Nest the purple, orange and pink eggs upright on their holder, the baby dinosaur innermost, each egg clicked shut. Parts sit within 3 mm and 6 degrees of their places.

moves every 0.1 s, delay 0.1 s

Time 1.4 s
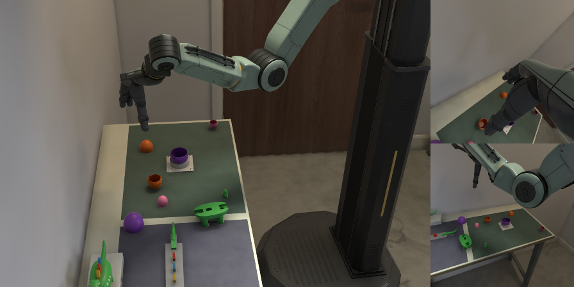C535 R444698574490599496451499587116t519487648i527625649m505626650r484626645e534676596

hold
Rm500498500
Ri497500500m500477498r500488501
Ri495500500m501448482r500451492
Ri493500499m502436455r502430465
Rm502454450r503441438
Rm502481465r503473446
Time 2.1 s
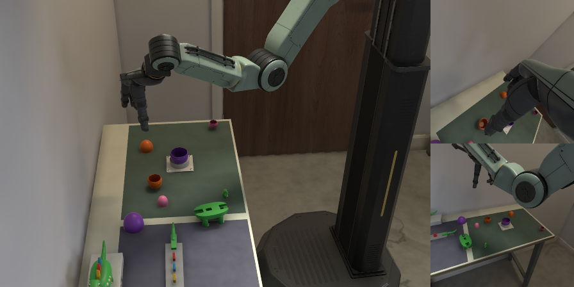C535 R444698574490599496451499587083t519487647i520622650m507557608r486553610e534676596

Rr501495471
Rm500499493r500500491
Ri500501500m500500494
R505501500t500503501i500497500m500500496r500500499
R514502500t500507501i500493500
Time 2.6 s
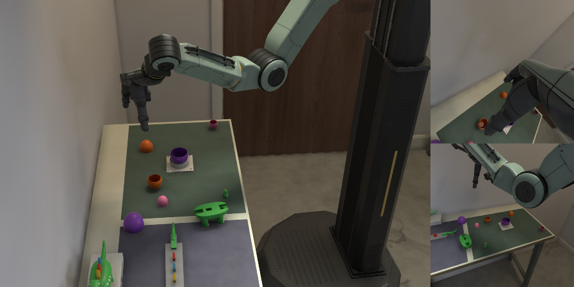C535 R445698574490599496451499587080t520488648i520620650m508553590r487548580e535677596

R525506499t500510501i500491500
R535511498499498501500t500511500i500491500
R542518499499497501500t500510500i500490500
R543524499499496502500t500510500i500490500
R542528499498495502500t500510500i500489500
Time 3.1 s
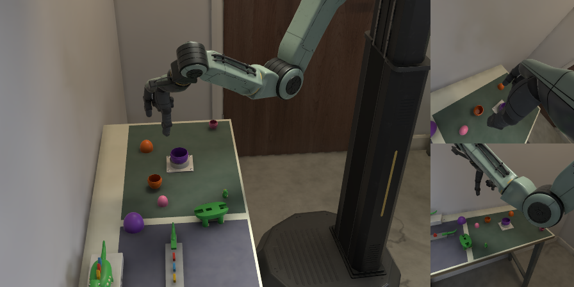C535 R464706573487599494447499585056t520504649i520604650m508553590r486548580e551688602

R541531499497494502500t500511500i500489500
R540533500497493502500t500511500i500489500
R539533500497493503500t500510500i500489500
R539533499497494503500t500510500i500490500
R539534499497494502500t499510500i500489500
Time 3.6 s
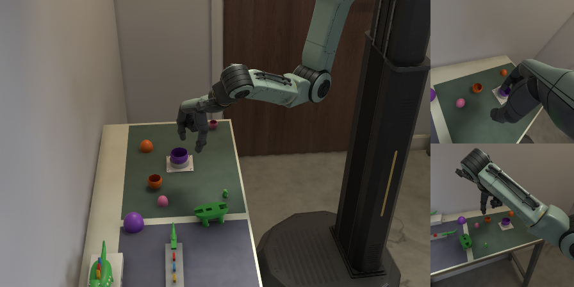C535 R486724573483598487437500578031t520520649i520587650m508553590r486548580e574698618

R539534500497494502500t500510500i500495500
R539533500498494502500t500510500i500495500
R539530499498495502500t501502499i501494499m500500499
R538528499498496502500t501511497i502484496m500500497r500501497
R532522499498497501500t500501500i500499500m500500501r500501500
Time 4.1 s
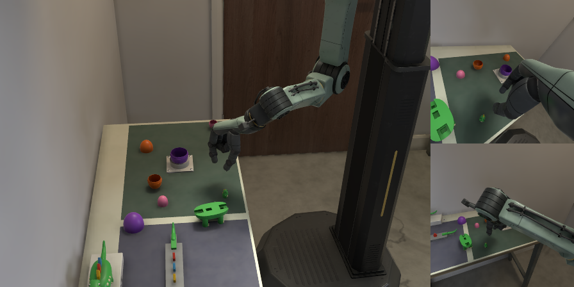C535 R508741572480596481430499571012t520532648i521574649m508553588r486548579e590700635

R523515499t500502500i500501500m500500501
R513508499t500508499i500495499m500500498r500500499
Rt499500501i499504501m500500501r500499501
R500500500m500500501
hold
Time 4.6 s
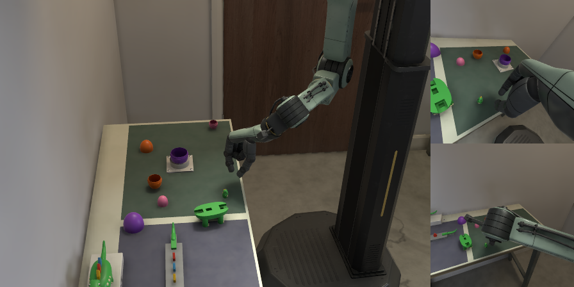C535 R514745572480596480429500570010t519536648i521576650m508552590r487548580e593700640

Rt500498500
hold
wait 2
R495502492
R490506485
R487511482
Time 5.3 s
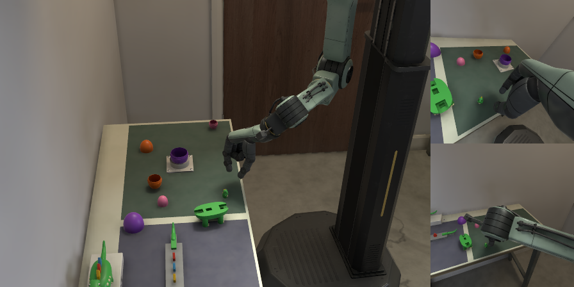C535 R513746570480596480429500570013t519534649i520578650m508553590r487548580e591700636

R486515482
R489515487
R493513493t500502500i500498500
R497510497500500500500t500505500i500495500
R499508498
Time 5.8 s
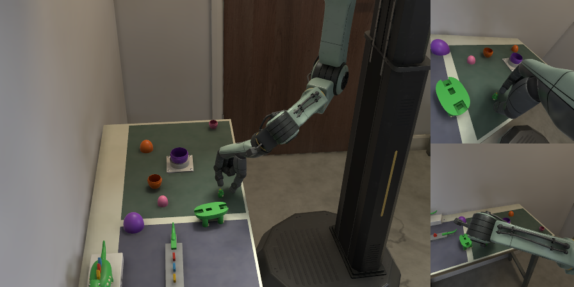C535 R507753563480596480429500570011t519535649i520577650m508553590r487548580e587700629

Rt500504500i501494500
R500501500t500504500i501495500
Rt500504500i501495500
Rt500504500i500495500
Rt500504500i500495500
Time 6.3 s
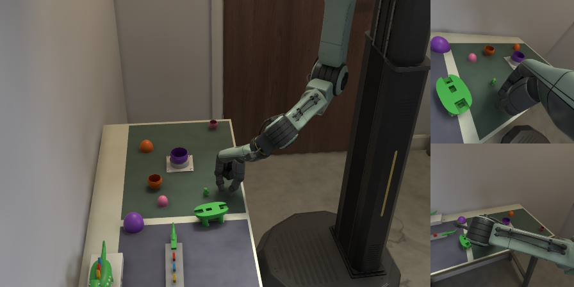C535 R507755562481596480429500570000t519542649i522569650m508553590r487548580e587700629

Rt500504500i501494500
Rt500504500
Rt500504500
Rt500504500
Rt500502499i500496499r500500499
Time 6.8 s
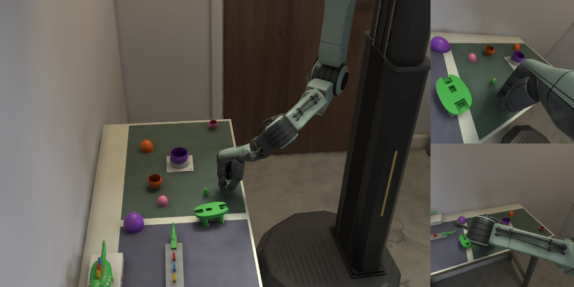C535 R507755562481596480429500570000t520547649i523563651m508553590r487548580e587700629

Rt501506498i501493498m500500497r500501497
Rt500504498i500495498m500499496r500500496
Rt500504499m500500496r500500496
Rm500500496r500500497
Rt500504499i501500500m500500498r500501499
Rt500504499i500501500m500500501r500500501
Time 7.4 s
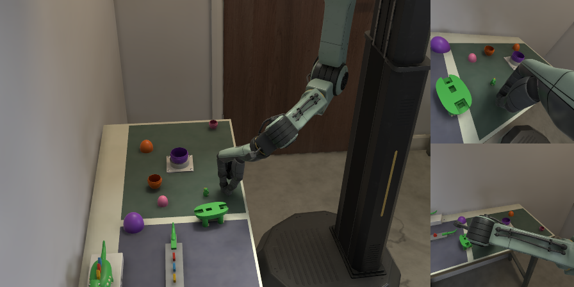C535 R507755562481596480429500570000t519545649i523560649m508553584r486549575e587700629

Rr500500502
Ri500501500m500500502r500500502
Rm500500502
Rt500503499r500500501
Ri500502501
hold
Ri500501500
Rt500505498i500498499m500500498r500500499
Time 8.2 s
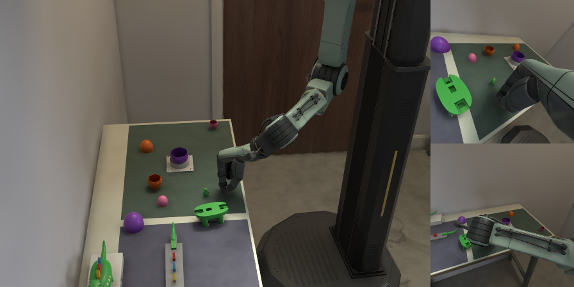C535 R507755562481596480429500570000t519546649i523562650m508552587r487549577e587700629

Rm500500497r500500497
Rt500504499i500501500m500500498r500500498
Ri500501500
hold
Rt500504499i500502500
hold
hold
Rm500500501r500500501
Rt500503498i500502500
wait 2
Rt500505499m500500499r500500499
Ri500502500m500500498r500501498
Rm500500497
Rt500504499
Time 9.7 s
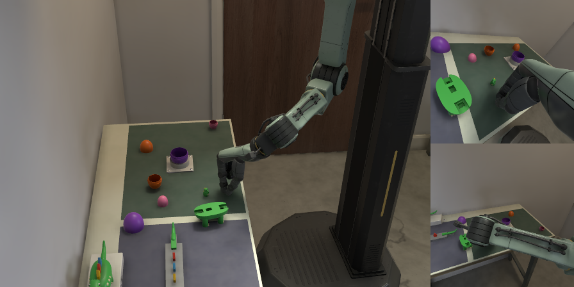C535 R507755562481596480429500570000t519545648i524559650m508552584r486549575e587700629

R500499500r500500499
R499492501t500499499i500507501m500500501r500499501
R497485503500499500500t500491500i498517503m500500505r500499504
R490481510t500486500i499519501m500500507r500499506
R483481517500498500500i497518501
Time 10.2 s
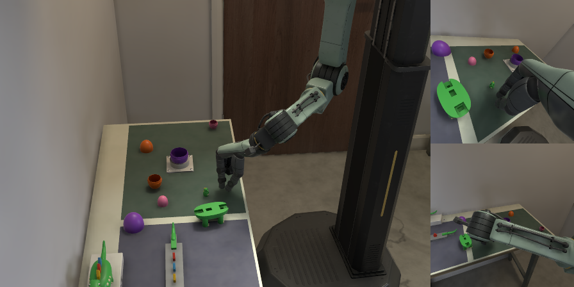C535 R505749564481596480428500570006t519537648i523571653m508552587r487548578e587700630

R482489518t500494500i497514499
R485497515t500499500i498505499
R492500508
Rt500501500i500498499
R500500500
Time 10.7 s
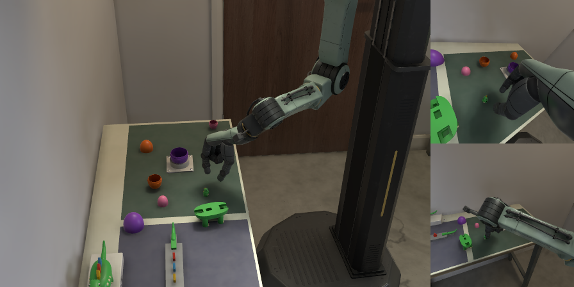C535 R499746571481596480427500568016t519532648i521581651m508552590r487548580e588700632

hold
hold
Rt501501500
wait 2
R495503495
R491506490
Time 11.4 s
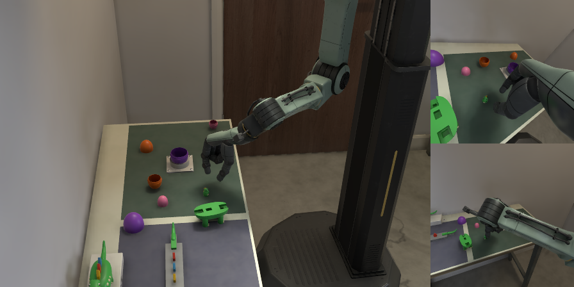C535 R498747570481596480427500568015t520533648i521580650m508552590r487548580e587700631

R489510488
R489513488
R492512491
R496510496i500499500
R498508498t500503500i500496500
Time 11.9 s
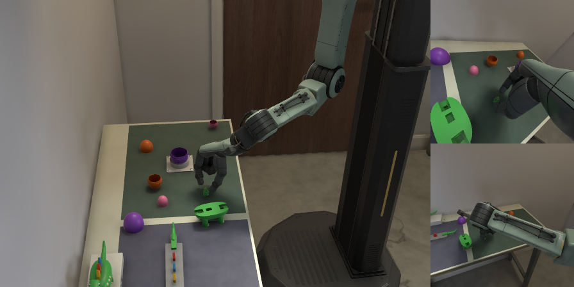C535 R493753564481596480427500568015t520533648i521580650m508552590r487548580e583700625

R499507499
Rt500503500i501496500
Rt500503500i501496500
Ri500496500
Rt500503500i500496500
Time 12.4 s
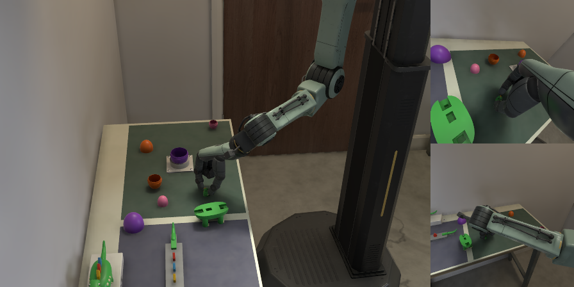C535 R493755564481596480427500568007t520537648i521574650m508552590r487548580e583700625

R500500500t499503500i500496500
Rt499503500i500496500
Rt500503500i501496500
Rt500503500i501495500
Rt500501500i500498499
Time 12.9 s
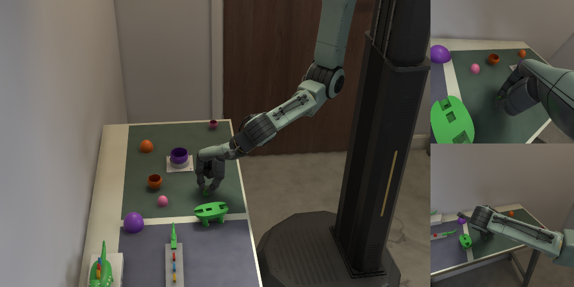C535 R493755564481596480427500568001t519541649i522569651m508552590r487548580e583700625

Rt501504499i501495498m500500497r500500498
Ri501495498m500499496r500500496
R500499500t501506498i501493498
R500496501m500500496r500500496
R500490503m500500496r500500497
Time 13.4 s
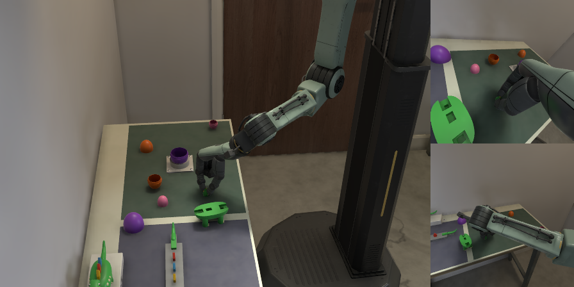C535 R493754564481596480427500568000t520541648i522567650m508552585r487548576e583700625

R501484507m500500496r500500497
R504478518500503500500i501495499m500500496r500501497
R506475531500507500500
R508477540500512500500
R509482544500516500500m500501499r500501498
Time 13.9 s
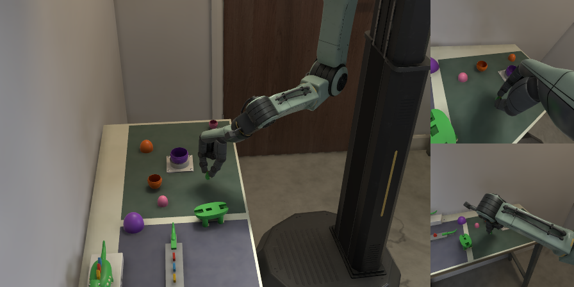C535 R495743577479596481434500575000t520541648i522568651m508552580r487549571e587700631

R509487543501518500500
R508491540501519500500
R507493538501519500500
R507495537501519500500
R507497536501519499500
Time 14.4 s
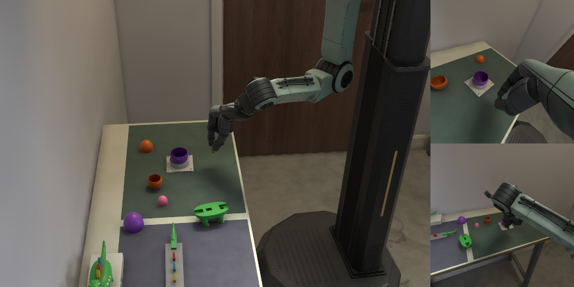C535 R499737599474596489464501593000t520541648i522568651m508553579r486550570e592700635

R507498536501519499500
R507499536501519500500
R507500536501519500500
R507501537501519500500
R507503538501519500500
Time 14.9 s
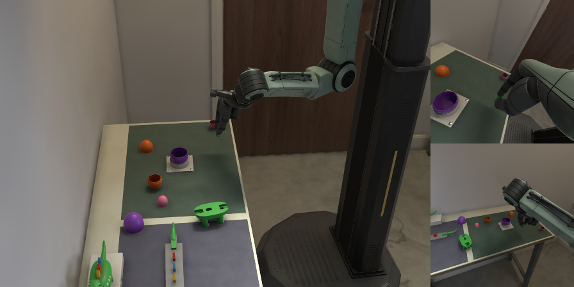C535 R503737620472596499498501600000t520541648i522568651m508553579r486550570e594700636

R508506541501519500500
R508508544501519500500
R508511546501517500500
R508514544501514499500
R507513534501508500500
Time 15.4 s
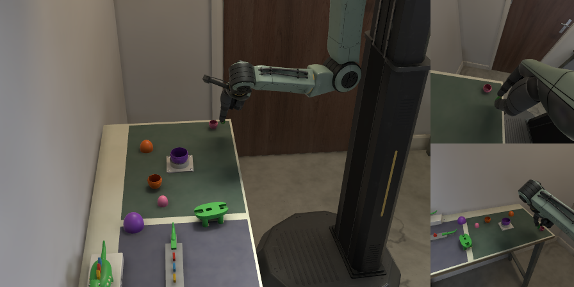C535 R507742644474596507530501595000t520541648i522568651m508553579r486550570e598700635

R505510523501503500500
R502506511
R500502503
hold
hold
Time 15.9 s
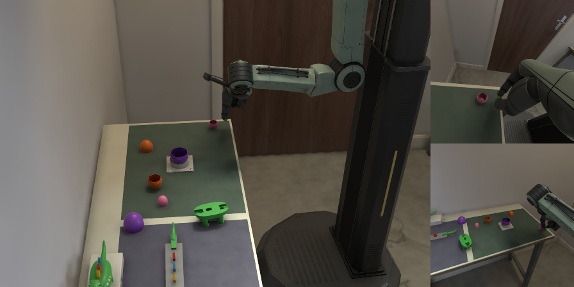C535 R508745650474596509532500595000t520541648i522568651m508553579r486550570e600700635

hold
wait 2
R492501504
R482502507
R477504509
R477508509
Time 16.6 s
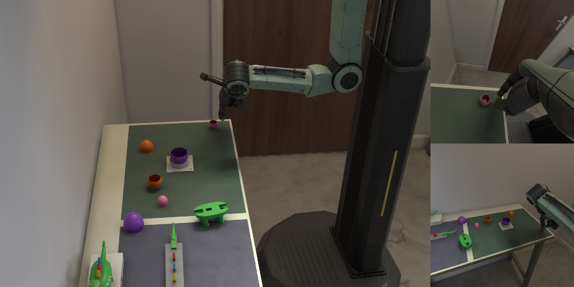C535 R503745652474596509532500595000t520541648i522568651m508553579r486550570e595700634

R486511506
R496513502
R501512500
R501509499t501504499i500495498
R500506499t500501500i500498500
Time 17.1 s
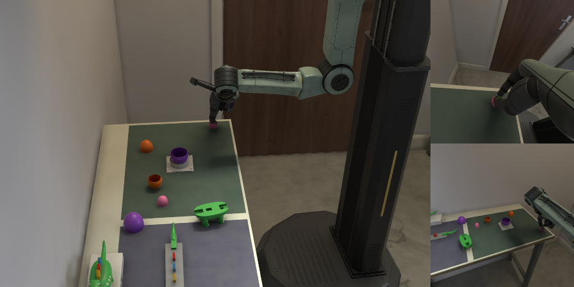C535 R498751654474596509532500595000t520541648i522568651m508553579r486550570e592700633

R500503500t500499500i500501500
R500501500
Rt500499500i500501500
R500500500t500499500i500501500
Rt500497500i500503500
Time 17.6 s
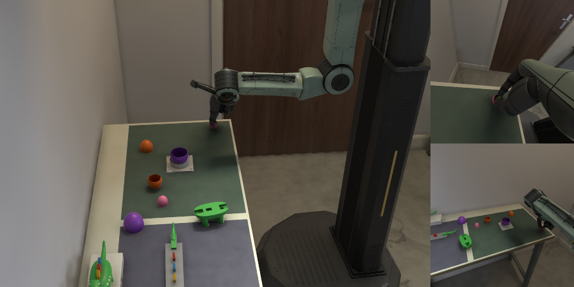C535 R498753654474596509532500595003t519539648i522569651m508553579r486550570e592700633

Rt500495500i499507499m500500502r500499503
Rr500499506
Rt500498500m500500503r500499507
Rt500501500m500500503r500499506
R500496500t500498500i499504500
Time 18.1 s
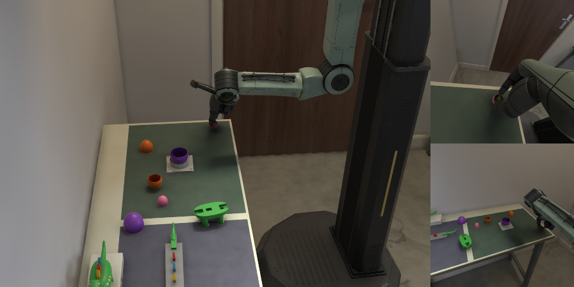C535 R498753654474596509532500595011t519535648i521576650m508553582r487549576e592700633

R500488500t500494500i499507500m500500503r500500502
R498483493500499500500i499507500
R493481477500497500500m500500503r500500501
R488482463500493500500m500500503
R484484455500488501500
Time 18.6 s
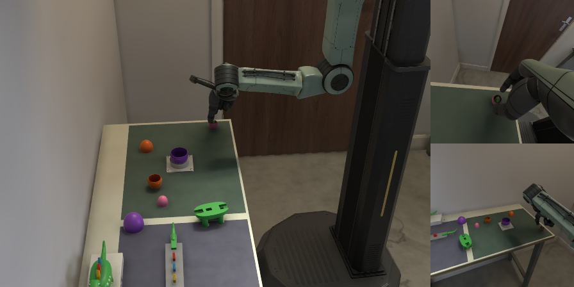C535 R496745647473596508529500596020t519529648i520584650m508553586r487549579e589700632

R484487452499485501500m500500502
R485490453499483500500m500500502
R485492455499482500500
R485494457499481500500
R485495458499481501500
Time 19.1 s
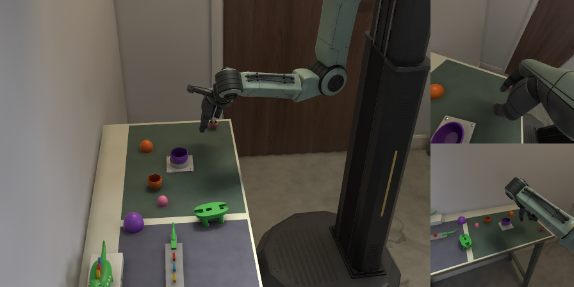C535 R488739622471596500499500600021t519529648i520584650m508553589r487548580e584700630

R486497459499481501500
R487498460499481501500
R486499460499481501500
R486502459499481501500
R485504457499482500500
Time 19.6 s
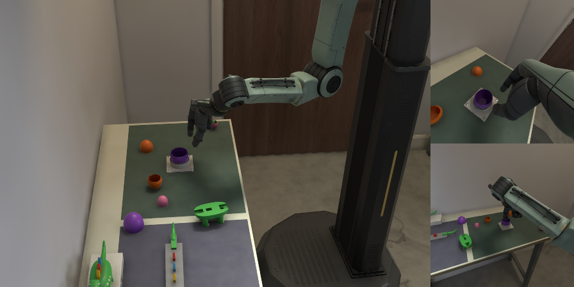C535 R481738599472595490465500594021t519529648i520584650m508553589r487548580e580700626

R484506455499482501500
R484510453499482501500
R485514453499483501500
R485517456499486501500
R487518462499490500500
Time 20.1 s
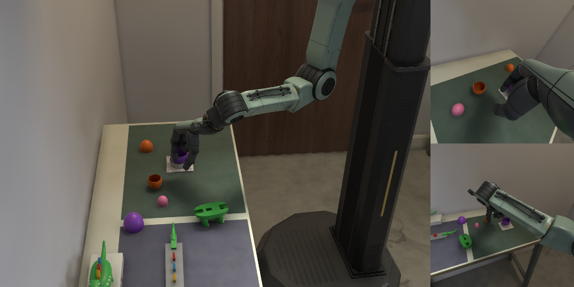C535 R473743573476595481437499578021t519529648i520584650m508553589r487548580e573698618

R491516473
R495511484
R498505494
hold
hold
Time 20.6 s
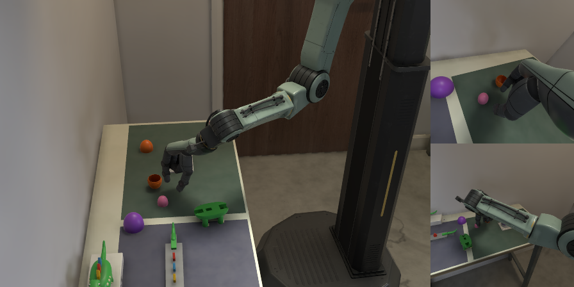C535 R469749563477595479432500574021t519529648i520584650m508553589r487548580e569697614

hold
hold
hold
hold
R494502494
R489505489
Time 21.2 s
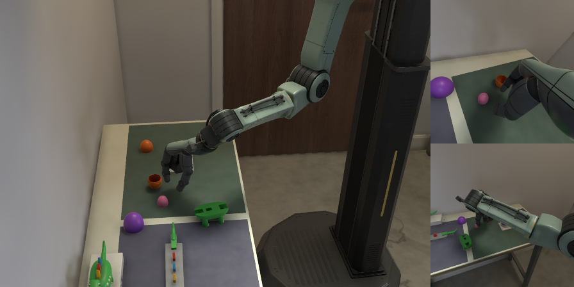C535 R468749562477595479432500574021t519529648i520584650m508553589r487548580e568696613

R486509486
R486513486
R489513490
R494511495t500501500i500498500
R497508497t500504500i500495500
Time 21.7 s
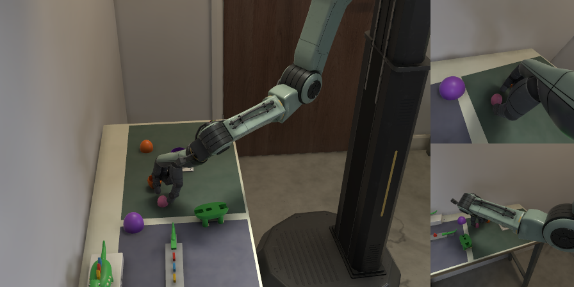C535 R462756556477595479432500574021t519529648i520584650m508553589r487548580e561693607

R499507499
Rt500504500i500495500
Rt500503500i500495500
Rt500503500i500495500
R500500500t500499500i500499500
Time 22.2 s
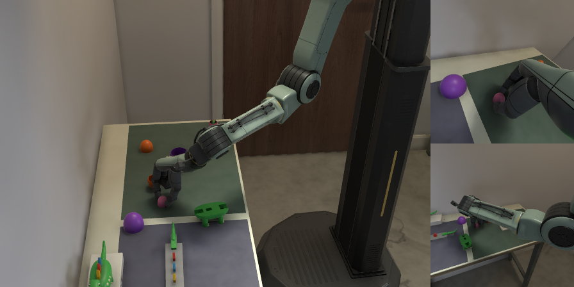C535 R462757555477595479432500574013t519534649i520577650m508553589r487548580e561693606

Rt501503499i501496499m500500499r500500499
Rt501506499i501494498m500499496r500500496
hold
Rt501506499m500500496r500500496
Rm500500496r500500497
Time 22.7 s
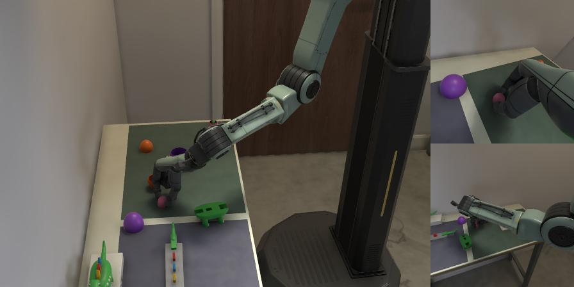C535 R462757555477595479432500574011t520534649i521576650m508552585r487548575e561693606

R500499500m500500496r500500497
R500496500m500500496r500501497
R501490502
R502484505m500500497r500501497
R507478513500501500500
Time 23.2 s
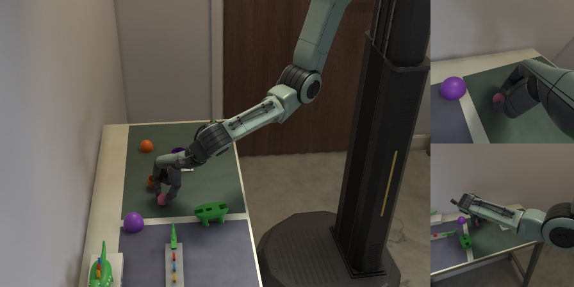C535 R462753556477595479432500574011t520534648i521576650m509553580r487550571e562693607

R512473523500503500500m500501498r500501498
R517475533500507500500
R520480539500511500500
R522486542500514500500
R522490543500516500500
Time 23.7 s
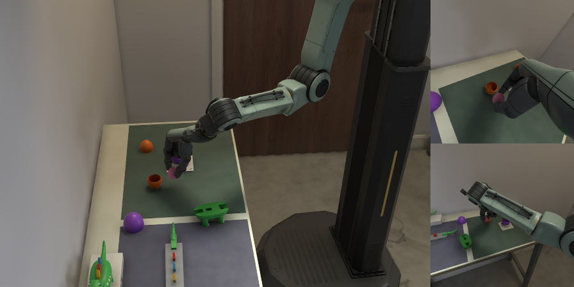C535 R471741575474595482444500583011t520534648i521576650m509553578r487551569e572698618

R522493543501517500500
R522496542501518500500
R522498541501518499500
R521500541501518499500
R520501539500518500500
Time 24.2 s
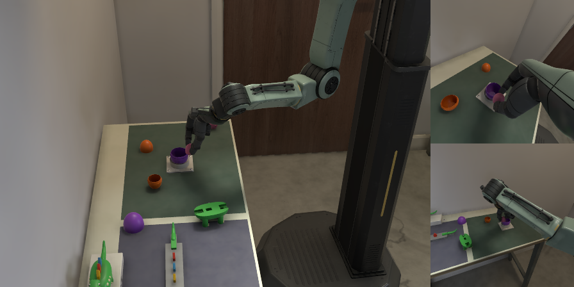C535 R483739598470595491474500597011t520534648i521576650m509553578r487551569e580700626

R520502539500518500500
R521503540501518499500
R521504541501518499500
R522505542501518500500
R523506544501518500500
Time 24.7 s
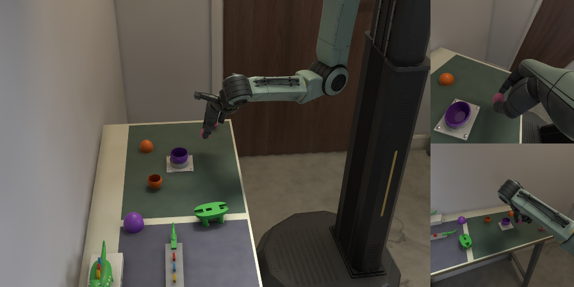C535 R494740621468595501507501600011t520534648i521576650m509553578r487551569e588700632

R523508544501516499500
R522509544501514499500
R521510542501512500500
R520510538501509500500
R516509530501505500500
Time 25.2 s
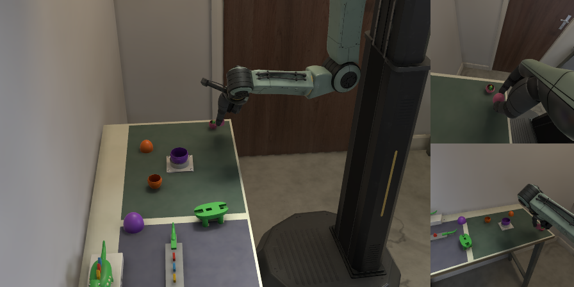C535 R506745645470595509531501595011t520534648i521576650m509553578r487551569e599700636

R510507520501502500500
R505503510
R502501503
hold
hold
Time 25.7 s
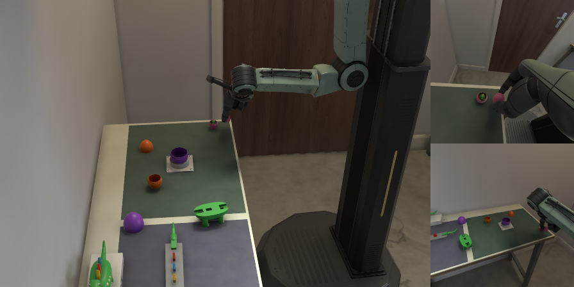C535 R509747650470595510533500595011t520534648i521576650m509553578r487551569e603699636

hold
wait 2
R493500503
R485501505
R480501507
R478502508
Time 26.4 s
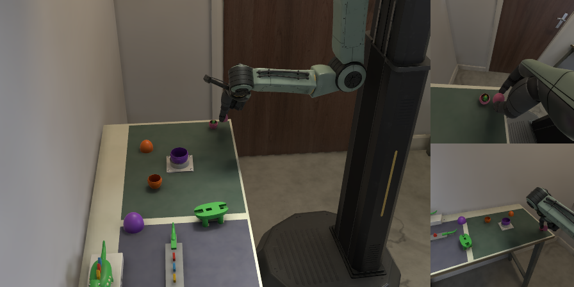C535 R505747652471595510533500594011t520534648i521576650m509553578r487551569e598700634

R483504506
R490507504
R496509502
R499508500
R500506500
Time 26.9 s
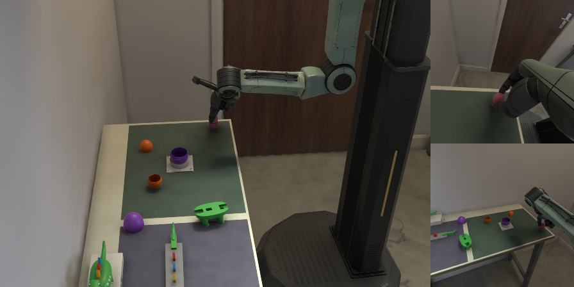C535 R498751654471595510533500594012t520534648i521576650m509553578r487551569e593700633

R500504500
R500503500
R500501500
hold
hold
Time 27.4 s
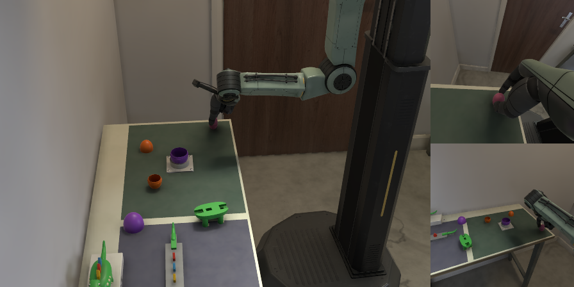C535 R498752654470595510533500595012t520534648i521576650m509553578r487551569e593700633

R500502500t501508498i501493499
R500504500t501513496i501489497
R500505500t502515496i502486496m500500499r500501499
R500505500i502485495
R500505500i502485496m500500498
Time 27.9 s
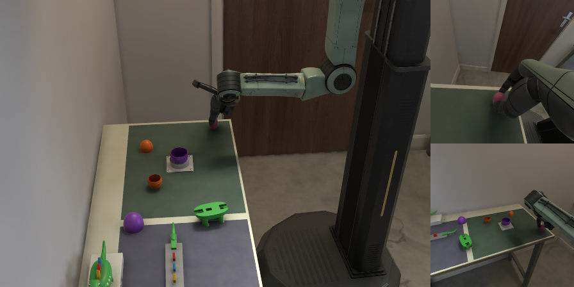C535 R498753654470595510533500594010t520536648i521576650m509554577r487551568e593700633

R500506500t500514496r500500499
hold
hold
R500501500
R500498500t500511498i502488497m500501500
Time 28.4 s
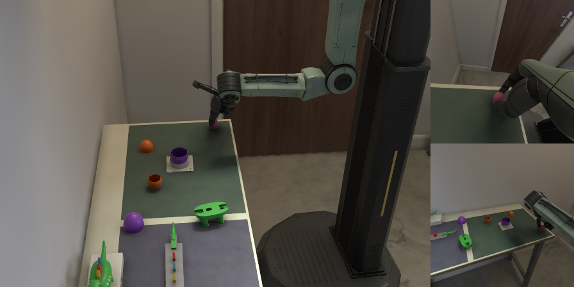C535 R498753654470595510533500594010t520536648i521576650m509553576r487551567e594700633

R500497500t500509498i501490497
R499495500i501491498
R499490498t501508498i501492498
R497485493t501507498i501493498
R492479483500497500500i501493498
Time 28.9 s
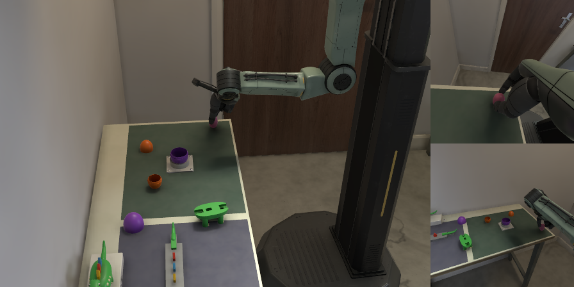C535 R498750653470595510533500594011t519535648i521576650m509554576r487551567e593700633

R487476473500494500500t501507499
R483476465500489500500i501494499
R481477461500485500500m500499501r500500501
R482481462500483500500
R482485463499483500500t501506498
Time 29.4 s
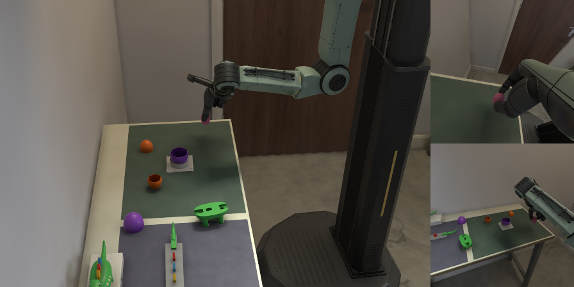C535 R490737636469595505514499599011t519535649i521576650m509554576r487551568e586700631

R482488464499482500500
R483490465499482500500
R483492465499482500500
R483494465499482500500
R483496465500482500500
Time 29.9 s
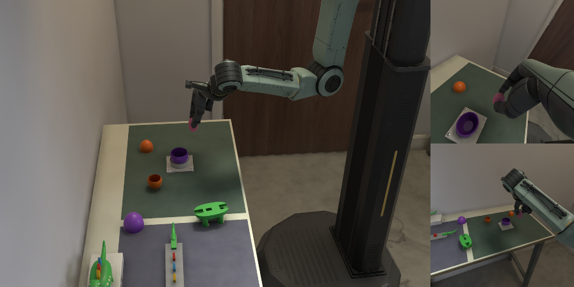C535 R480731615470595494481500598011t519535648i521576651m509553577r487551568e581700628

R482499463500482500500
R480504460499482501500
R479508459499483501500
R481514460499485500500
R483518464499488500500
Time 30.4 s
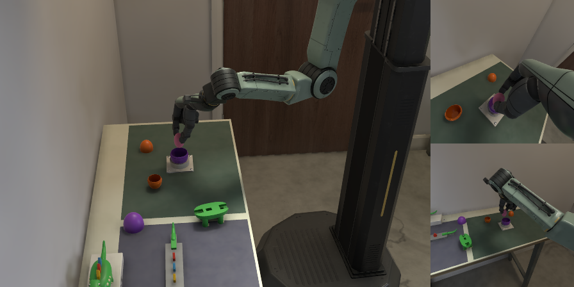C535 R470733593473595485450499587011t519535648i521576651m509553577r487551568e574699623

R487518473
R492514483499498501500
R496507492
hold
hold
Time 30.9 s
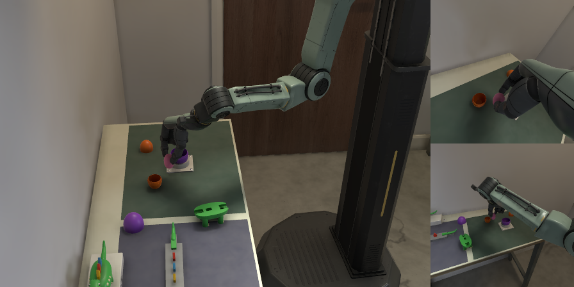C535 R465740582474595482443500582011t519535648i521576650m509553577r487551568e570698619

hold
hold
hold
Rt502506499m500500501r500500501
R500500500
hold
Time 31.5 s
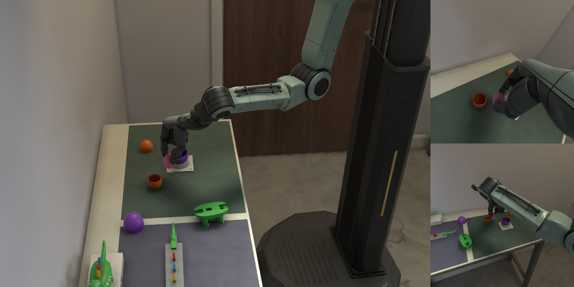C535 R465740582474595482443500582011t520535648i521576650m509553577r487551569e570698619

hold
hold
R494500495
R486501490
R477502485
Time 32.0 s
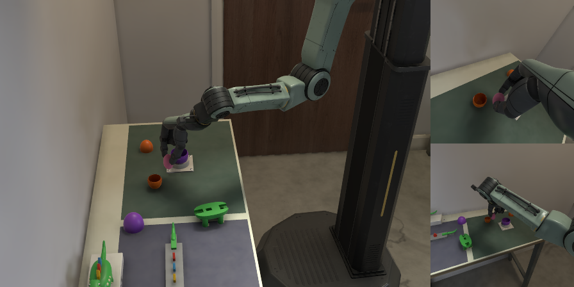C535 R464740581474595482443500582011t520535648i521576650m509553577r487551569e568697617

R474505482
R481511487
R492517494
R499517499
R501514500
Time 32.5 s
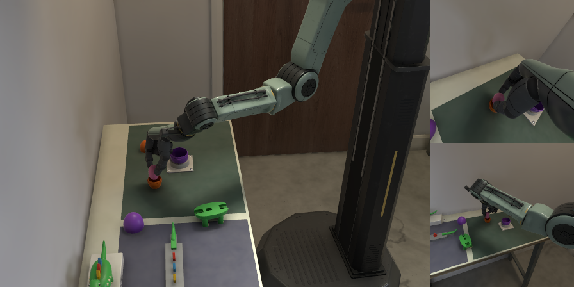C535 R454746574474595482443500582011t520535648i521576650m509553577r487551569e560694612

R500510500
R500508500t500504499i500495499
R500505500t500501500i500498500
R500503501t500499500i500501500
hold
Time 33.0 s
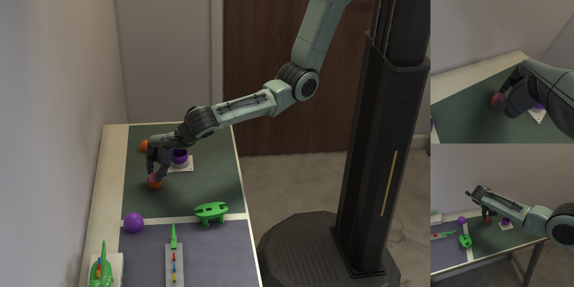C535 R454751574474595482443500582012t520534649i520577651m509553577r487551569e560694612

Rt500499500i500501500
Ri500501500
Rt501497500i500503500
Rt500495500i499506499m500500502r500499503
R501500500m499501505r500498506
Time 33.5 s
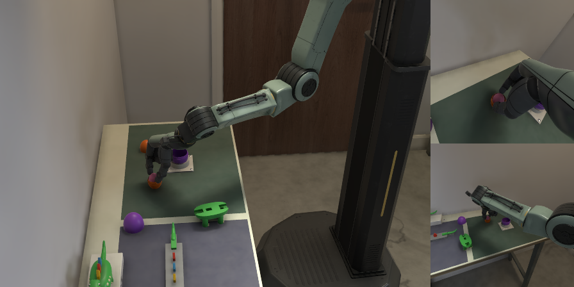C535 R454751575474595482443500582016t520531649i521580651m509553578r487551569e560694612

Rt499498500m499499509r500498508
Ri500501500m500498506
R499500500m500499505r500499504
hold
R499499500t500504500i500497500m500501504r500500502
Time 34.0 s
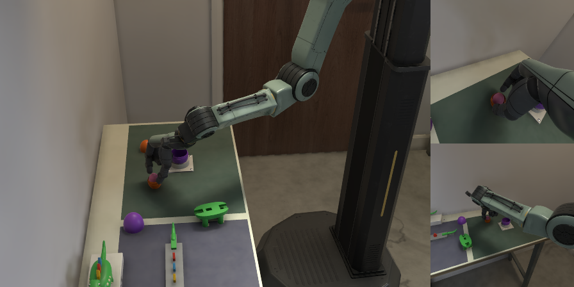C535 R454751575474595482443500582021t520528649i520585650m508552587r487549578e560694612

Rt500505500i500495500r500500501
hold
Rt500504500i501495500
Rt500504500i501495500
Ri501495500
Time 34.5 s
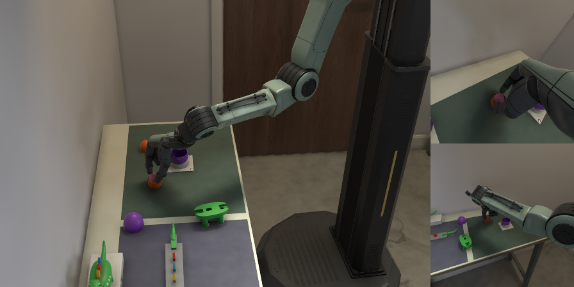C535 R454751575474595482443500582013t520534649i521579650m508553590r487548580e560694612

Rt500503500i500495500
Rt500504500i500495500
Rt500501500i500499500
Rt500503499i500497499m500500497r500500498
Rm500499496r500500496
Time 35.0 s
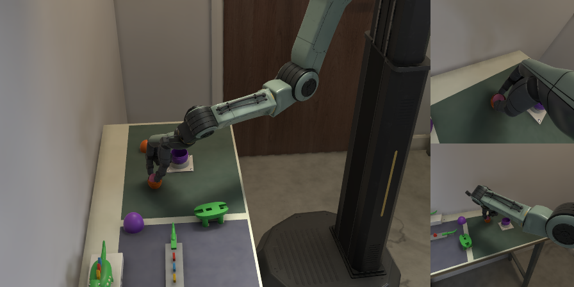C535 R454750575474595482443500582008t520536649i521575651m508553590r487548580e560694612

Rt500505499i501495499
Rm500500496r500500497
Rt500505499r500501497
Rm500501497
hold
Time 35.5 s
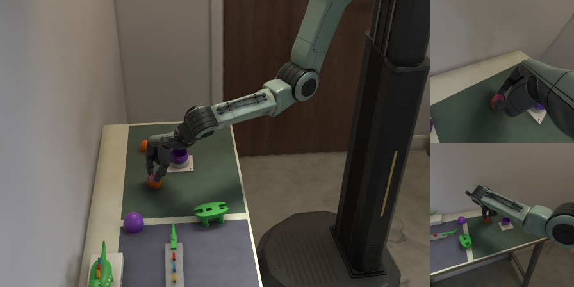C535 R454750575474595482443500582007t520537649i521574650m508553584r487549574e560694612

hold
R500500500
R500499500
hold
R501499500
R501500500
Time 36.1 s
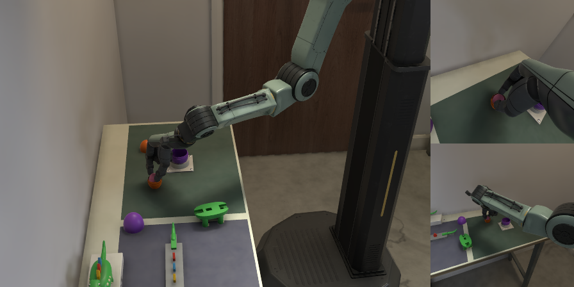C535 R454750575474595482443500582007t519537649i521574650m508553583r487550573e560694612

R501501500t500503499i500496499
Rt500501500i500499500
R500501500t500499500i500501500
hold
Rt500499500i500501500
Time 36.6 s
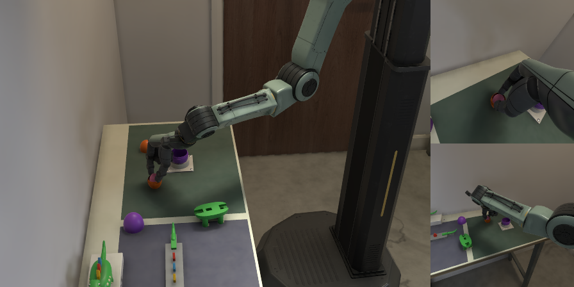C535 R455750574474595482443500582009t519536649i521574651m508553583r487550573e560694612

Rt500499500i500502500
Rt500497500i499504500
Rt500494500i499508500m500500502r500500502
Rt500496500i498508500m500499504r500499504
Rt500499500i499505500m500499504r500499505
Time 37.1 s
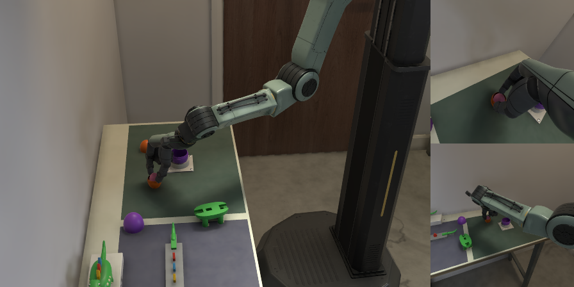C535 R455751575474595482443500582016t519532649i521580650m508553584r487549574e560694612

Ri500500499m500499504
Ri500498500m499500503r500500502
Ri500498500
Rr500500501
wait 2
R500492500t500497500i499503500
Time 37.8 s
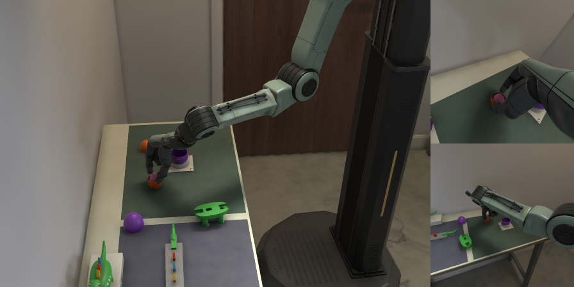C535 R454751575474595482443500582016t519532649i520581650m508552589r487548580e560694612

R500485502t500493500i499506500
R500481514500502500500t500490500i499509500
R501481528500504500500
R501485539500507500500
R501489546500509500500
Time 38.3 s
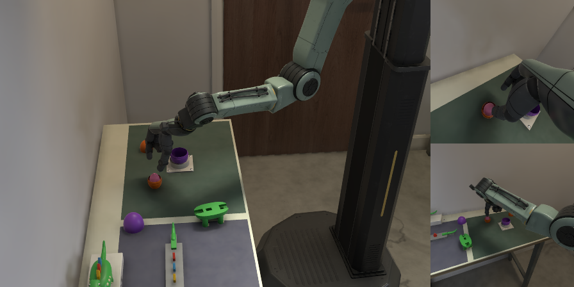C535 R455741585473595483448500585031t519522649i519591650m508552589r487548580e562695616

R501495548500511500500
R500499548500512500500
R501504549501512500500
R500507548501511501500
R500513544501509501500
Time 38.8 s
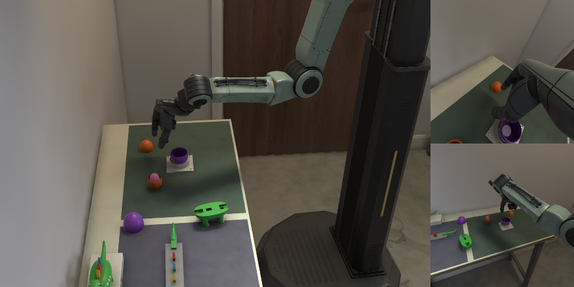C535 R454742613470595489467501594031t519521649i519591650m508552589r487548580e565697623

R501517538500507500500
R501516528500504500500
R500512518
R500507508
R501502502501501500500
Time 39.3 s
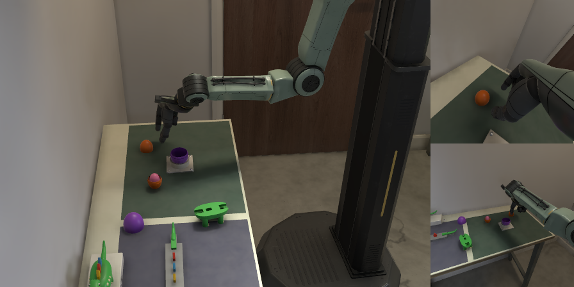C535 R454749626469595490473501596031t519521649i519591650m508552589r487548580e567698626

hold
hold
hold
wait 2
R492502497
R483505495
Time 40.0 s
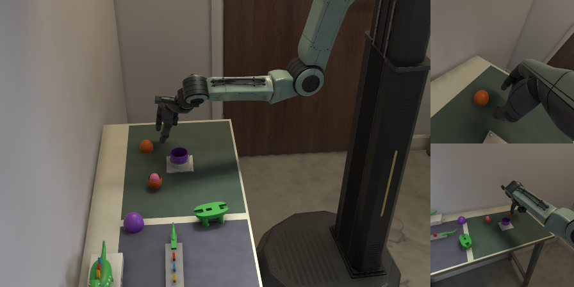C535 R454749626469595491474500597031t519521649i519591650m508552589r487548580e566697626

R477508494
R477512494
R483512495
R490511497t500503500i500497500
R495509498t500507500i500494500
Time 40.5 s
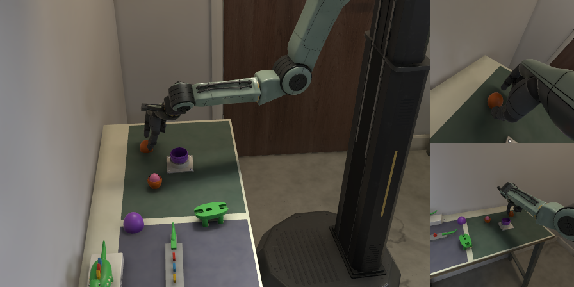C535 R444755623469595491474500597031t519521649i519591650m508552589r487548580e555694623

R498507499i500494500
R499504500t500505500i500493500
Rt501504500i501493500
Rt501504500i501493500
Rt500502499i500496499
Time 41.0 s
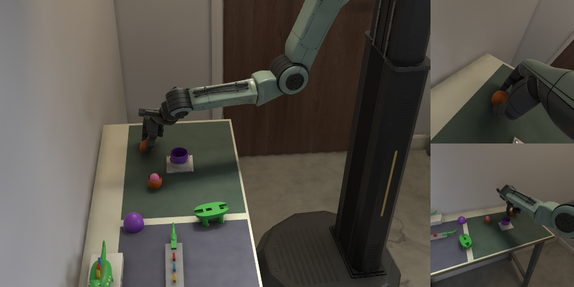C535 R443757623469595491474500596020t519528649i520583651m508552589r487548580e555694623

Rt500506498i500494498m500500498r500500498
Rt500507498i500493498m501500496r500500496
Rt501508499i501493499
Rm500500496r500500496
Rm500500496r500500497
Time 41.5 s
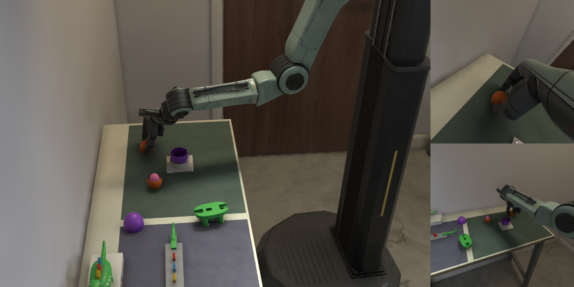C535 R443757623469595491474500596019t520530649i520582650m508552585r487549575e555694623

R500498500t500507499i501493498m500500496r500500497
R500496499m500500496r500501497
R502491497
R504486493500499500500m500501497r500501497
R510480483500497500500
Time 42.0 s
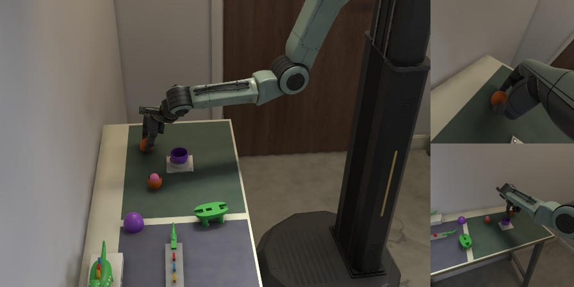C535 R443753621469595491473500596019t519529649i520581650m508553579r487550571e556694622

R516477472500494500500
R520476465500490500500m500501499r500502498
R523477461500487500500
R524481458500486500500
R524487457500487500500
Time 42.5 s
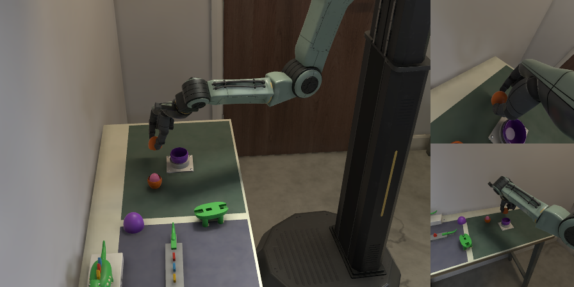C535 R455741602470594486455499590019t519529649i520581650m508554577r487552568e566697622

R524495457499488499500
R522500459499490499500
R517506470500494500500
R511508480499497500500
R506506490
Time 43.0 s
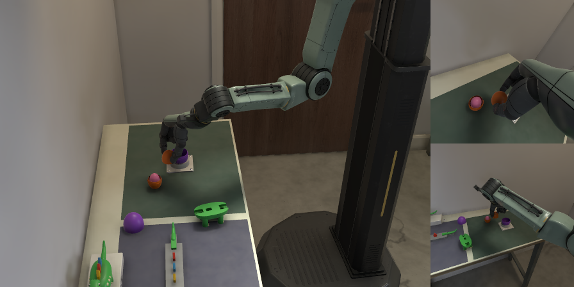C535 R466741584473594482443499582019t519529649i520581650m508554577r487552568e572698621

hold
hold
hold
hold
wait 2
R492500495
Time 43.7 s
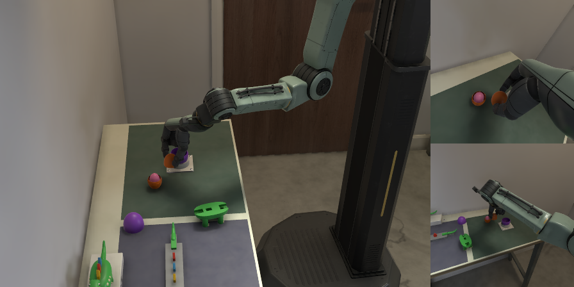C535 R466742583473594481443500582019t519529649i520581650m508554577r487552568e572698621

R484500489
R476501483
R473503481
R480508486
R490513494
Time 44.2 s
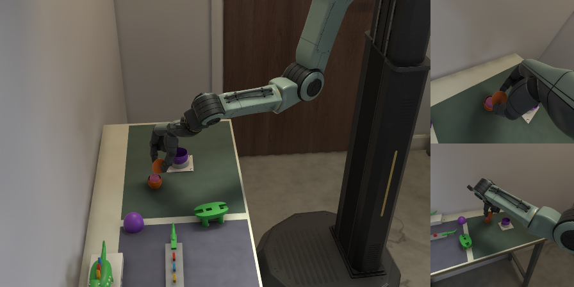C535 R456743575473595481443500582019t519529649i520581650m508554577r487552568e561694613

R497513498
R500511500
R501509500
R501507500
R500503500
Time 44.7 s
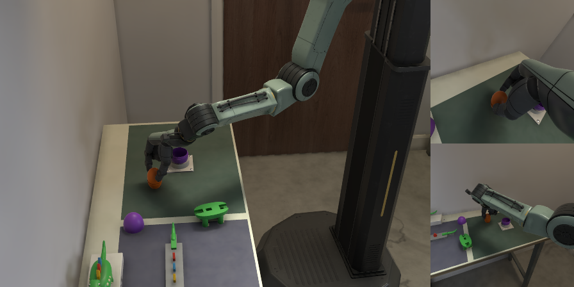C535 R454749574473594481443500582020t519529649i520582650m508554577r487552568e560694612

hold
hold
hold
R500503500t501512497i501489498r500499501
R500505500t502516496i502485497
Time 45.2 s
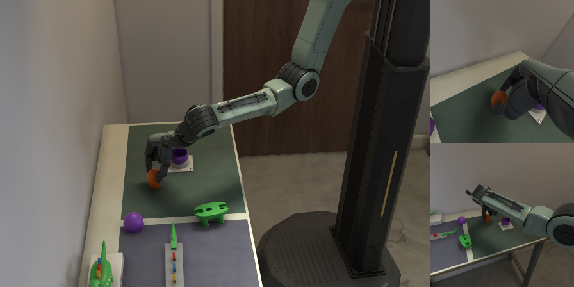C535 R454750574473594481443500582020t519529649i520582650m508554577r487552568e560694612

R500506500m500500499r499500500
R501507500i502484496r500501499
R501508500
R500509501
hold
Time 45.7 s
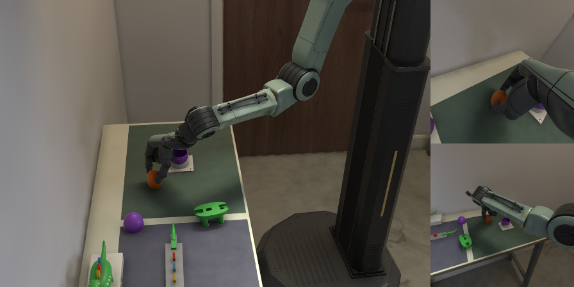C535 R454751574473594481443500582019t521530648i520582650m508554576r487552568e560694612

R501507500
hold
Rt499515497
R501506500t499514497i502486497
R501502500t498512498i502488498
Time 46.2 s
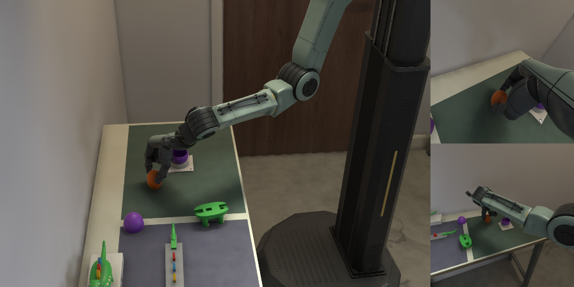C535 R454751574473594481443500582019t521529648i520581650m508554576r487552568e560694612

R500498500t498511498i501490498
R500497500t498509498
R500495501i501491498
R502488502t501508498
R505482505i501492498
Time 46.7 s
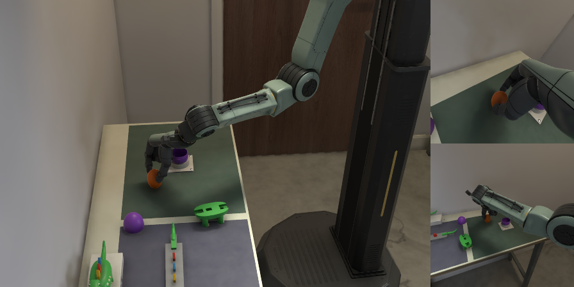C535 R454749575473595481443500582020t518529648i520582650m508554576r487552568e561694613

R513476513500501500500t501508499
R521471523500503500500t501508499
R528472530500505500500i501493499
R532476535501506500500
R535482538501506499500
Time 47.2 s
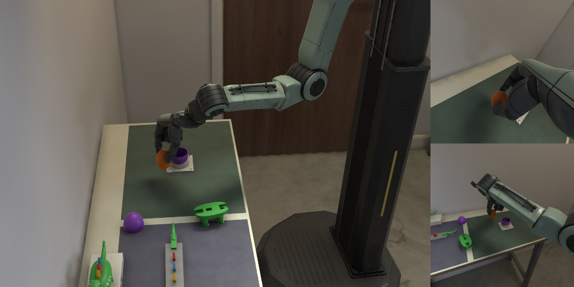C535 R465735586472594482447500585020t519529649i520582650m508554576r487552568e572698621

R536488538500506499500
R536497538500505500500
R533503535501504500500
R525507527501503500500
R517509518
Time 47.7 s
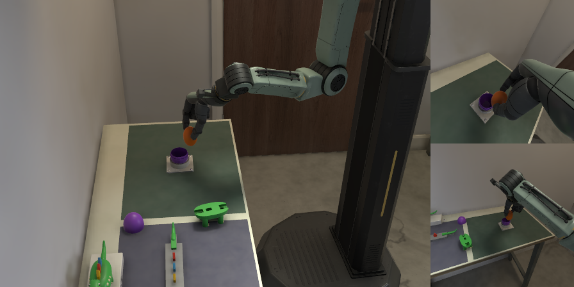C535 R483731606471594485455500589020t519529649i520582650m508554576r487552568e590700633

R508507509
hold
hold
hold
hold
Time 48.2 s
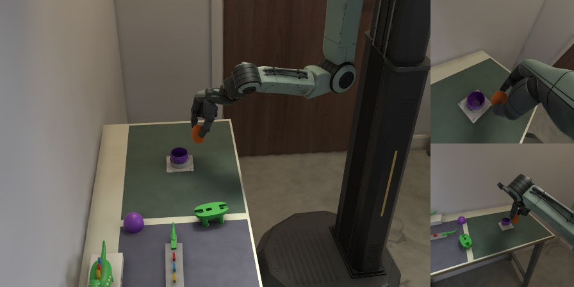C535 R486734610471594485456500590020t519529649i520582650m508554576r487552568e593700635

hold
hold
R491500496
R481501491
R470503485
R464505482
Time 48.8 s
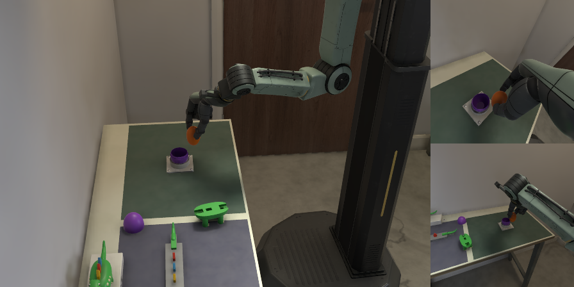C535 R479734606471594486456500590020t519529649i520582650m508554576r487552568e585700630

R473514487
R488523494
R498523499500500500500
R501517500
R501512500
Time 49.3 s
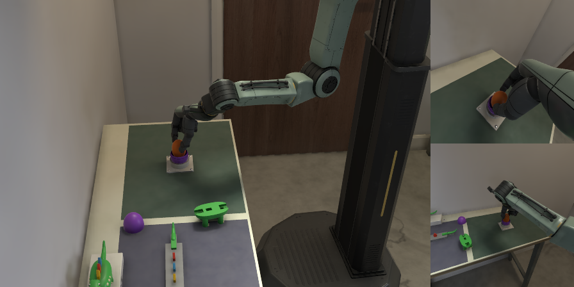C535 R471744602471595486456500590020t519529649i520582650m508554576r487552568e579700627

R500510500t501505499i501494499
R500506500t500502500i500498500
R501503500t500499500i500501500
R501501500
Rt500499500i500501500
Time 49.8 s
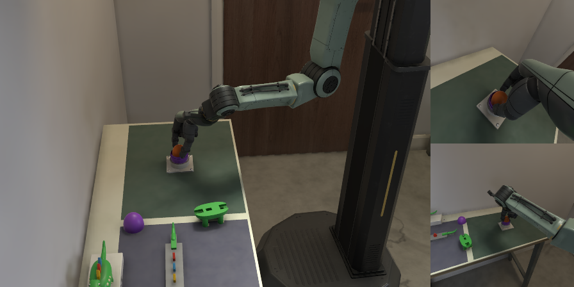C535 R471747602471595486456500590022t519528649i520584650m508554576r487552568e580700627

Rt500499500i500501500
Rt500497500i500503500
Rt500496500i499505500m500499504r500498503
Rm500500507r500499506
Rm500500507r500499506
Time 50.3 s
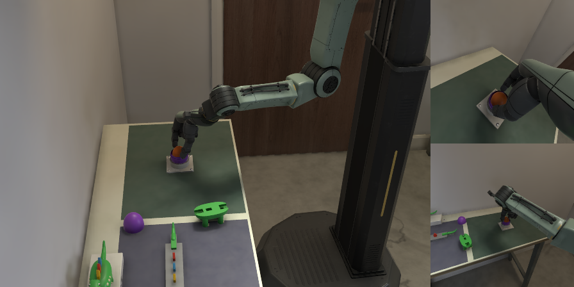C535 R471747602471595486456500590028t519524649i519588651m508553580r487550571e580700627

R500499500t500501500i500499500m500500507r500499507
R500493500t500497500i500502500m500498505r500499505
R499487498t500494500i500506499m500499505r500498505
R495483487500498500500t500490500i500509499
R491483474500496500500
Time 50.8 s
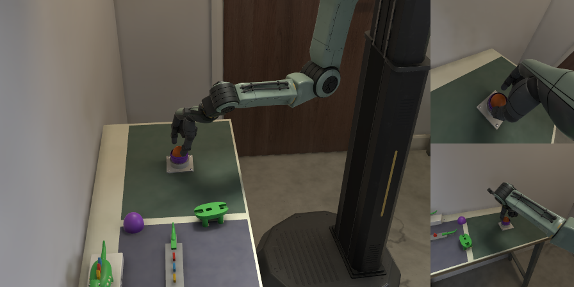C535 R470742600471595485455500589036t519518649i519594650m508552589r487548579e578699626

R487487464500493500500
R485492457500491500500
R484496454499489500500
R484499454499487500500
R484502455499487500500
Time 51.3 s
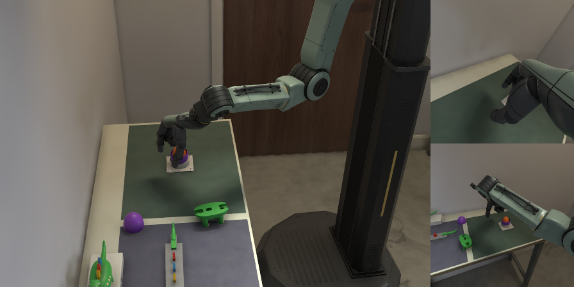C535 R463738576474595480439500580042t519514649i519598650m508552589r487548580e568697617

R484504455499487501500
R485508456499488501500
R485511456499489501500
R486514459499490500500
R488516464499492500500
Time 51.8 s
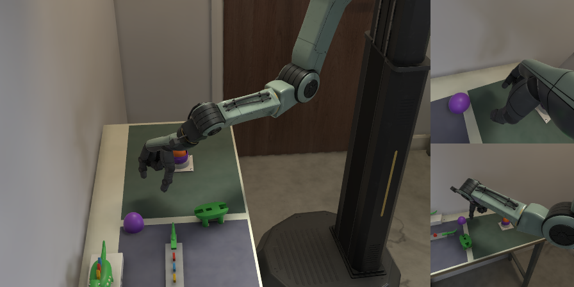C535 R455743551479594475424500565042t519514649i519598650m508552589r487548580e558692606

R491515474
R494511484499498501500
R497506492
hold
hold
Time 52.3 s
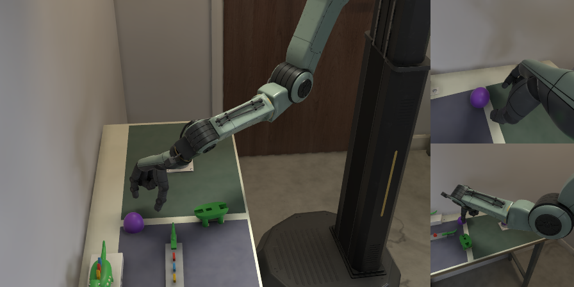C535 R452748543479594473421500561042t519514649i519598650m508552589r487548580e554689601

hold
hold
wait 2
R495502493
R488504485
R484507480
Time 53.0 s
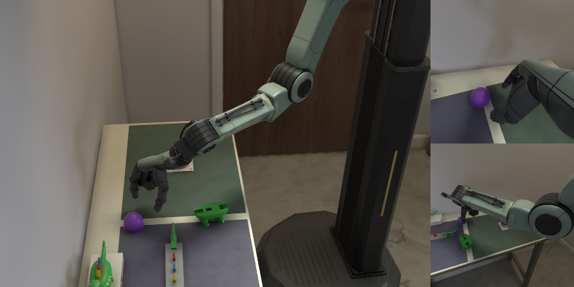C535 R450749541479594473421500561042t519514649i519598650m508552589r487548580e551686598

R483511479
R487512484
R493512490t500504500i500498500
R497510496t500508500i500495500
R498507498t500507500
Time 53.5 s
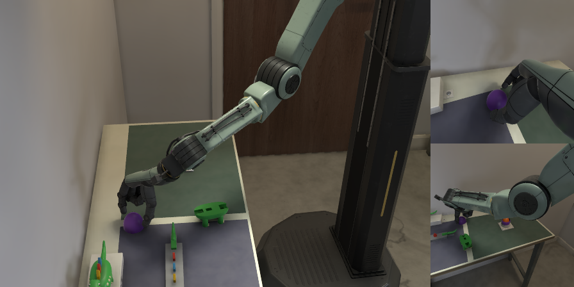C535 R444755532479594473421500561040t519516649i519597650m508552589r487548580e542678588

Ri500495500
Rt500504500i500495500
hold
Rt501500500i501500500
Rt501503499i501496500m500500499r500500499
Rt501507499i501493500m500500496r500500496
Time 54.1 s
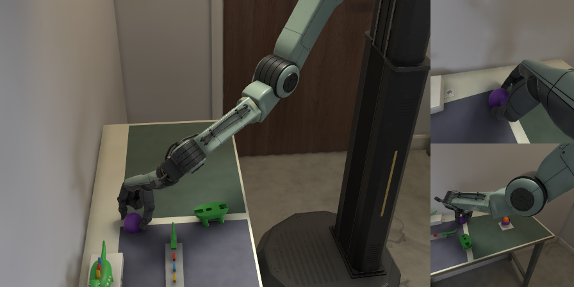C535 R443756532479594473421500561031t519522649i520591650m508552589r487548580e542677588

hold
Rt500508499i501492499m500500496r500500496
Rt500508499i501492499m500500496r500500497
R500499500i501492499m500500496r500500497
R500497500t500508499m500500496r500501497
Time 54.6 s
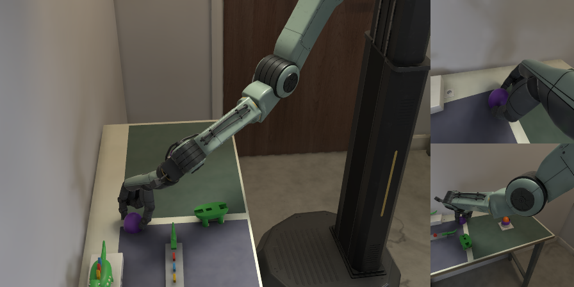C535 R443756532479594473421500561029t520523649i520589650m508553583r487548574e542677588

R502492503m500500496r500501497
R505486508
R509483515500501500500m500500497r500501497
R512481520500502500500
R514480524500503500500m500501498r500501498
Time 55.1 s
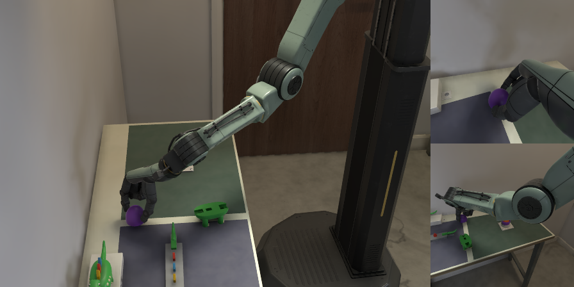C535 R446750537479594473422500562028t519524649i520589650m508553578r487550569e548684595

R517478529500505500500
R520476533500507499500m500501499r500502499
R523475537500509499500
R524475539500511500500
R525477541501511500500
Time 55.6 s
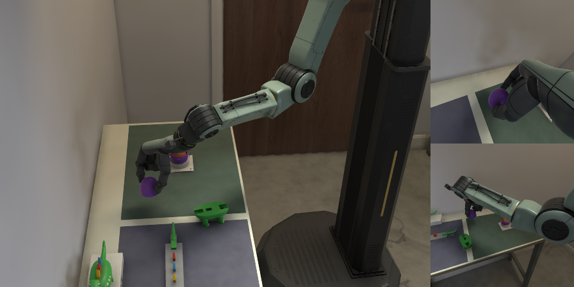C535 R457737555476594475430501571029t519524649i520589650m508554576r487552568e561693608

R525480541501512499500
R526483542501513499500
R526486544501512500500
R527490545501512500500
R527494545501512499500
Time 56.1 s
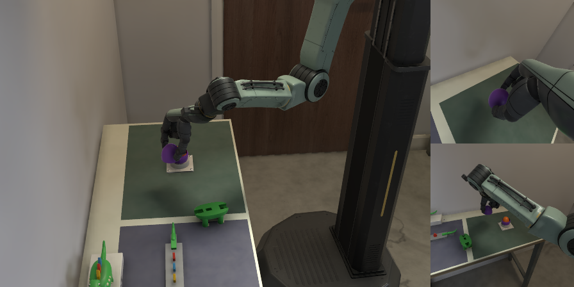C535 R471727578471594482447500585029t519524649i520589650m508554576r487552567e572698619

R527501545501511499500
R527508544501510500500
R525516541501508500500
R522521536500506499500
R516520526500504499500
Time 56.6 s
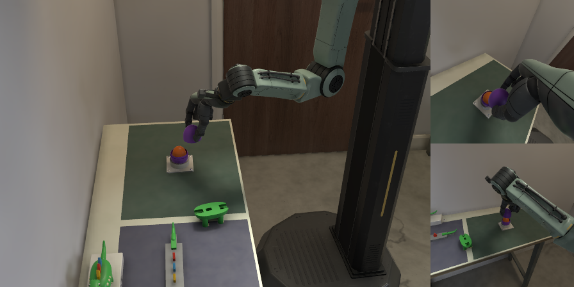C535 R485730602468594487463500593029t519524649i520589650m508554576r487552567e588700632

R509515516
R504508508
hold
hold
hold
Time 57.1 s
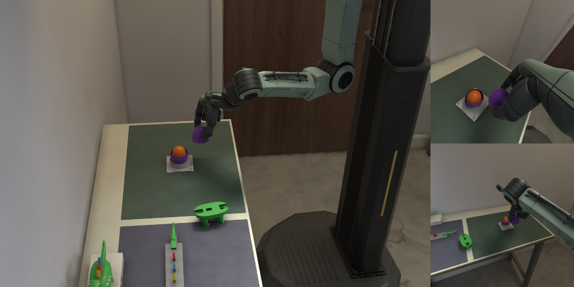C535 R488736608468594488465500594029t519524649i520589650m508554576r487552567e592700634

hold
R500501500
hold
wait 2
R493500497
R484500494
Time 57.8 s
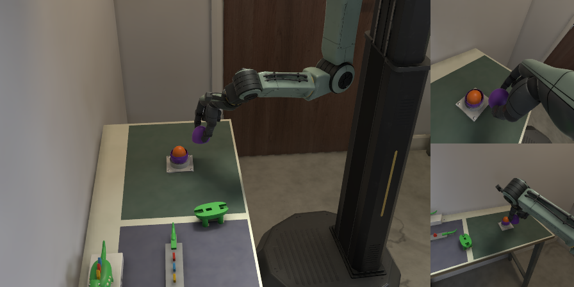C535 R487736608468594488465500594029t519524649i520589650m508554576r487552567e591700634

R474500491
R467501488
R469505489
R476509492
R488512495
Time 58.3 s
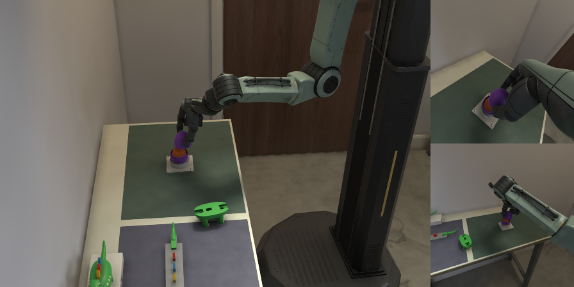C535 R472739603469594488465500594029t519524649i520589650m508554576r487552567e578699626

R497513498500500501500
R501512500
R501510500
R500508500
R500506500
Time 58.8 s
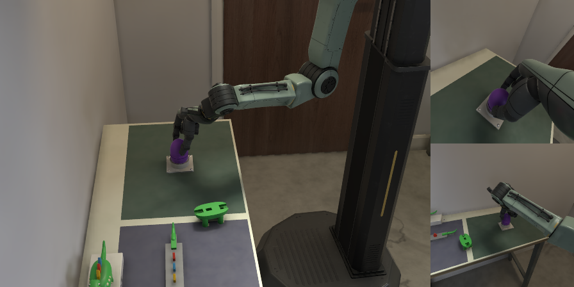C535 R471745602468594488465500594030t519523649i520589650m508554576r487552567e578699626

hold
hold
hold
R500502500t501512498i501487498m500500501
R500505500t502517497i502483496
R500505500i502482496
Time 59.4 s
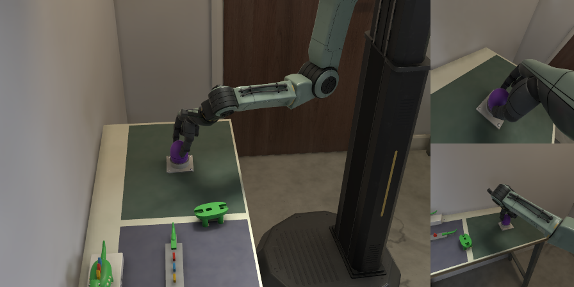C535 R471746602468594488465500594029t520523649i520589650m508554576r487552567e578699626

R501507500t501518497m500500499
Ri502483497
R500508500
hold
hold
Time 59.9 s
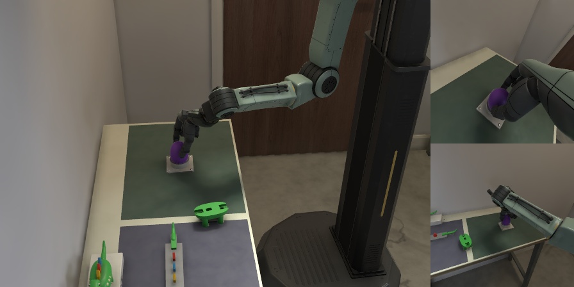C535 R471746602467594488465500594029t521523649i520588649m508554576r487552567e578699626

R501504500t499516497i502484497
R500502500t499511498i501489498
R500501500t500504500i501496500
R500499500t501500500i500501500
Rt500499500
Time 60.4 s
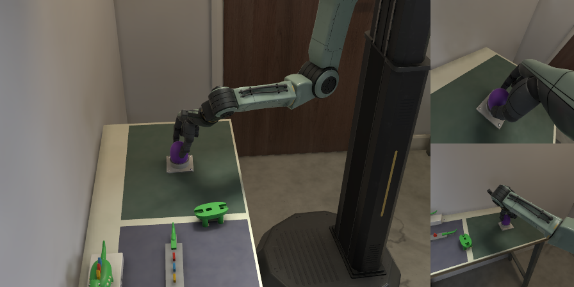C535 R471746602468594488465500594031t521522649i520589650m508554576r487552567e578699626

R500499500t500501500
R501493500t499500500
R502485501t500498500i500502500
R506476502t500494500i500506500m500499503r500499502
R511469504t499491499i500510500m500499507r500498506
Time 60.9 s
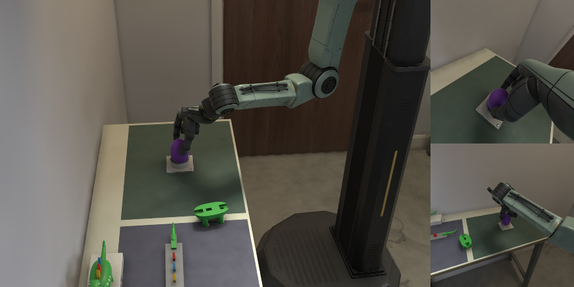C535 R472741602468594488465500594034t521520649i519591650m508554576r487552568e578700626

R517465506t499490499i500511500m500500507r500499506
R522465508t499491500i500509500m500500507r500499507
R524469509m499500507r500499506
R524473509r500498505
R519481507m500500503
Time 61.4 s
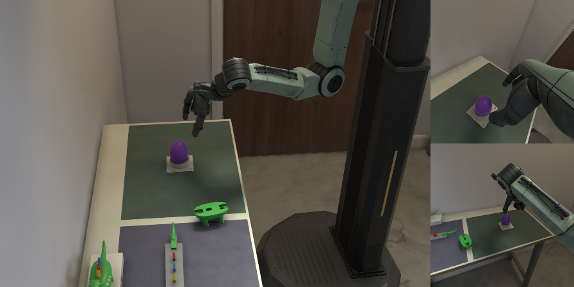C535 R483723606468594488465500594053t520507649i519605650m508553587r487549578e585700630

R512488505m500500502
R506494503
hold
hold
hold
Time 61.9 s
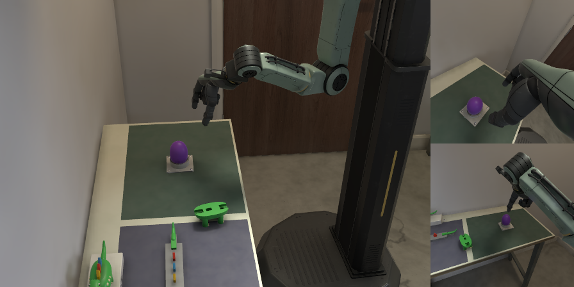C535 R488718608468594488465500594053t519507649i519605650m508553590r487548579e587700631

hold
hold
hold
hold
hold
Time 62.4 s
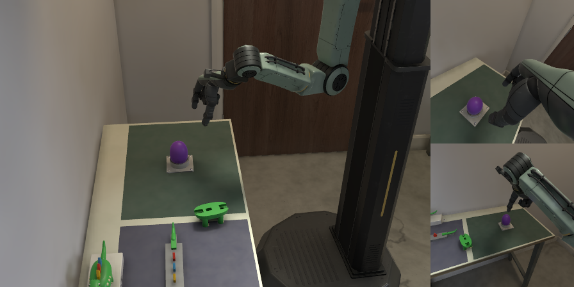C535 R488718608468594488465500594053t519507649i519605650m508553590r487548579e587700631

hold
hold
hold
hold
hold
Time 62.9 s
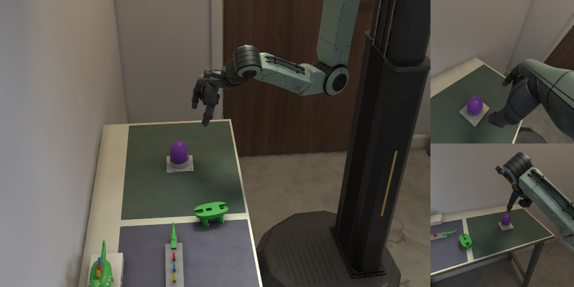C535 R488718608468594488465500594053t519507649i519605650m508553590r487548579e587700631

done
